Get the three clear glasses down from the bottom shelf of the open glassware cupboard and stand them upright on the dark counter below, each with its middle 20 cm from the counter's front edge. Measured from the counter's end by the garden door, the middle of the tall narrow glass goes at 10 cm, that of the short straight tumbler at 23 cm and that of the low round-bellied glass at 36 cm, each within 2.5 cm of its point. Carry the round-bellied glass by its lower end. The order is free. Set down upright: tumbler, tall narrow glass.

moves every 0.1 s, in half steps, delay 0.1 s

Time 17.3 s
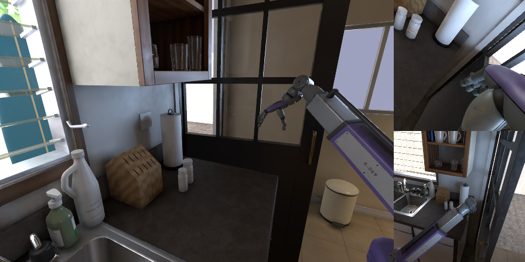C518 R591563465500600500411500545093t515490622i521603619m504605623r487605619l472601598e623527436

hold
R500496500
R500488500e500488500
R500476500e500476500
R500462498e500464500
R500450498e500452500
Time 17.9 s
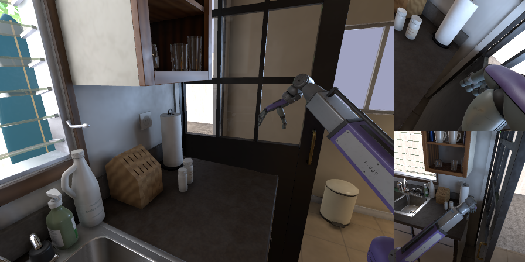C518 R591560465500600500411500545093t515490622i521603619m504605623r487605619l472601598e623524436

R500442498e500444500
R502442500e500444500
R502454500e500456502
R502458500e500458500
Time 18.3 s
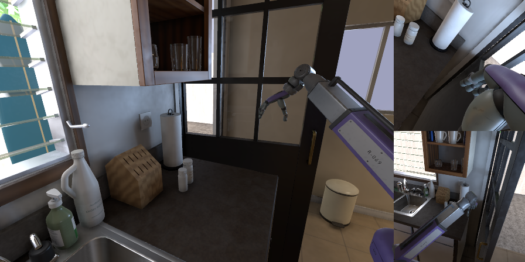C518 R591550465500600500411500545093t515490622i521603619m504605623r487605619l472601598e623514436

R500454498e500454500
R500448498e500450500
R500446498e500448500
R500446500e498446500
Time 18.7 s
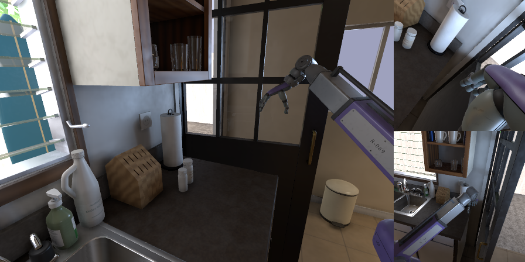C518 R591541465500600500411500545093t515490622i521603619m504605623r487605619l472601598e623506436

R500450500e500450500
R500448500e498450502
R500448500e502448500
R500450500e500452500
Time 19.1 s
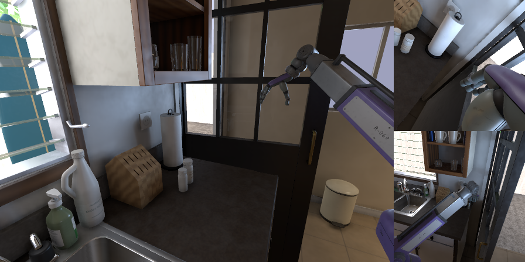C518 R591531465500600500411500545093t515490622i521603619m504605623r487605619l472601598e623496436

R500470498e500470500
R500466498e500466498
R502456498e502458500
R502450500e502452502
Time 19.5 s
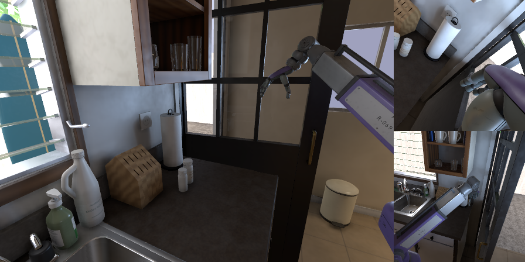C518 R591524465500600500411500545093t515490622i521603619m504605623r487605619l472601598e623488436

R502460500e500460500
R500472500e500470500
R500484498
hold
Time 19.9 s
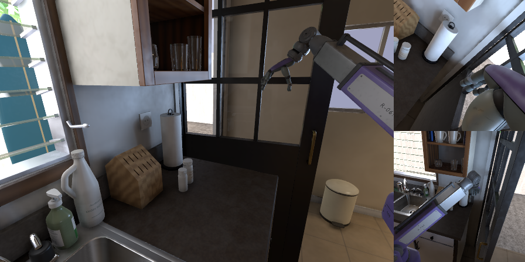C518 R591516465500600500411500545093t515490622i521603619m504605623r487605619l472601598e623480436

hold
hold
R500498500
hold
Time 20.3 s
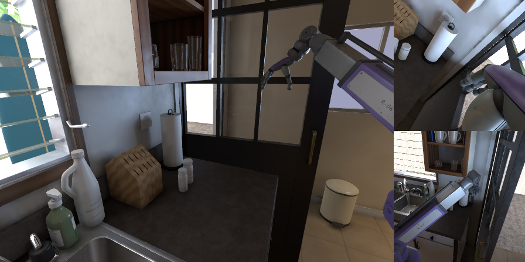C518 R591516465500600500411500545093t515490622i521603619m504605623r487605619l472601598e623479436

R498498498500502500500
R494498496498508500500
R488498493496514502500
R481500489496522504500
R473500486494528504500
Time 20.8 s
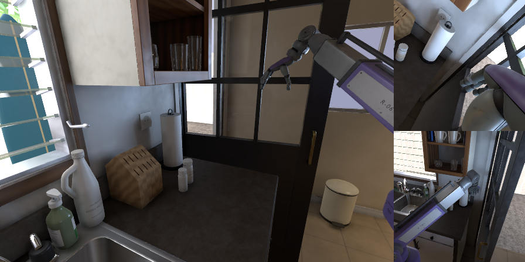C518 R589515464499600498414500550093t515490622i521603619m504605623r487605619l472601598e622479435

R467498482494534506500
R463496482495538508500
R461496480495540510500
R459494483495540512500
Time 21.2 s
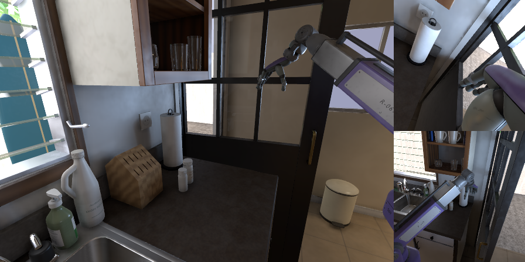C518 R582515461494600495428499569093t515490622i521603619m504605623r487605619l472601598e617480429

R455492483495540514500
R455490483497540514500
R453490483497538516500
R453488483497538518500
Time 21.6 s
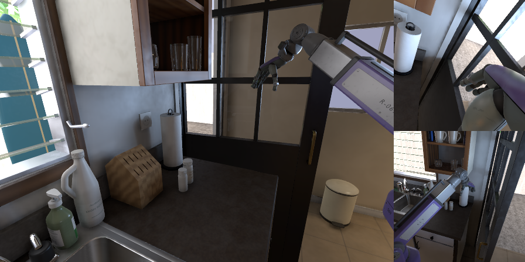C518 R573514458484599495449496586093t515490622i521603619m504605623r487605619l472601598e609481421

R451486483497536522500
R449484481500536524500
R447482481500534524500
R445480481500534526500
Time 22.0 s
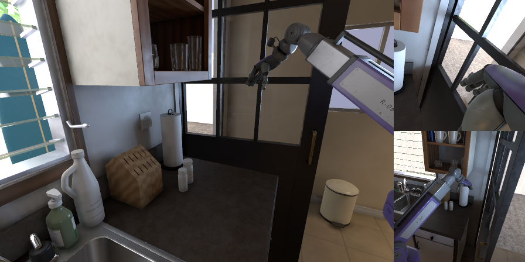C518 R563511455469595500472492596093t515490622i521603619m504605623r487605619l472601598e602482414

R445478481500532528500
R443476480500532530500
R443474480500530530500
R441472480500528532500
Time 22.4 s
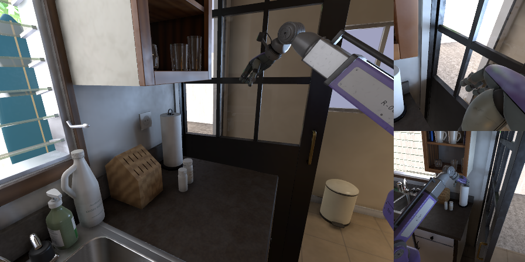C518 R551507452453588508495489599093t515490622i521603619m504605623r487605619l472601598e594483406

R438470478500526534500t500501500i500499500m500499500r500499500
R436470478500524534500l500499500
R434468476500522536500t500506501i500497501m500498500
R434464476500522538500t500501500i500499500r500499500l500499501
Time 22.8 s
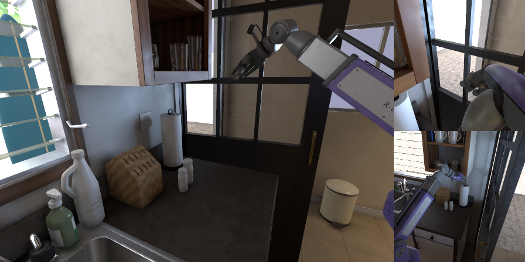C518 R539501448438576517515490598093t515491622i521602619m504604623r487604620l472601599e585483399

R432462474498520538500t500504500i500499500
R430460474499518540500t500498499i500502499l500501500
R428460472499516540500i500501500l501500500
R426458475499514540500t500498500l500499500
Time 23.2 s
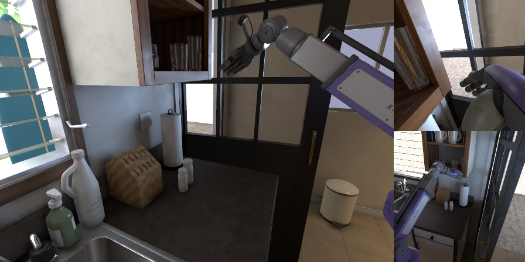C518 R524493443423559526530496595093t515494622i521602619m504603623r488603620l472601599e575482392

R424460477498510538500i500499501
R427462485498508532500
R435470494497506522500
R450478501499504514500
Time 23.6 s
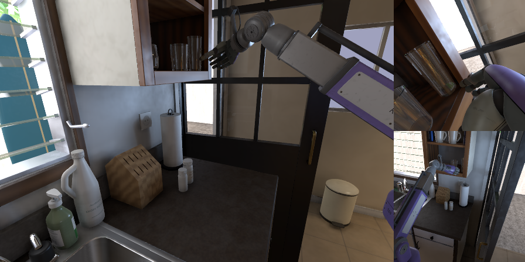C518 R509485440414540532537505593093t515492622i521602620m504603623r488603620l472599599e564481387

R474488504
R492494503
hold
hold
hold
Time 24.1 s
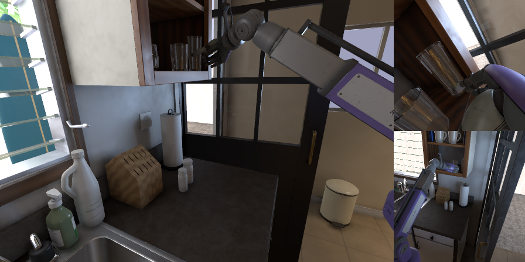C518 R504483440413537533537507592093t515492622i521601620m504603623r488603620l472599599e557480387

hold
hold
R506496502
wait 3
R486498501498502500500
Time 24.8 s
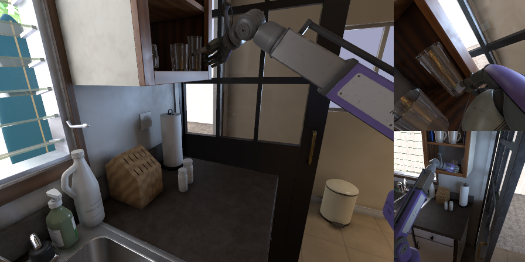C518 R504483440413537533537507593093t515492622i521601620m504603623r488603620l472599599e558480387

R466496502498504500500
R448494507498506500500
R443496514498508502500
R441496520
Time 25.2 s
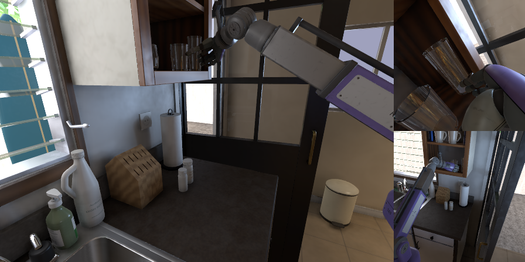C518 R497482441414537535540508591093t515492622i521601620m504603623r488603620l472599599e552479387

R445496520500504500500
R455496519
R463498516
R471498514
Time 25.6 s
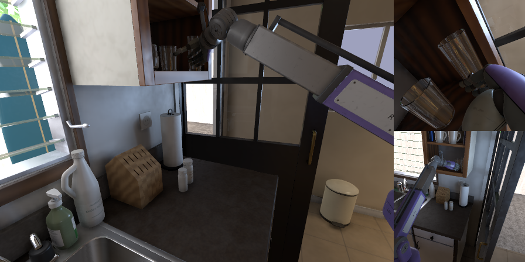C518 R487482445415537537542508590093t515492622i521601620m504603623r488603620l472599599e540477390

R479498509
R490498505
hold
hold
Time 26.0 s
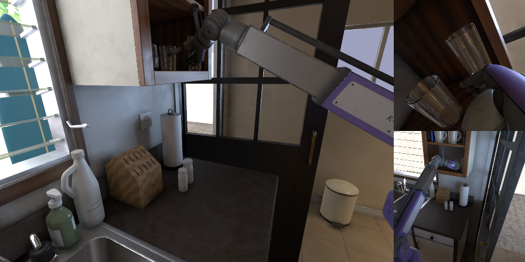C518 R483482446415537537542508590093t515492622i521601620m504603623r488603620l472599599e535477392

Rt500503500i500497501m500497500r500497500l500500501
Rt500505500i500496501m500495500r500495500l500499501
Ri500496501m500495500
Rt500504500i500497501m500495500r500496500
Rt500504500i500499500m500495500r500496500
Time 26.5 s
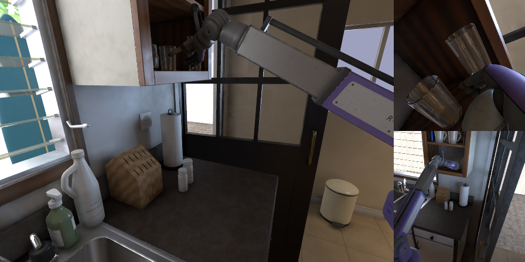C518 R483482446415537537542508590086t515497622i521598621m504599623r488599620l472599600e535477392

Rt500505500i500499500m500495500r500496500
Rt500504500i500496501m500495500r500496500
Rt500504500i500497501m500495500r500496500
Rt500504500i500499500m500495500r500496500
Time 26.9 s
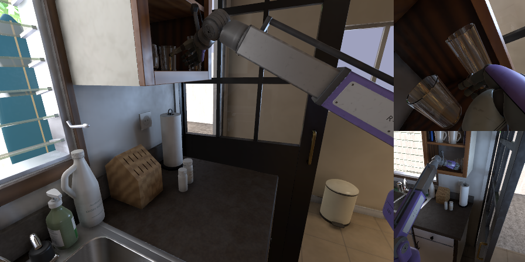C518 R483482446415537537542508590078t515501622i521595621m504593623r488594620l472598600e535477392

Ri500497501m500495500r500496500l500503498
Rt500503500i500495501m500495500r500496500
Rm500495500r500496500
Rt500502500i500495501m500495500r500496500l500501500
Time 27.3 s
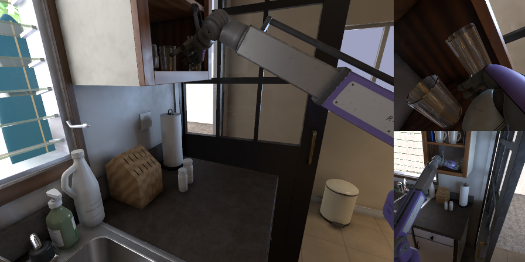C518 R483482446415537537542508590069t515505622i521591622m504587623r488589620l472601599e535477392

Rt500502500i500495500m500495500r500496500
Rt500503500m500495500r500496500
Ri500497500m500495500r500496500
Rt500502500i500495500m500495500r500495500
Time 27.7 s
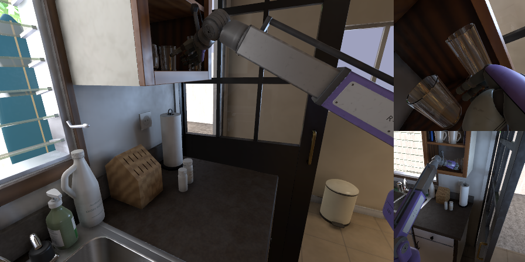C518 R483482446415537537542508590060t515508622i521585623m504581623r488584620l472602598e535477392

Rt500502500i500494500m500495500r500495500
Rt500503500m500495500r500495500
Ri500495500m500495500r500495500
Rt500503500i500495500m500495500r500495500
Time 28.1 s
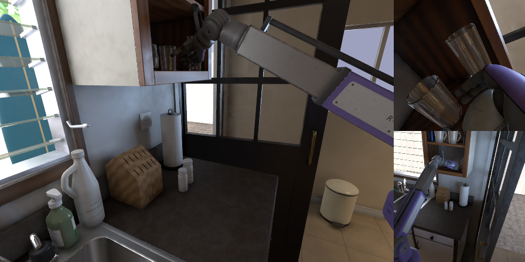C518 R483482446415537537542508590051t515511622i521579623m504574623r488579620l472601598e535477392

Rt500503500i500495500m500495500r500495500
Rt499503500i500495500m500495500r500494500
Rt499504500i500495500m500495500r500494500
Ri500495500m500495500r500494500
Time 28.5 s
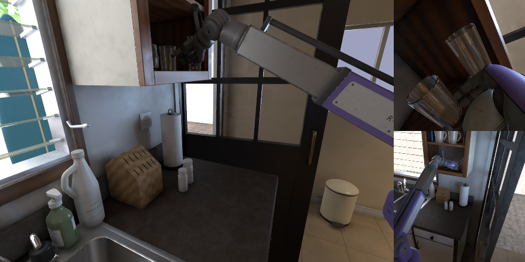C518 R483482446415537537542508590041t515514622i521573623m504568623r488572620l472601598e535477392

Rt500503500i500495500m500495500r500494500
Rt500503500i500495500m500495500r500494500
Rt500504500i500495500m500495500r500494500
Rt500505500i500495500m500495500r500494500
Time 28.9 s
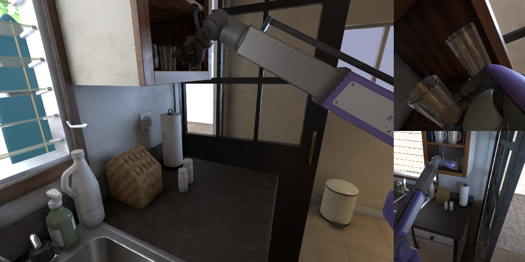C518 R483482446415537537542508590031t515518622i521567623m504562623r488564620l472601598e535477392

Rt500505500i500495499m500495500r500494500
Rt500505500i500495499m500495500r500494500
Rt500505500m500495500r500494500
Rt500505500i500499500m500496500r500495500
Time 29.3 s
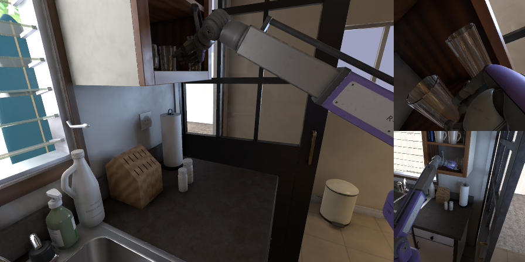C518 R483482446415537537542508590019t515523622i521560622m504555623r488557620l472601598e535477392

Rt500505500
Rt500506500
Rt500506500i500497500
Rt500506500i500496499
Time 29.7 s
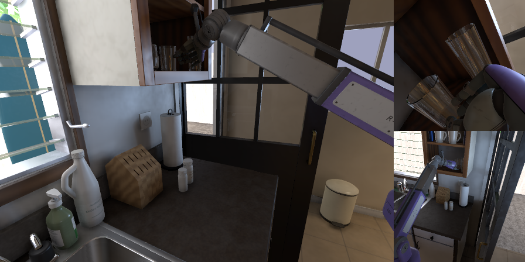C518 R483482446415537537542508590011t515530622i521559622m504552623r488552620l472601598e535477392

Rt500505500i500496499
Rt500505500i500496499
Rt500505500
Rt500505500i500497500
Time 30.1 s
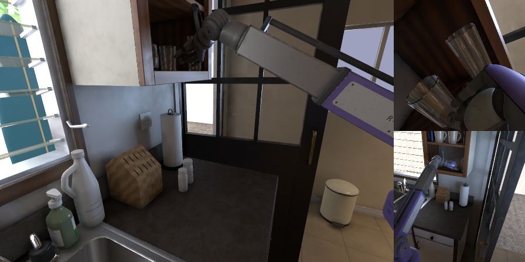C518 R483482446415537537542508590002t515536622i521555621m504551623r488552620l472601598e535477392

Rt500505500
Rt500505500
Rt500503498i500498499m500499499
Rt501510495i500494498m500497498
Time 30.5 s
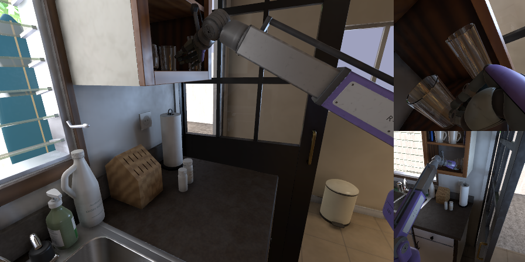C518 R483482446415537537542508590000t515541623i521553620m504551623r488552620l472601598e535477392

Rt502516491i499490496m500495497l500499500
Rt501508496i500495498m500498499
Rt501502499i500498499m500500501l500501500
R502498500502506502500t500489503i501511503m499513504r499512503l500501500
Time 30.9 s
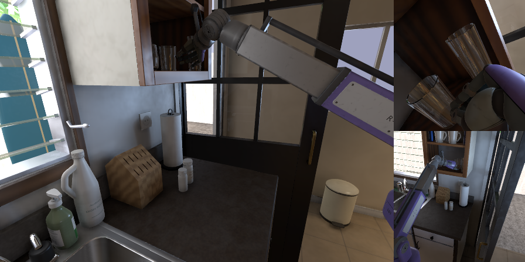C518 R483482446415537537542508590000t515544621i521552620m504550622r488552620l472601599e535477392

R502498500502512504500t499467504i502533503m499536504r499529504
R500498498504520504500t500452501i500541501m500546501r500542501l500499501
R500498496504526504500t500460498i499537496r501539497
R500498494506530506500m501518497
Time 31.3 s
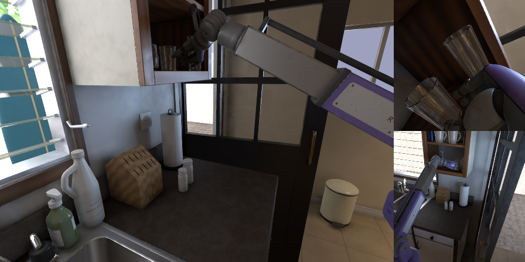C518 R483482446417535543548507587052t514515625i523581624m503582627r487579624l471601599e532478390

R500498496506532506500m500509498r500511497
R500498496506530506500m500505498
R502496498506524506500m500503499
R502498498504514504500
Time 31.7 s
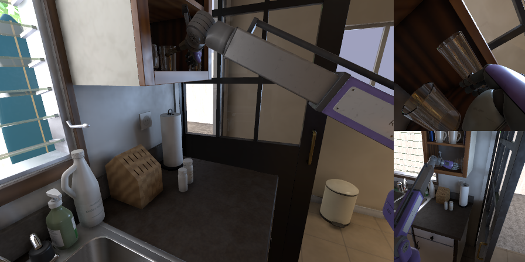C518 R483482446426530560565506576093t515492622i521602620m504602623r488603620l471601599e523480386

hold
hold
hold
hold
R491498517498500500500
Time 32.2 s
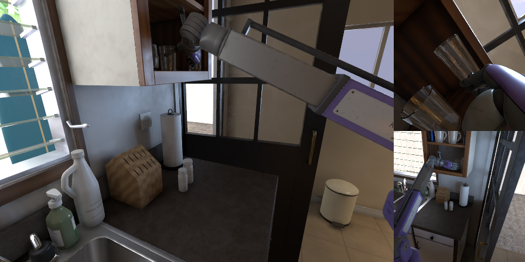C518 R482482446430528565569505572093t515492622i521602620m504603623r487604619l471601599e520481384

R478496531
R467496544
R463498546
R465498542
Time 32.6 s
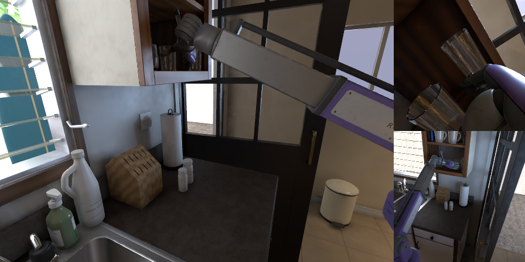C518 R478482452430529565569506572093t515492622i521602620m504603623r487604619l471601599e516480389

R470498538
R478498529
R483498521
R491498511
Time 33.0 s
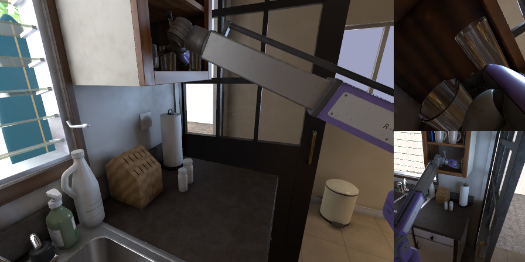C518 R471482459430529565569506572093t515492622i521602620m504603623r487604619l471601599e510479396

hold
hold
Rt500504500i500497501m500497500r500497500l500498501
Rt500505500i500496501m500495500r500495500l500497502
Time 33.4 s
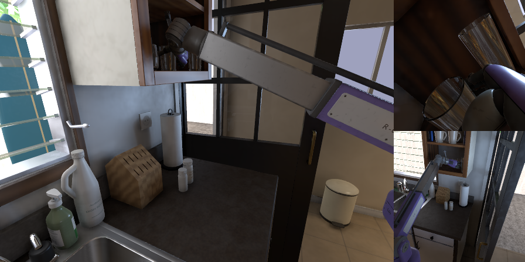C518 R470482460430529565569506572093t515492622i521602620m504603623r487604619l471600599e508479397

Rt500505500i500496501
Rt500505500i500497501m500495500r500496500
Rt500505500i500499500m500495500r500495500l501497501
Rt500505500m500495500l501496502
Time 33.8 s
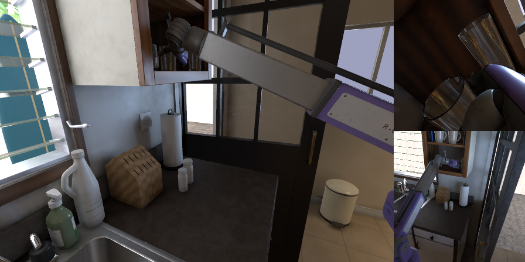C518 R470482460430529565569506572083t515499622i521597621m504597623r487598620l471597601e508479397

Rt500505500i500497501m500495500r500496500l500498501
Rt500504500i500496501m500495500r500496500
Rt500503500i500495501m500495500r500495500l500498501
Rt500503500i500495501m500495500r500496500l500496502
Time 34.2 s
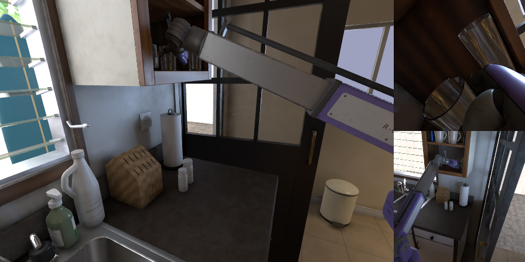C518 R470482460430529565569506572073t515504622i521594622m504591623r488592620l472595602e508479397

Ri500496501m500495500r500496500
Rt500503500i500495501m500495500r500495500l500496502
Rt500498500i500493500m500495500l501496501
Ri500498500m500495500r500495500l501496501
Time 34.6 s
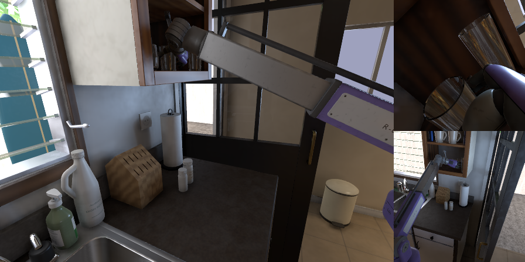C518 R470482460430529565569506572065t515506622i521589623m504585623r488586620l472590604e508479397

Rt500501500i500501500m500499500r500495500l500496501
Rt500510500i500498501m500499500l500495502
Rt501518499i500492501m500496499r500498500
Rt501523498i499489501m500494499r500497500
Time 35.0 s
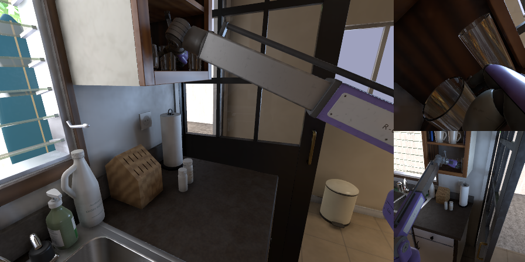C518 R470482460430529565569506572063t515506622i521587623m504583623r488583620l472584606e508479397

hold
Rt501523497i500488500m500492499r500496500l500498501
Ri500489500
hold
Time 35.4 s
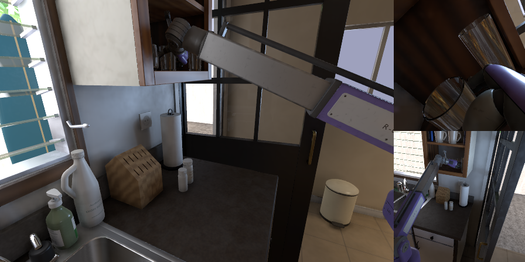C518 R470482460430529565569506572061t516508623i521585623m504582623r487583620l472581606e508479397

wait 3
Rt499522496
R506496500
hold
hold
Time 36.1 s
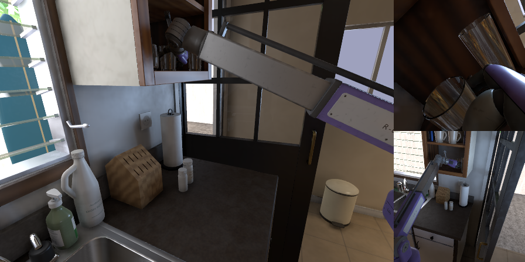C518 R470482460430529565569506572060t516508623i521584623m504583623r487583620l472581607e508479397

hold
Rt498521496
R504496502
R504486502
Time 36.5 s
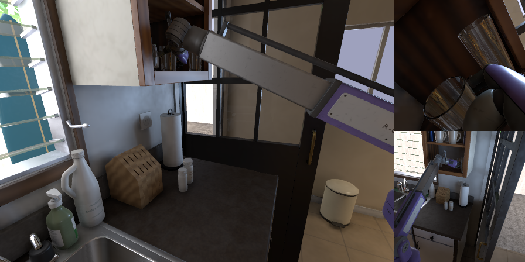C518 R470482460430529565569506572060t516508623i521585623m504583623r487583620l472581607e508479397

R504478500
R504478500
hold
hold
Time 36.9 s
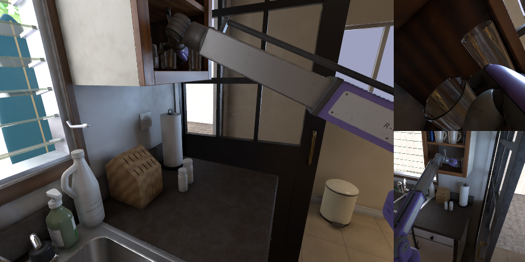C518 R470479460430529565569506572060t515509623i521585623m504583623r487584620l472581607e508477397

hold
hold
R517496485
R532494468
R551492449
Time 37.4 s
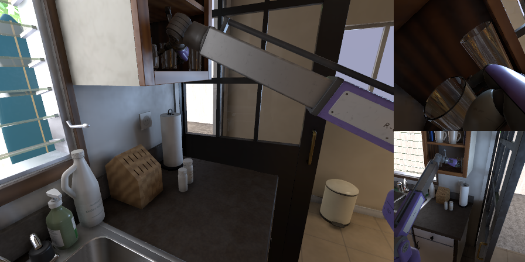C518 R472479458430529565569506572060t515509623i521585623m504583623r487584620l472581607e509477396

R564492436
R577492425
R587494418
R593494416
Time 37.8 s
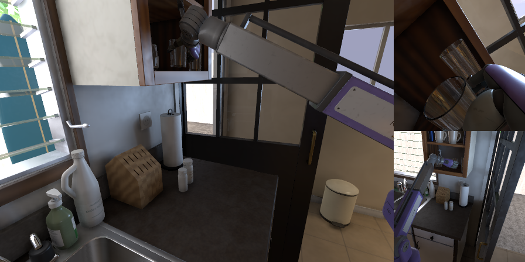C518 R484478445430529565569506572060t515509623i521585623m504583623r487584620l472581607e520477386

R599496418
R601504421
R606514427
R602536439498498500500
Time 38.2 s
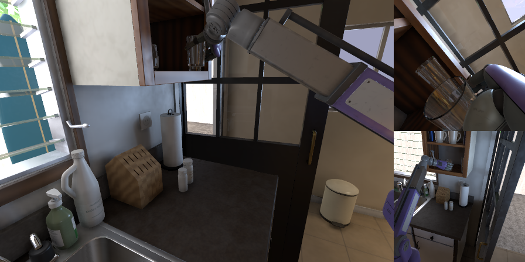C518 R502478429430529565569506572060t515509623i521585623m504583623r487584620l472581607e537478371

R597558452498492500500
R580584469500480500500
R565600480500470500500
R534608498500462500500
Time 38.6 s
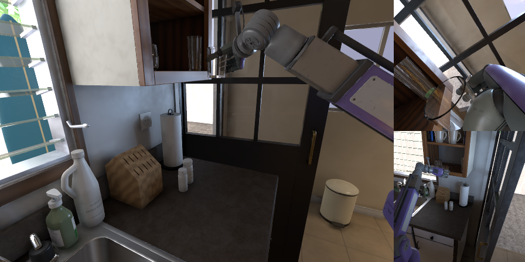C518 R519491420424528559563506578060t515509623i521585623m504583623r487584620l472581607e558489362

R505604514500458498500
R472598530498458498500
R453594543498456498500
R449590551498456500500
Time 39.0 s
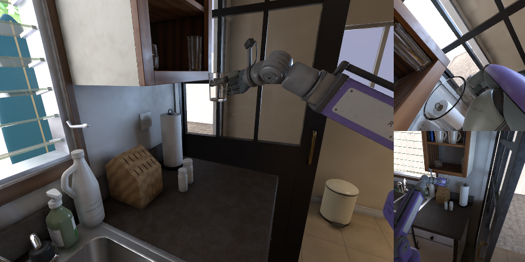C518 R517511422411529536539506592060t515509623i521585623m504583623r487584620l472581607e573507367

R461586553500456500500
R479584549500456500500
R493582547500456498500
R507580542500456498500
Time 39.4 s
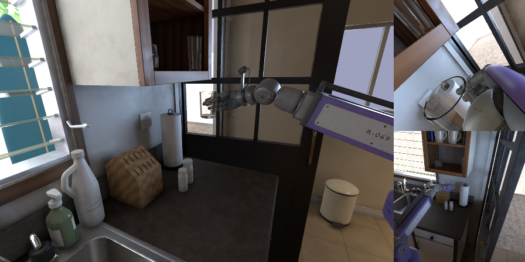C518 R510528430405529509511506599060t515509623i521585623m504583623r487584620l472581607e575521383

R516578535500456500500
R526580524500456500500
R533582514500456500500
R538584500500456498500
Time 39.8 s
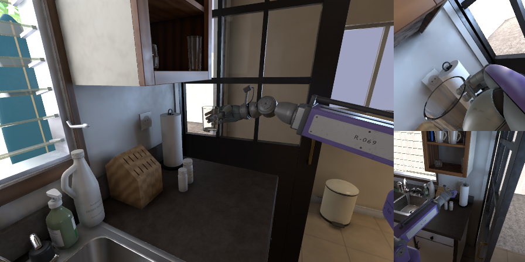C518 R513544435406529481482506598060t515509623i521585623m504583623r487584620l472581607e583534398

R543586489500456500500
R545588475500456500500
R546594467500454500500
R545598457500456498500
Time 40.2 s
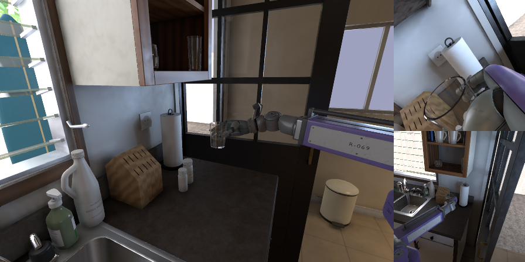C518 R521561431415528456455506589060t515509623i521585623m504583623r487584620l472581607e592547408

R543602455500458498500
R535610458500462498500
R524612468500466498500
R513610483500476498500
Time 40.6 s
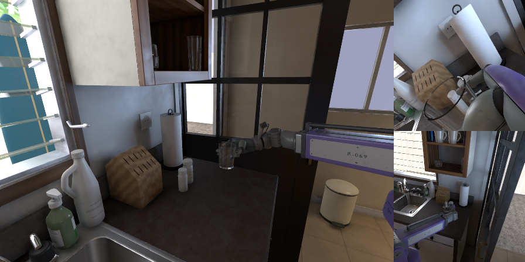C518 R529581422429528435434506575060t515509623i521585623m504583623r487584620l472581607e598563413

R506600494
R502582500
R502564500
R502544500
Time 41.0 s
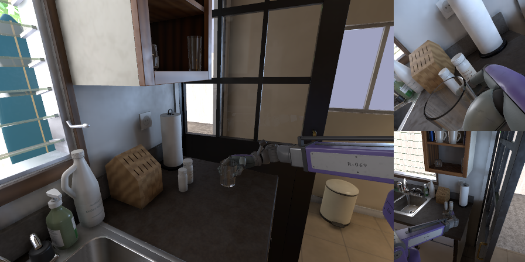C518 R530599421434528430428506570060t515509623i521585623m504583623r487584620l472581607e598579417

R502532500
R502520500
R502516500
R500512500
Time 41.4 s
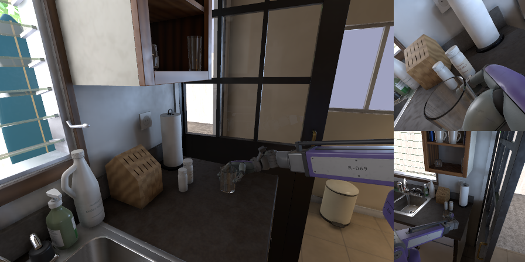C518 R531606421435529430428506569060t515509623i521585623m504583623r487584620l472581607e598585417

R500510500
R500506500
hold
hold
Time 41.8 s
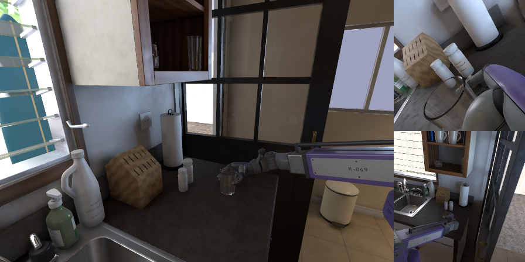C518 R530608421435529430428506569060t515509623i521585623m504583623r487584620l472581607e597586417

R502500500t499516497i500492500m500493499r500497500
Rt500505500i500497500m500498500r500499500
Rt500499500i500501500m500501500r500501500
Rl500501500
Ri500501500m500501500r500501500l500502500
Rt500500499i500501500m500501500r500501500
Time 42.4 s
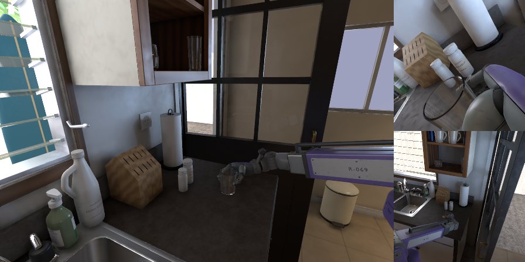C518 R531608421435529430428506570064t515506623i521586623m504584623r487585620l472581607e597586417

Rt500497500i500503500m500503500r500503500l500503499
Rt500494499i500507499m500507500r500507500l500508498
Rt500491499i500510498m500510500r500510500l500511496
Ri500509498m500510500r500509500
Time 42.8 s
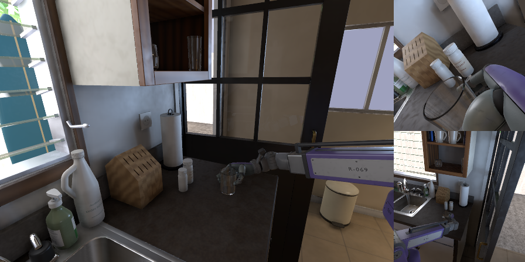C518 R531608421435529430428507570073t515502622i521592622m504589623r487590620l472587605e597587417

Rt500496500i500504499r500506500l500508497
hold
hold
hold
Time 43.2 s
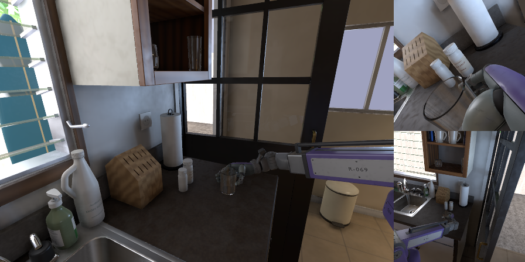C518 R531608421435529430428507569086t515497622i521598621m504597623r487598620l472597601e597587417

hold
Rt500501500
R500500500
R498500498
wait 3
R500480500502500502500t500498500i500501500m500502500r500502500l500501499
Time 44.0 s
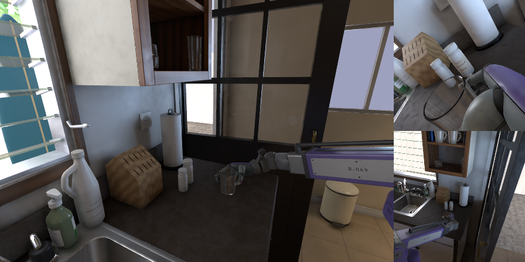C518 R530608421435529430428507570085t515497622i521598621m504597623r487598620l472597601e597587417

R498460502506500506500t500496500i500503499m500505500r500504500l500503499
R498442502508500507500
R498436504510500507500
R498430504510500507500
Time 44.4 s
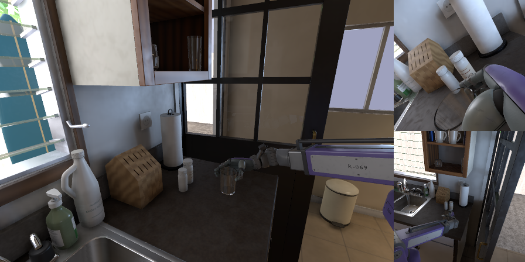C518 R530601421434530431428502570092t515494622i521600620m504602623r487602620l472599600e597582417

R498422504512500507500
R496406496514498507500
R491396487514496501500t500498500i500502500m500501500r500502500l500501499
R480396469513496489500
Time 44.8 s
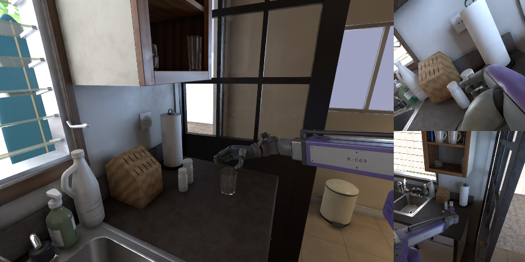C518 R529585421433534434428492569093t515493622i521601620m504602623r487602620l472599600e597571416

R471406454510496475500
R463416448510500465500t500499500m500501500
R461420452512506463500t500499500i500501500m500502500r501501500l500501499
R461414458514516465500
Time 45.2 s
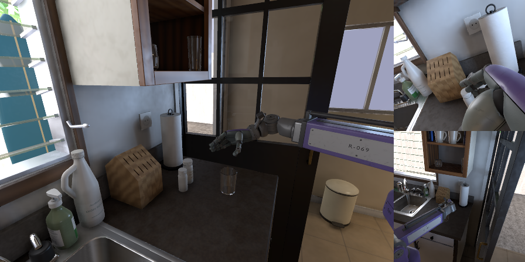C518 R523568413442550436426500567093t515491622i521602619m503603623r487604620l472601599e592550410

R464404462516522471500t500499500i500501500r500501500
R468392464519528479500
R472386468519530487500
R480380469518532495500
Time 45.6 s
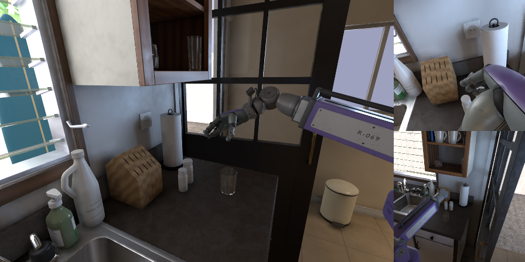C518 R516550406444567451438505578093t515490622i521603619m503605623r487605620l472602598e583527397

R486380471516532501500
R492380470516532507500
R492380470515532511500
R490382475513532515500
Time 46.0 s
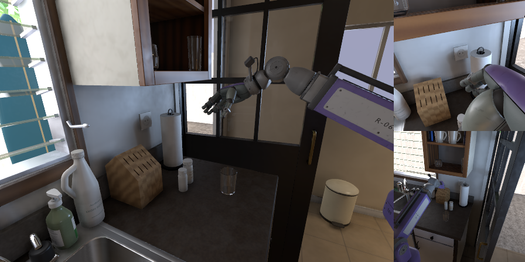C518 R513527401435571472456495590093t515490622i521603619m503605623r487605620l472602598e580508382

R483382481511530517500
R469388492509528517500
R454394503507526518500
R441404514507524516500
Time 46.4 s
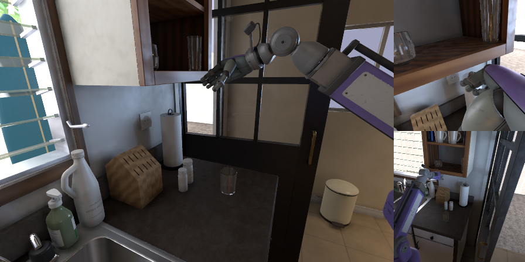C518 R509504399425565491476485596093t515490622i521603619m503605623r487605620l472602598e576494370

R431420522505522512500
R428442529503518508500
R428464533500514504500
R434484534500510500500
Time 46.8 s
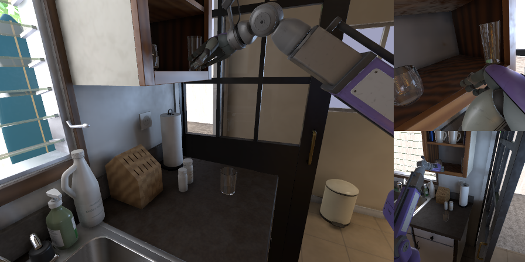C518 R495490403420560504490481598093t515490622i521603619m503605623r487605620l472602598e562483368

R440498534500506498500
R452506529500504496500
R462508526500502496500
R477506515
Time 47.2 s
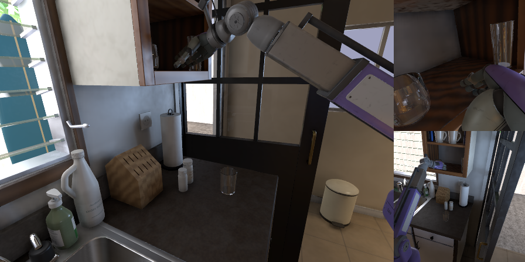C518 R484489409422562507494482598093t515490622i521603619m503605623r487605620l472602598e549480372

hold
hold
hold
hold
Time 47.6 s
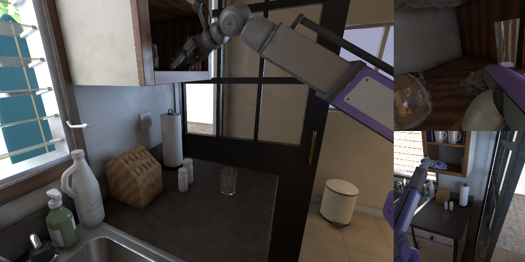C518 R482490411422562507494482598093t515490622i521603619m503605623r487605620l472602598e545480373

R504498502
hold
R506496504
hold
R504498502
hold
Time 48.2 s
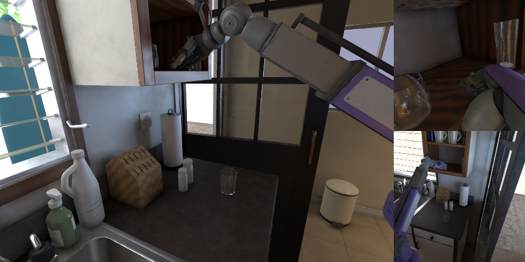C518 R482490411422562507494482598093t515490622i521603619m503605623r487605620l472602598e545480374

hold
R486498497
R470498494498502500500
R449498491
R441498492
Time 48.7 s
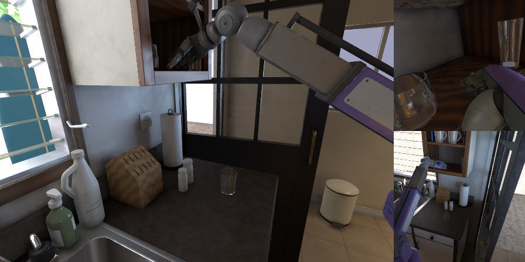C518 R478490410422562507495482598093t515490622i521603619m503605623r487605620l472602598e543480373

R439498494
R444498496
R452498497
R460498499
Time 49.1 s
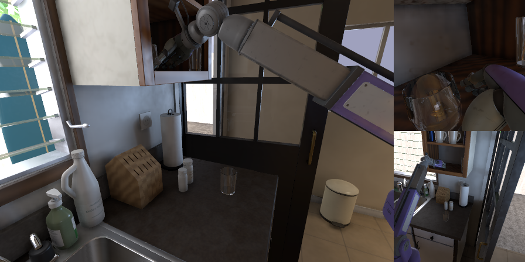C518 R466490409422562507495483598093t515490622i521603619m503605623r487605620l472602598e531479372

R470498500
R478498499t500502500i500498500m501499499r500498500l500499501
R490498497t500506500i500496501m501495499r500495500l500497502
R497498492m500496500
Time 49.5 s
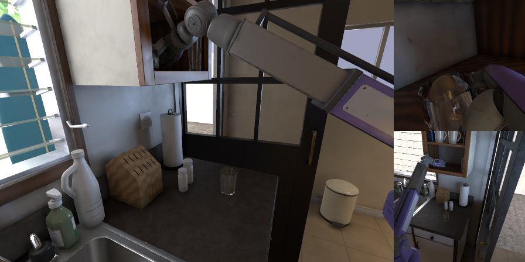C518 R460490408422562507495483598093t515491622i521602619m504604623r487604620l472601599e525478372

Rt500505500m500494500r500497499l500497502
Rt500505500m500494500r500496500l500496502
Ri500496501r500496500
Rt500503500i500495502m500497500r500496500l500497501
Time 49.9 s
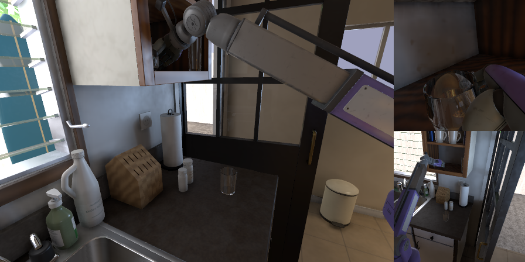C518 R459490407422562507495483598084t515498622i521599620m504597623r487598620l472596601e524478371

hold
Rt500500501i500488502m500496500
Rt500501500i500504499m500494500r500496500l500502499
Rt500501500i500506498r500495500l500503499
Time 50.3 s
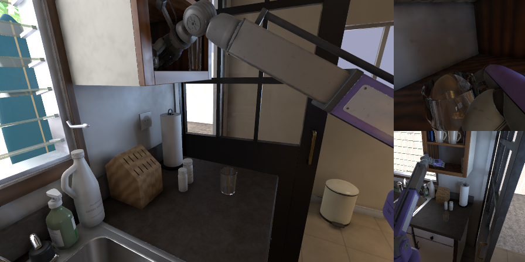C518 R460490407422562507495483598082t515497622i521593622m504593623r487595620l472594602e524478371

Rt499500500m500494500
Rt500499500m500495500r500495500
Rm500495500r500495500l500498501
Rm500495500r500495500l500497502
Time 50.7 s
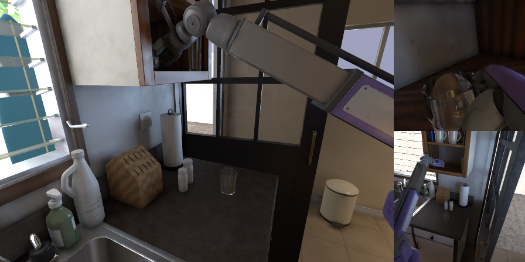C518 R459490407422562507495483598082t515497622i521602620m504586623r488589620l472597601e524478371

Rm500495500r500495500l500497502
Rt500506501i500497501m500499500r500502500l500495502
Rt500515501i500493502m500498500l500495502
Rt500524500i500490502m500496499
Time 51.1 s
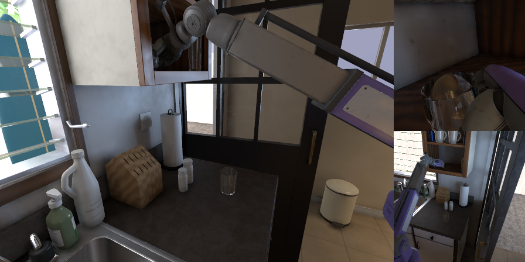C518 R459490407422562507495483598080t515497622i521600620m504584623r488586620l472592603e524478371

Ri500491502m500493499
Rt500522499i500491502m500490499r500499500l500498501
Rt501525498i500489502m500485498r500497500l500497501
Rr500494500l500495502
hold
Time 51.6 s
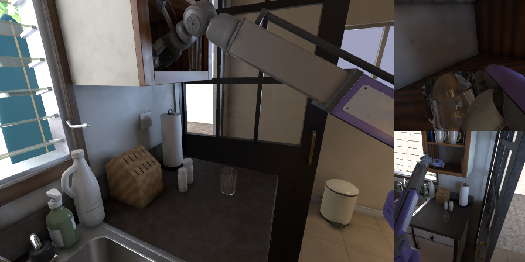C518 R460490407422562507495483598075t515500622i521597621m504585623r488587620l472588605e524478371

hold
R504488500
R504478500
R504478500
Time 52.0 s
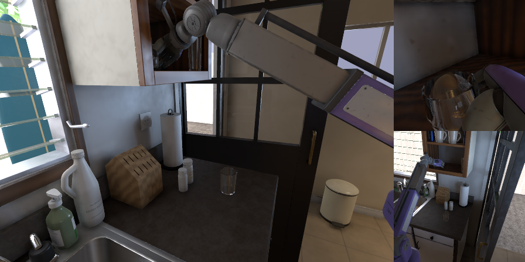C518 R459490407422562507495483598074t515500623i521594622m504584623r488582620l472584606e524478371

hold
R504494502
hold
hold
hold
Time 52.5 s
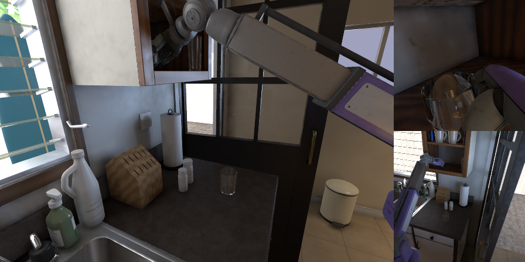C518 R459487407422562507495483598074t515500623i521594622m504584623r488582620l472584606e524476371

R524494500
R546492497
R571490489
R587490482
R605494473
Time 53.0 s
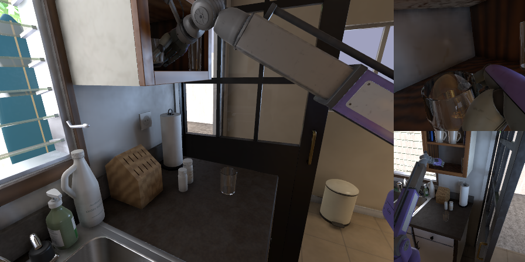C518 R466487406422562507495482598074t515500623i521594622m504584623r488582620l472584606e530476370

R614498465
R620504458t500526497i499492501
R617512457
R615526457
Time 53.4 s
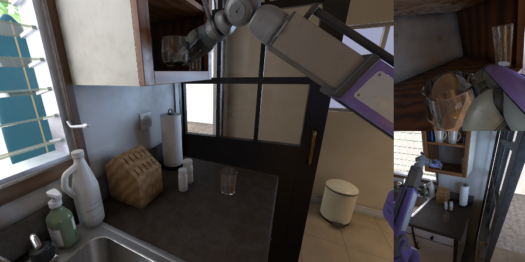C518 R487486400422562507495482598074t515501623i521594622m504584623r488582620l472584606e550477364

R610542459500502498500
R594566466500508498500
R573588475500512498500
R533608488500516500500
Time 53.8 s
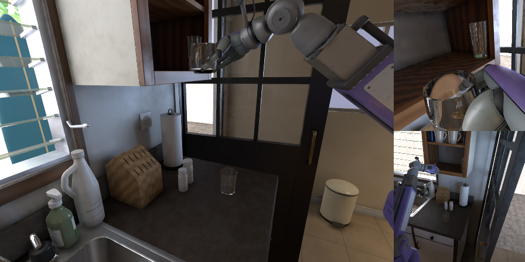C518 R507494392422562509497482598073t515501623i520594621m504585623r488582620l472584606e569486356

R500616500500520500500
R478620507498522500500
R473620510498524498500
R477620509500526498500
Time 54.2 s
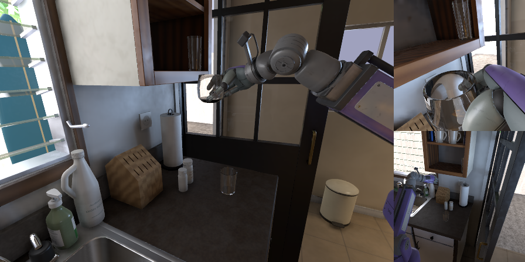C518 R510516391423562518509482598073t515501623i520594621m504585623r488582620l472584606e570505351

R486620505500528498500
R498620502500528500500
R506622500498528500500
R514620501498528500500
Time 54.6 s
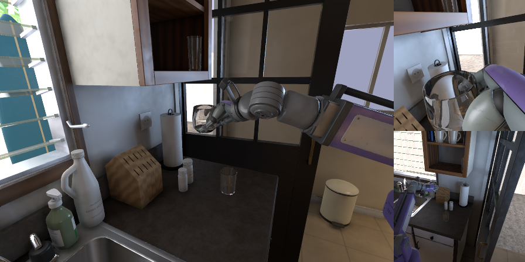C518 R506540393428562532527482595073t515501623i520594621m504585623r488582620l472584606e561524347

R520620499498528498500
R526620498500528498500t499525498i501492502
R532620498500526498500
R534618498498524498500
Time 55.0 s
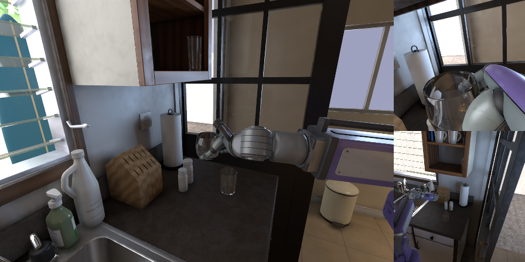C518 R509564393435562545544482588074t515501623i520595621m504585623r488582620l472584606e557543343

R536618498498522498500
R532618498498518500500t502525498m501486499
R526616498498514500500
R518608499498510498500
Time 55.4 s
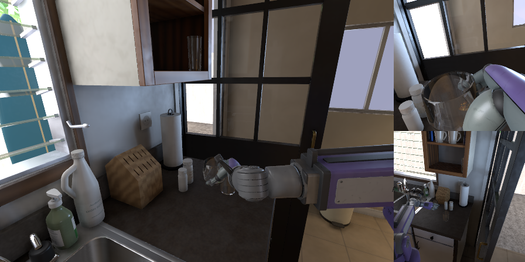C518 R516587393442562554556482581075t513500623i522596621m504585623r488582620l472584606e556561341

R510596499t503526498i499491502
R506578500
R504560500
R502540500
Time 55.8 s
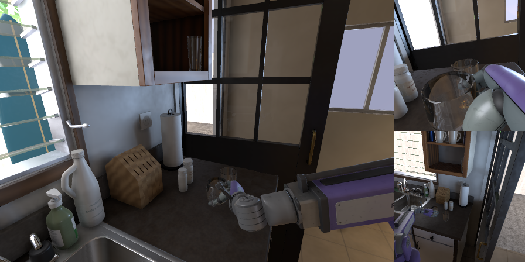C518 R518607392445562556560482578075t514500623i521596621m504584624r488582620l472584606e556577340

R502528502
R502520502t503526498m500487498
R502516502
R502512500
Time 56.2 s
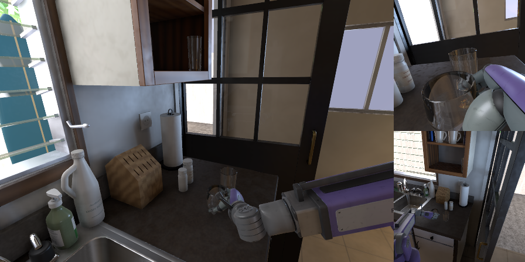C518 R518614392445562556559482578075t514500623i521596621m504584624r488582620l472584606e555582340

R502510500
hold
hold
hold
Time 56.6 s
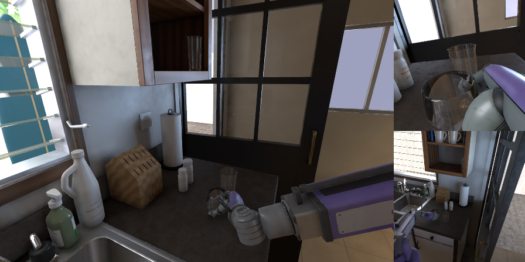C518 R518616392445562556559482578075t516500623i521596621m504584624r488582620l472584606e555584340

hold
hold
R500500502
hold
hold
Rt500526497
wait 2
Rt499513500i500495501m500494499
Rt500499500i500499500m500499500
Ri500501500m500501500r500501500l500501500
hold
Rt499500500i500501500m500501500r500502500l500502499
Rt500499500i500501500m500501500r500502500
Rt500496500i500504499m500505500r500506500l500505498
Rt499494499i500506498m500511500r500511500l500508497
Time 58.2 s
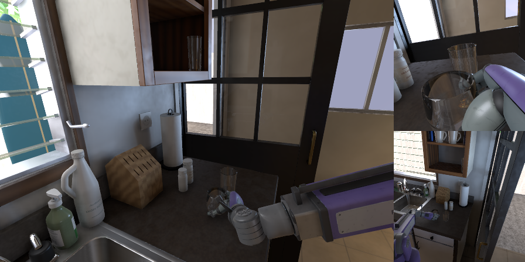C518 R518616392445563556559482578080t516497623i521599621m504586624r487584620l472586605e555584340

Rt499494499m500516499r500518500l500512495
Rt499495499m500515499r500513501
Ri501500500l500508496
Rt500499500m500504500r500504500
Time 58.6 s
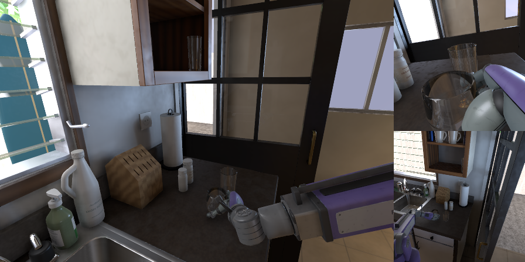C518 R518616392445563556559482578093t515491622i521604619m504601623r487601620l472597601e555584340

Rr500503499
hold
hold
R517496491500498500500
R529492480500494498500
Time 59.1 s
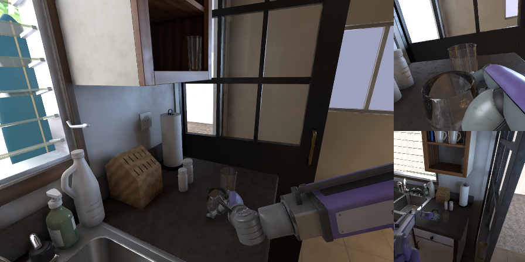C518 R518616392445563556559482578093t515490622i522604619m504605623r487605620l472601598e555584340

R527478476500492496500
R509466483501490492500t500502500i500499501m500498500r500499500l500499500
R494456494503490488500t500506501i500498501
R484452505505488484500t500502500i500499500
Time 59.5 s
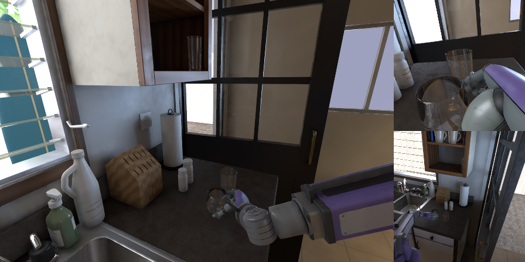C518 R521612388445564553554480582093t515491622i522603619m504605623r487605620l472601599e560581338

R483446513505488482500t500503501i500499501r500498500l500499501
R483442519507488480500t500509501i500496501m500497500
R487438521509488477500t500500499i500498501m500498500
R487434521509488477500t500503500i500498500r500498500l500499501
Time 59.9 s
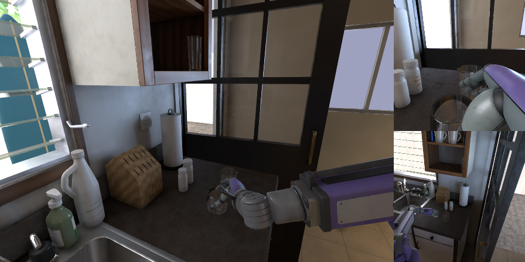C518 R518602390449570551544470585088t515498623i522600620m504602623r487603620l472600599e559573339

R491430523508488475500t500496499i500502499r500500499
R492426525510488473500t500499500r500498500l500499501
R496418528512486469500t500506500i500496501m500496500r500499500
R498412530514484465500t500501500i500497501m500497500r500498500l500499501
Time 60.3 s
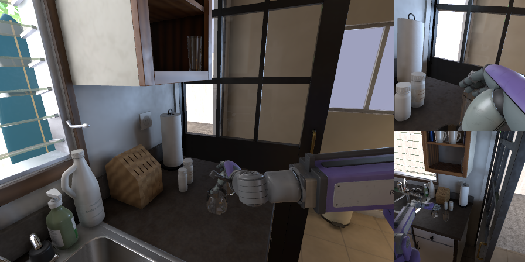C518 R516588395458575551531459586090t515496622i522601620m504602623r487601620l472599600e557563342

R502408532514484463500
R506408532516486463500t500499500i500499501m500498500r500497500l500498501
R510410531516488463500t500499500i500500501m500499500r500499500l500499500
R514412531516488463500m500499500r500499500l500499500
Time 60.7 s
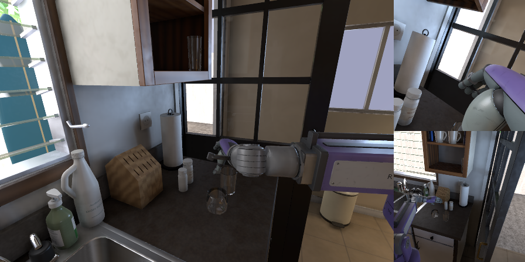C518 R517571400472579555510446584085t515498622i521597621m504598623r488598620l472597601e557550347

R518414531516488463500
R520416531516488463500
R520416529516490461500
R518418527516490461500
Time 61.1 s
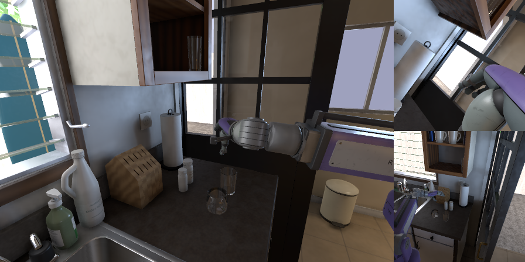C518 R520555406488579560489438578085t515497622i521598621m504598623r488598620l472596601e558538350

R514420529516492461500
R508422530514492461500
R504420530514492461500
R502416530514492461500
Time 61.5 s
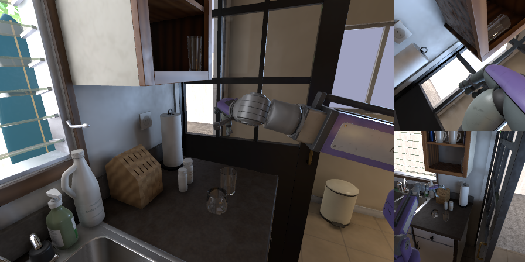C518 R523539412505574567468438571085t515497622i521598621m504598623r488598620l472596601e558526354

R500416532516494461500
R496416532515496459500
R494418532513496459500
R492418535513496459500
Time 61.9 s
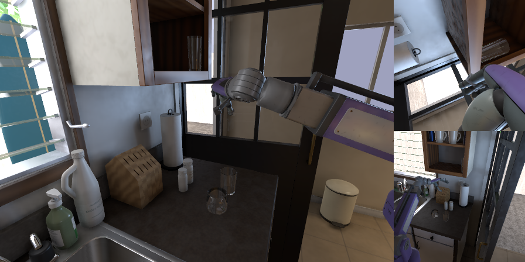C518 R523523418521564574449443564085t515497622i521598621m504598623r488598620l472596601e554515358

R490418537514496461500
R486418537513496459500
R482418537511498459500
R478420539509498459500
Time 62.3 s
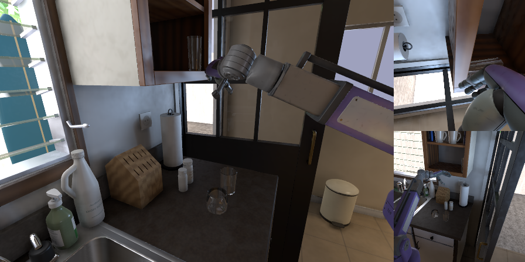C518 R521507425534551579433454559085t515497622i521598621m504598623r488598620l472596601e548503363

R471418544509500459500
R463420546509500459500
R451422551509500459500
R441426556507500459500
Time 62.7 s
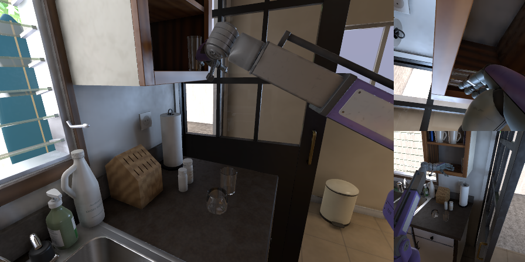C518 R515491433546535581423471556085t515497622i521598621m504598623r488598620l472596601e538491370

R428434559506500464500
R418442559504500468500
R415458557502500476500
R421470553501500482500
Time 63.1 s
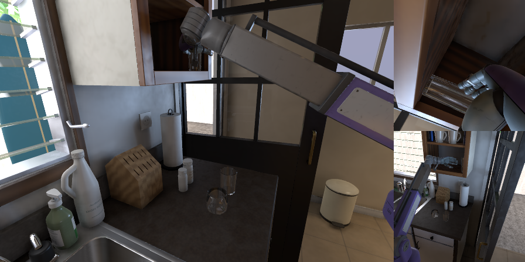C518 R500478444554521582418489556085t515497622i521598621m504598623r488598620l472596601e521480379

R433482542501500490500
R444488532502500494500
R469492518
hold
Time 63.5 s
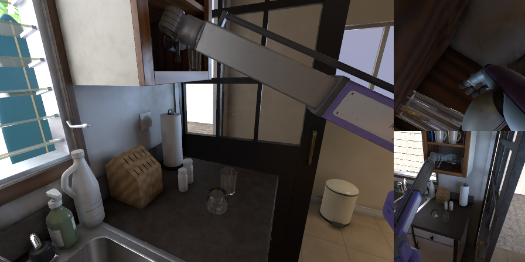C518 R487475452556516581418495557085t515497622i521598621m504598623r488598620l472596601e506475387

hold
hold
hold
hold
hold
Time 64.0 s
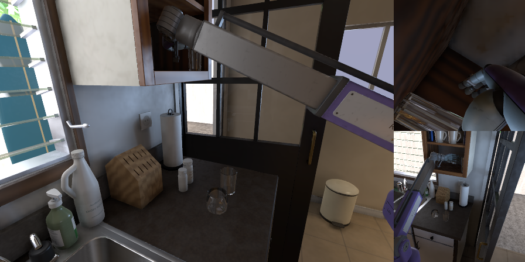C518 R487475452555516582418494557085t515497622i521598621m504598623r488598620l472596601e504475388

hold
R506498500
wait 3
R513496515i500499500m500499500l500504498
R524496533498500500500t500501500l500502500
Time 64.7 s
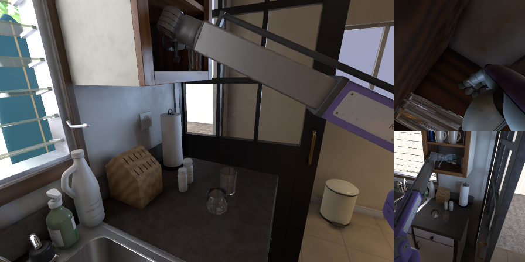C518 R487475452555516582418494557085t515497622i521597621m504598623r488598620l472597601e504475388

R535498546t500508501i500496501m500498500l500499501
R539498550t500501500i499500500m501500500l500501500
R535498546i500501500m500501500l500498501
R533496540m500501500
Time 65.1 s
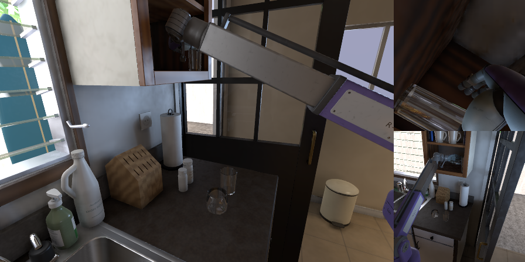C518 R492475460555517582418495557080t515501623i521595621m504597623r488598620l472598600e509475394

R526498532
R520496525
R513498515
hold
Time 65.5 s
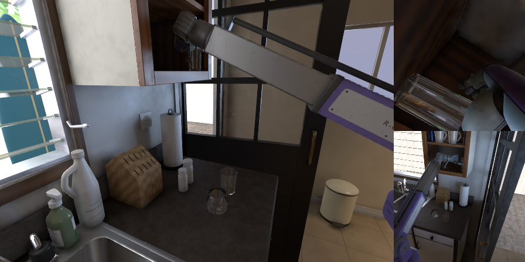C518 R496475466555517582418495557084t515498622i521597621m504597623r488598620l472596601e513475400

R504498500
Ri500498501m500499500r500499500l500501500
Rt500503500i500495501m500495500r500496500l500498501
Rr500496500
Rt500503500i500496501m500495500r500496500l500497501
Rt500503500i500497501m500495500r500496500l500497502
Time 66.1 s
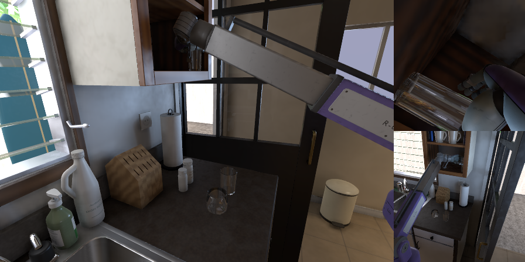C518 R497475467555517582418495557078t515500622i521593622m504594623r488595620l472595602e513475401

Rt500503500i500494501m500495500r500496500
Rt500503500m500495500r500496500l500499500
Rt500503500i500495501m500495500r500496500l500498501
Rt500503500i500496500m500495500r500496500l500496501
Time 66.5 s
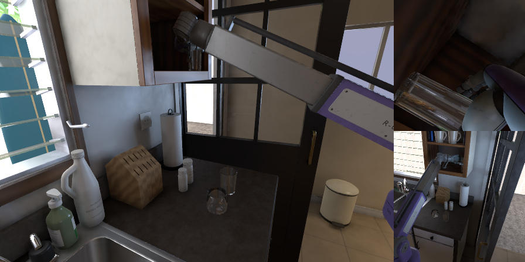C518 R497475467555517582418495557069t515503622i521587623m504588623r488590620l472592603e513475401

Rt500503500m500495500r500495500
Rt500504500m500495500r500495500
Rt500504500i500497500m500495500r500495500l500502500
Rt500504500i500496500m500499500r500495500l500503499
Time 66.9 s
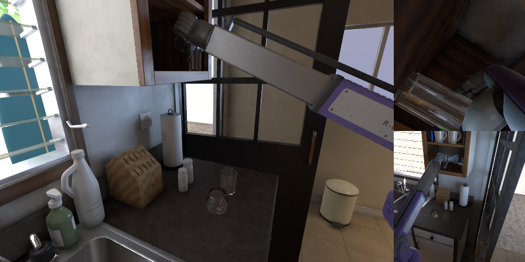C518 R497475467555517582418495557060t515508622i521583623m504582623r488585620l472588604e513475401

Rt500499500r500495500l500502500
Ri500497500r500501500l500498501
Ri500497500r500501500l500496501
Ri500496500l500496501
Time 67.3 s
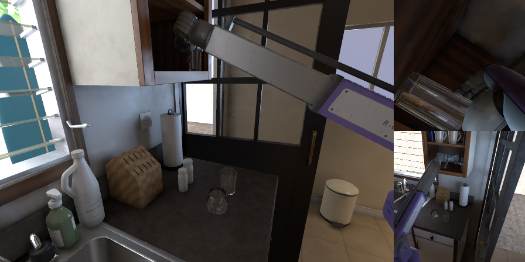C518 R497475467555517582418495557058t515507623i521579623m504581623r488582620l472590604e513475401

Rt500506500i500499500m500498500l500495501
Rt500515498i500495499m500496499r500499500l500494502
Rt501523497i499491499m500494499r500498500l500491502
Rt501523496i499488499m500493499r500497500
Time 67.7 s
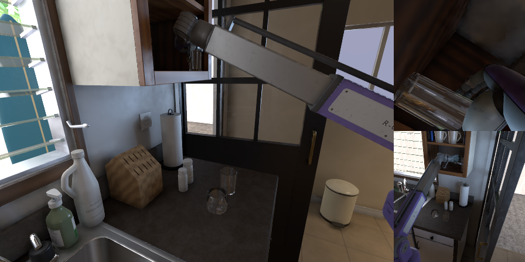C518 R497475467555517582418495557055t515510622i521579623m504581623r488583620l472583606e513475401

Rt501523496i499486499m500490498r500496500l501500500
Rl501496501
hold
Rl500501500
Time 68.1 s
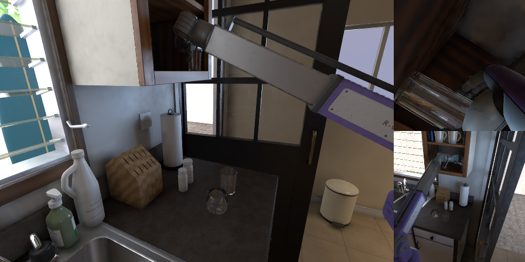C518 R497475467555517582418495557053t516511623i521578623m504581623r487582620l472580607e513475401

Rl500499500
R502492498
R499482492t500523495r500497499l501500500
R497478490l500502500
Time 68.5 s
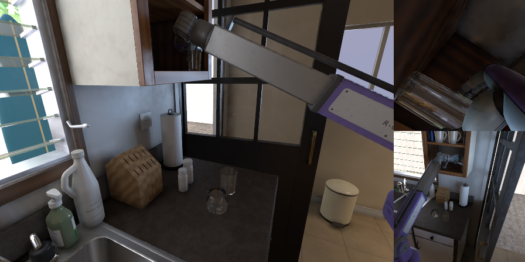C518 R496474467555517582418495557053t517511623i521578623m504580623r487581620l472579607e513475401

R499484492t498522495r500497500l500498500
R502492498t497522495l500499500
hold
Ri500486498l500496501
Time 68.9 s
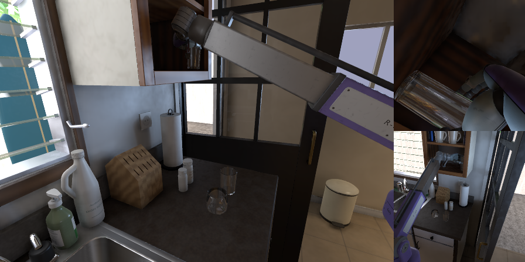C518 R496472465555517582418495557053t517511623i521579623m504580623r487581620l472580607e512472400

R502496496
R499496480
R493494460t496523495r501496499l501499500
R494492436
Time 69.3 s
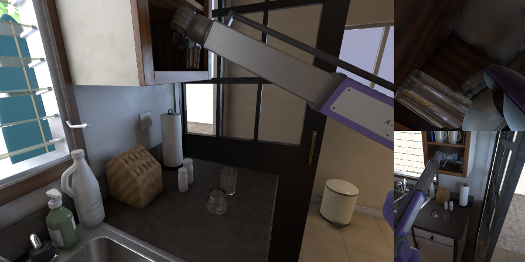C518 R495472463555517582418495557053t517511623i521578623m504580623r487581620l472578607e512472398

R499490416
R516492399
R535494392t495523495r500497500
R561498394
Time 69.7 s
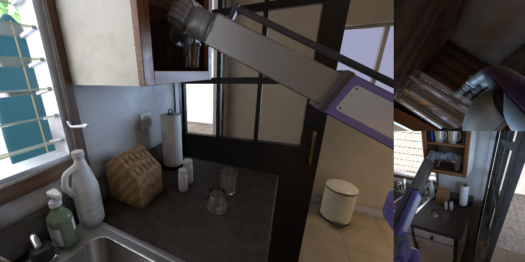C518 R495471447555517582418495556053t517511623i521578623m504580623r488581619l473578607e512472385

R580504405500500498500
R595518424
R600534440
R592560466500500500500t495523495i500487499m501492499l500499500
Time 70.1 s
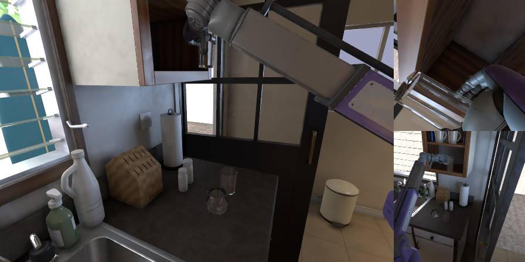C518 R510473429555516582417495556053t516511623i521578623m504580623r488581619l473579607e525474368

R575586489500498500500
R551606517498492500500
R530612534498486498500
R517614547498478498500
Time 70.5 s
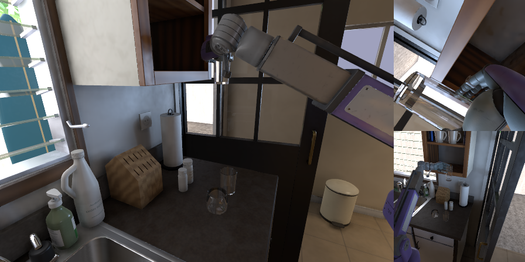C518 R522490428551516584415495553053t515511623i521578623m505580623r488581619l473579607e541488365

R511612549498474498500
R513612551498470500500
R515612551498470500500
R519612551500472500500
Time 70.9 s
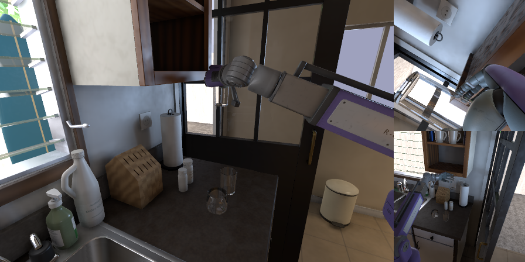C518 R524512437536516592407497537053t515511623i521578623m505580623r488581619l473579607e552508372

R523614549500476498500
R527614544498478498500
R527614540498480498500
R521614541498478500500
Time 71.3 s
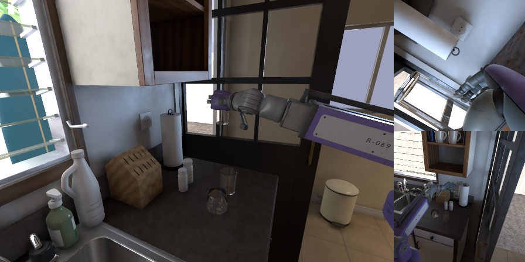C518 R527534446522516596403498522053t515511623i521578623m505580623r488581619l473579607e564526380

R511616541498474500500
R503616544498470498500
R501614544500468498500
R507616542500466498500
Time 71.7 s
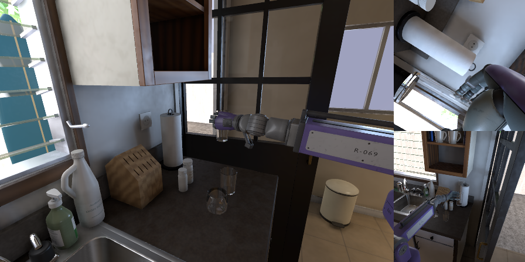C518 R528557455505516599400499505053t515511623i521578623m505580623r488581619l473579607e573544388

R514616537500466500500
R518596527498468500500
R517578517498472500500
R517564509498474500500
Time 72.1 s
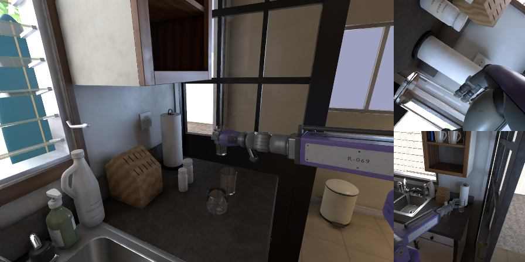C518 R530577461483515597401499483053t515511623i521578623m505580623r488581619l473579607e582561399

R522554507500472498500
R528542504500464498500t497523495r500497500l499499500
R536528500500458500500
R540520493498456500500
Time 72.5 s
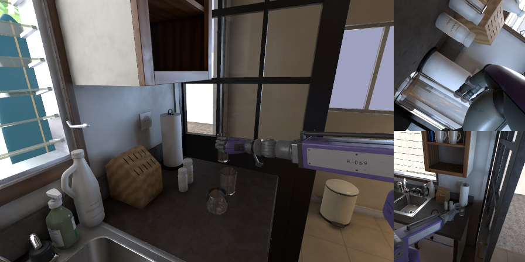C518 R533587462463515592407500463053t515511623i521578623m505580623r488582619l472580607e591570407

R545514485498458500500
R547512475498458498500
R548512465500458498500
R545512457500456498500
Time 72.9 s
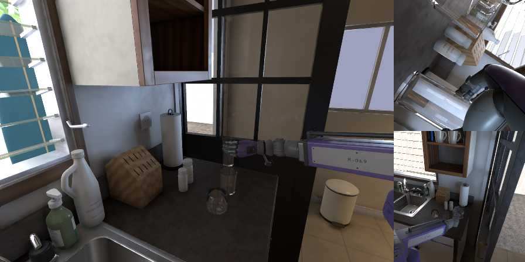C518 R541590458439516577422499438053t515511623i521578623m505580623r488582619l472580607e604573415

R541514455500458500500
R534516462500462500500
R522516475500468500500
R513518487500474500500
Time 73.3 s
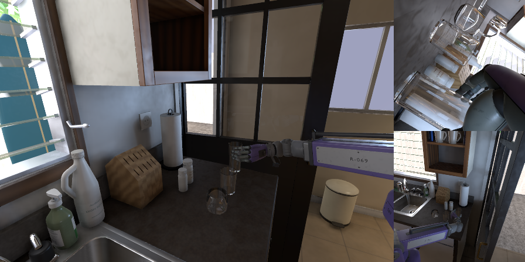C518 R547593449420515559441500420053t515511623i521578623m505580623r488582619l472580607e613575420

R506518498500480500500
R502518502500488500500
R502518502500494498500
R502516500
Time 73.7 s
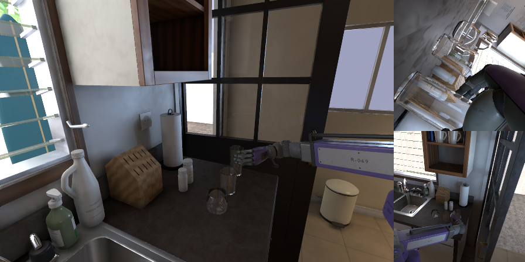C518 R548597448414515549451500413053t515511623i521578623m505580623r488582619l472580607e614579425

R502514500500498500500
R500512500
R500508500
hold
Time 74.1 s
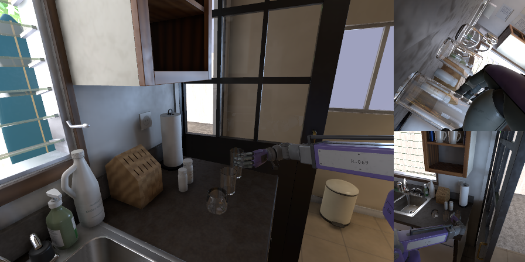C518 R549601448413516548452499412053t515511623i521578623m505580623r488582619l472580607e614581427

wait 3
R500500498
R498500498
hold
hold
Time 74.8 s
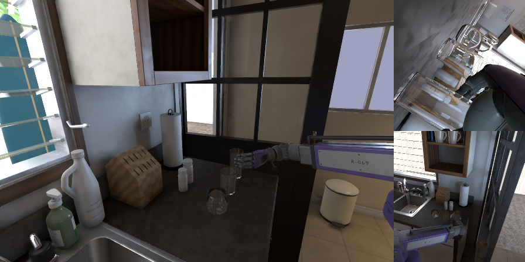C518 R548601448414516548452500413053t515511623i521578623m505580623r488582620l472580607e614582426

Rt499523495i501487499m499491499l501499500
hold
Rt499516497i500491499m500494499r500498500
Rt500505500i499497500m501498500r500499500l500499500
Rt500499500i499500500m501500500r500501500l499500500
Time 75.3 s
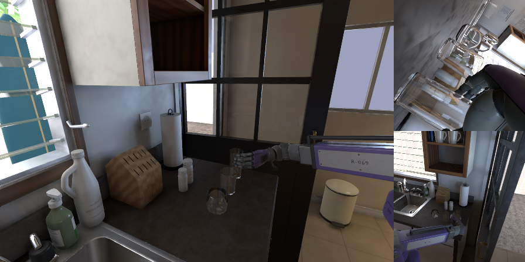C518 R548601448414516548452500413053t515511623i522578623m504581624r488582620l473580607e614582426

Ri500501500m501501500l499501500
Rt499500500i500501500m500501500r500502500
Rt499500500i500501500m500502500r500502500l500502500
Rt499497500i500503500m500504500r500504500l500504499
Rt500495499i500508500m500507500r500507500l500508498
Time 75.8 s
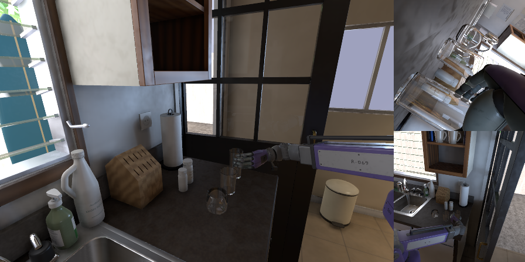C518 R548601448414516548452500413058t515508623i521580623m504582624r488584620l472582606e614582426

Rt500492498i500511499m500509499r500509500l500509497
Rt500491498i500511498m500510499r500510500l500508497
Rt500495499i500508498m500508499r500508500l500507497
Rt500498501r500504500l500505498
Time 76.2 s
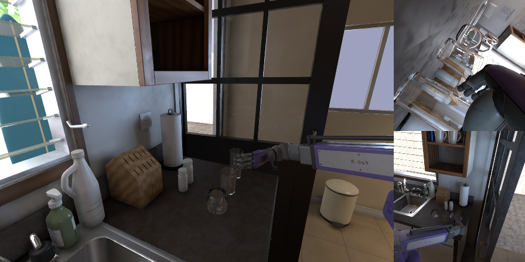C518 R548601448414516548452500412079t515499621i521592622m504593623r487595620l472592603e614582426

Rr500501500
hold
Rt500501500
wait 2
R500496500t500499500i500501500
R502482496502500500500t500497499i500503499m500502500r500502500l500502499
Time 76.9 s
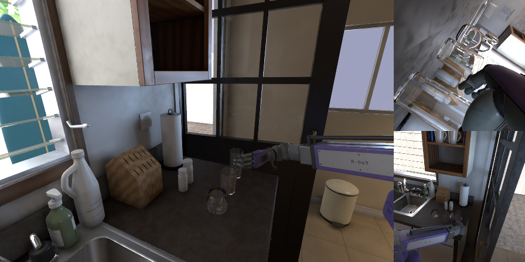C518 R548601448414516548452500412082t515499622i521595621m504596622r487597620l472595602e614582426

R503466492504500502500t500498500i500502500l500501499
R503454490506500504500t500496500i500504499m500504500r500504500l500503498
R503450492508500505500
R502446494510500505500l500501500
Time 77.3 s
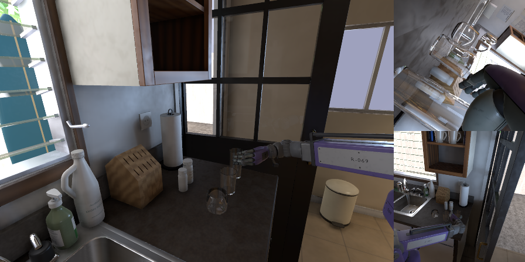C518 R548594447413513548452502413088t515496622i521599621m504599622r487600620l472598600e614578425

R502444498510500505500l500499501
R498438502510500505500l500499501
R497432508512500505500l500501500
R495418512514500507500
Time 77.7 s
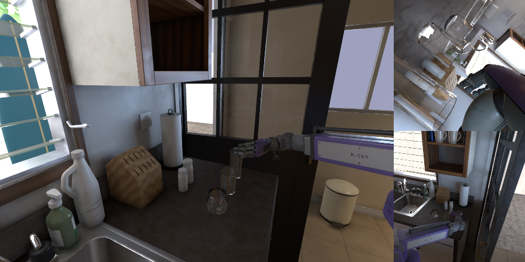C518 R548583447413507549451506413091t515494622i521600620m504601622r487601620l472598601e615570423

R495408514516500507500
R495408512517500509500
R495416510517500509500
R496430506514500507500
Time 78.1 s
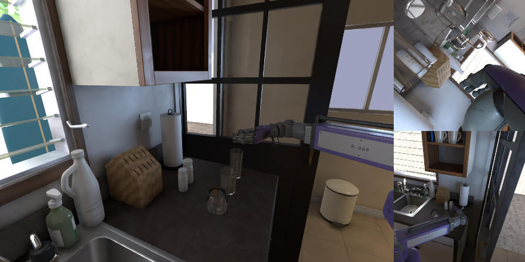C518 R547566449413499549451513414091t515494622i521600620m504601622r487601620l472599600e614559425

R498448504510500505500
R500470500
R502486500
hold
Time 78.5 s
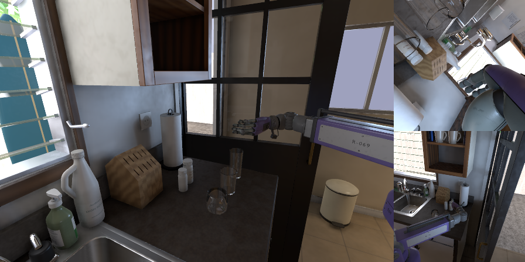C518 R547557450413493549451517415091t515494622i521600620m504601622r487601620l472599600e614552425

hold
R500500500
hold
hold
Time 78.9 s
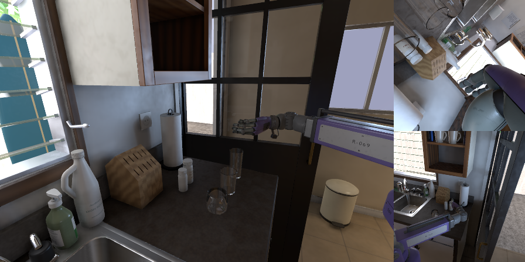C518 R547557450413493549451517415091t515494622i521600620m504601622r487601620l472599600e614551425

hold
hold
hold
hold
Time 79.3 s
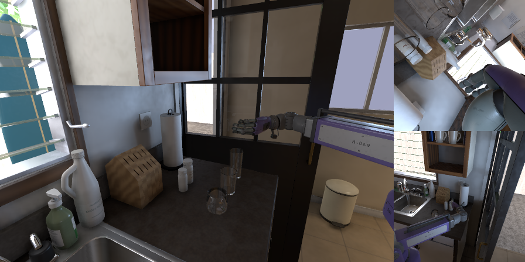C518 R547557450413493549451517415091t515494622i521600620m504601622r487601620l472599600e614551425

done
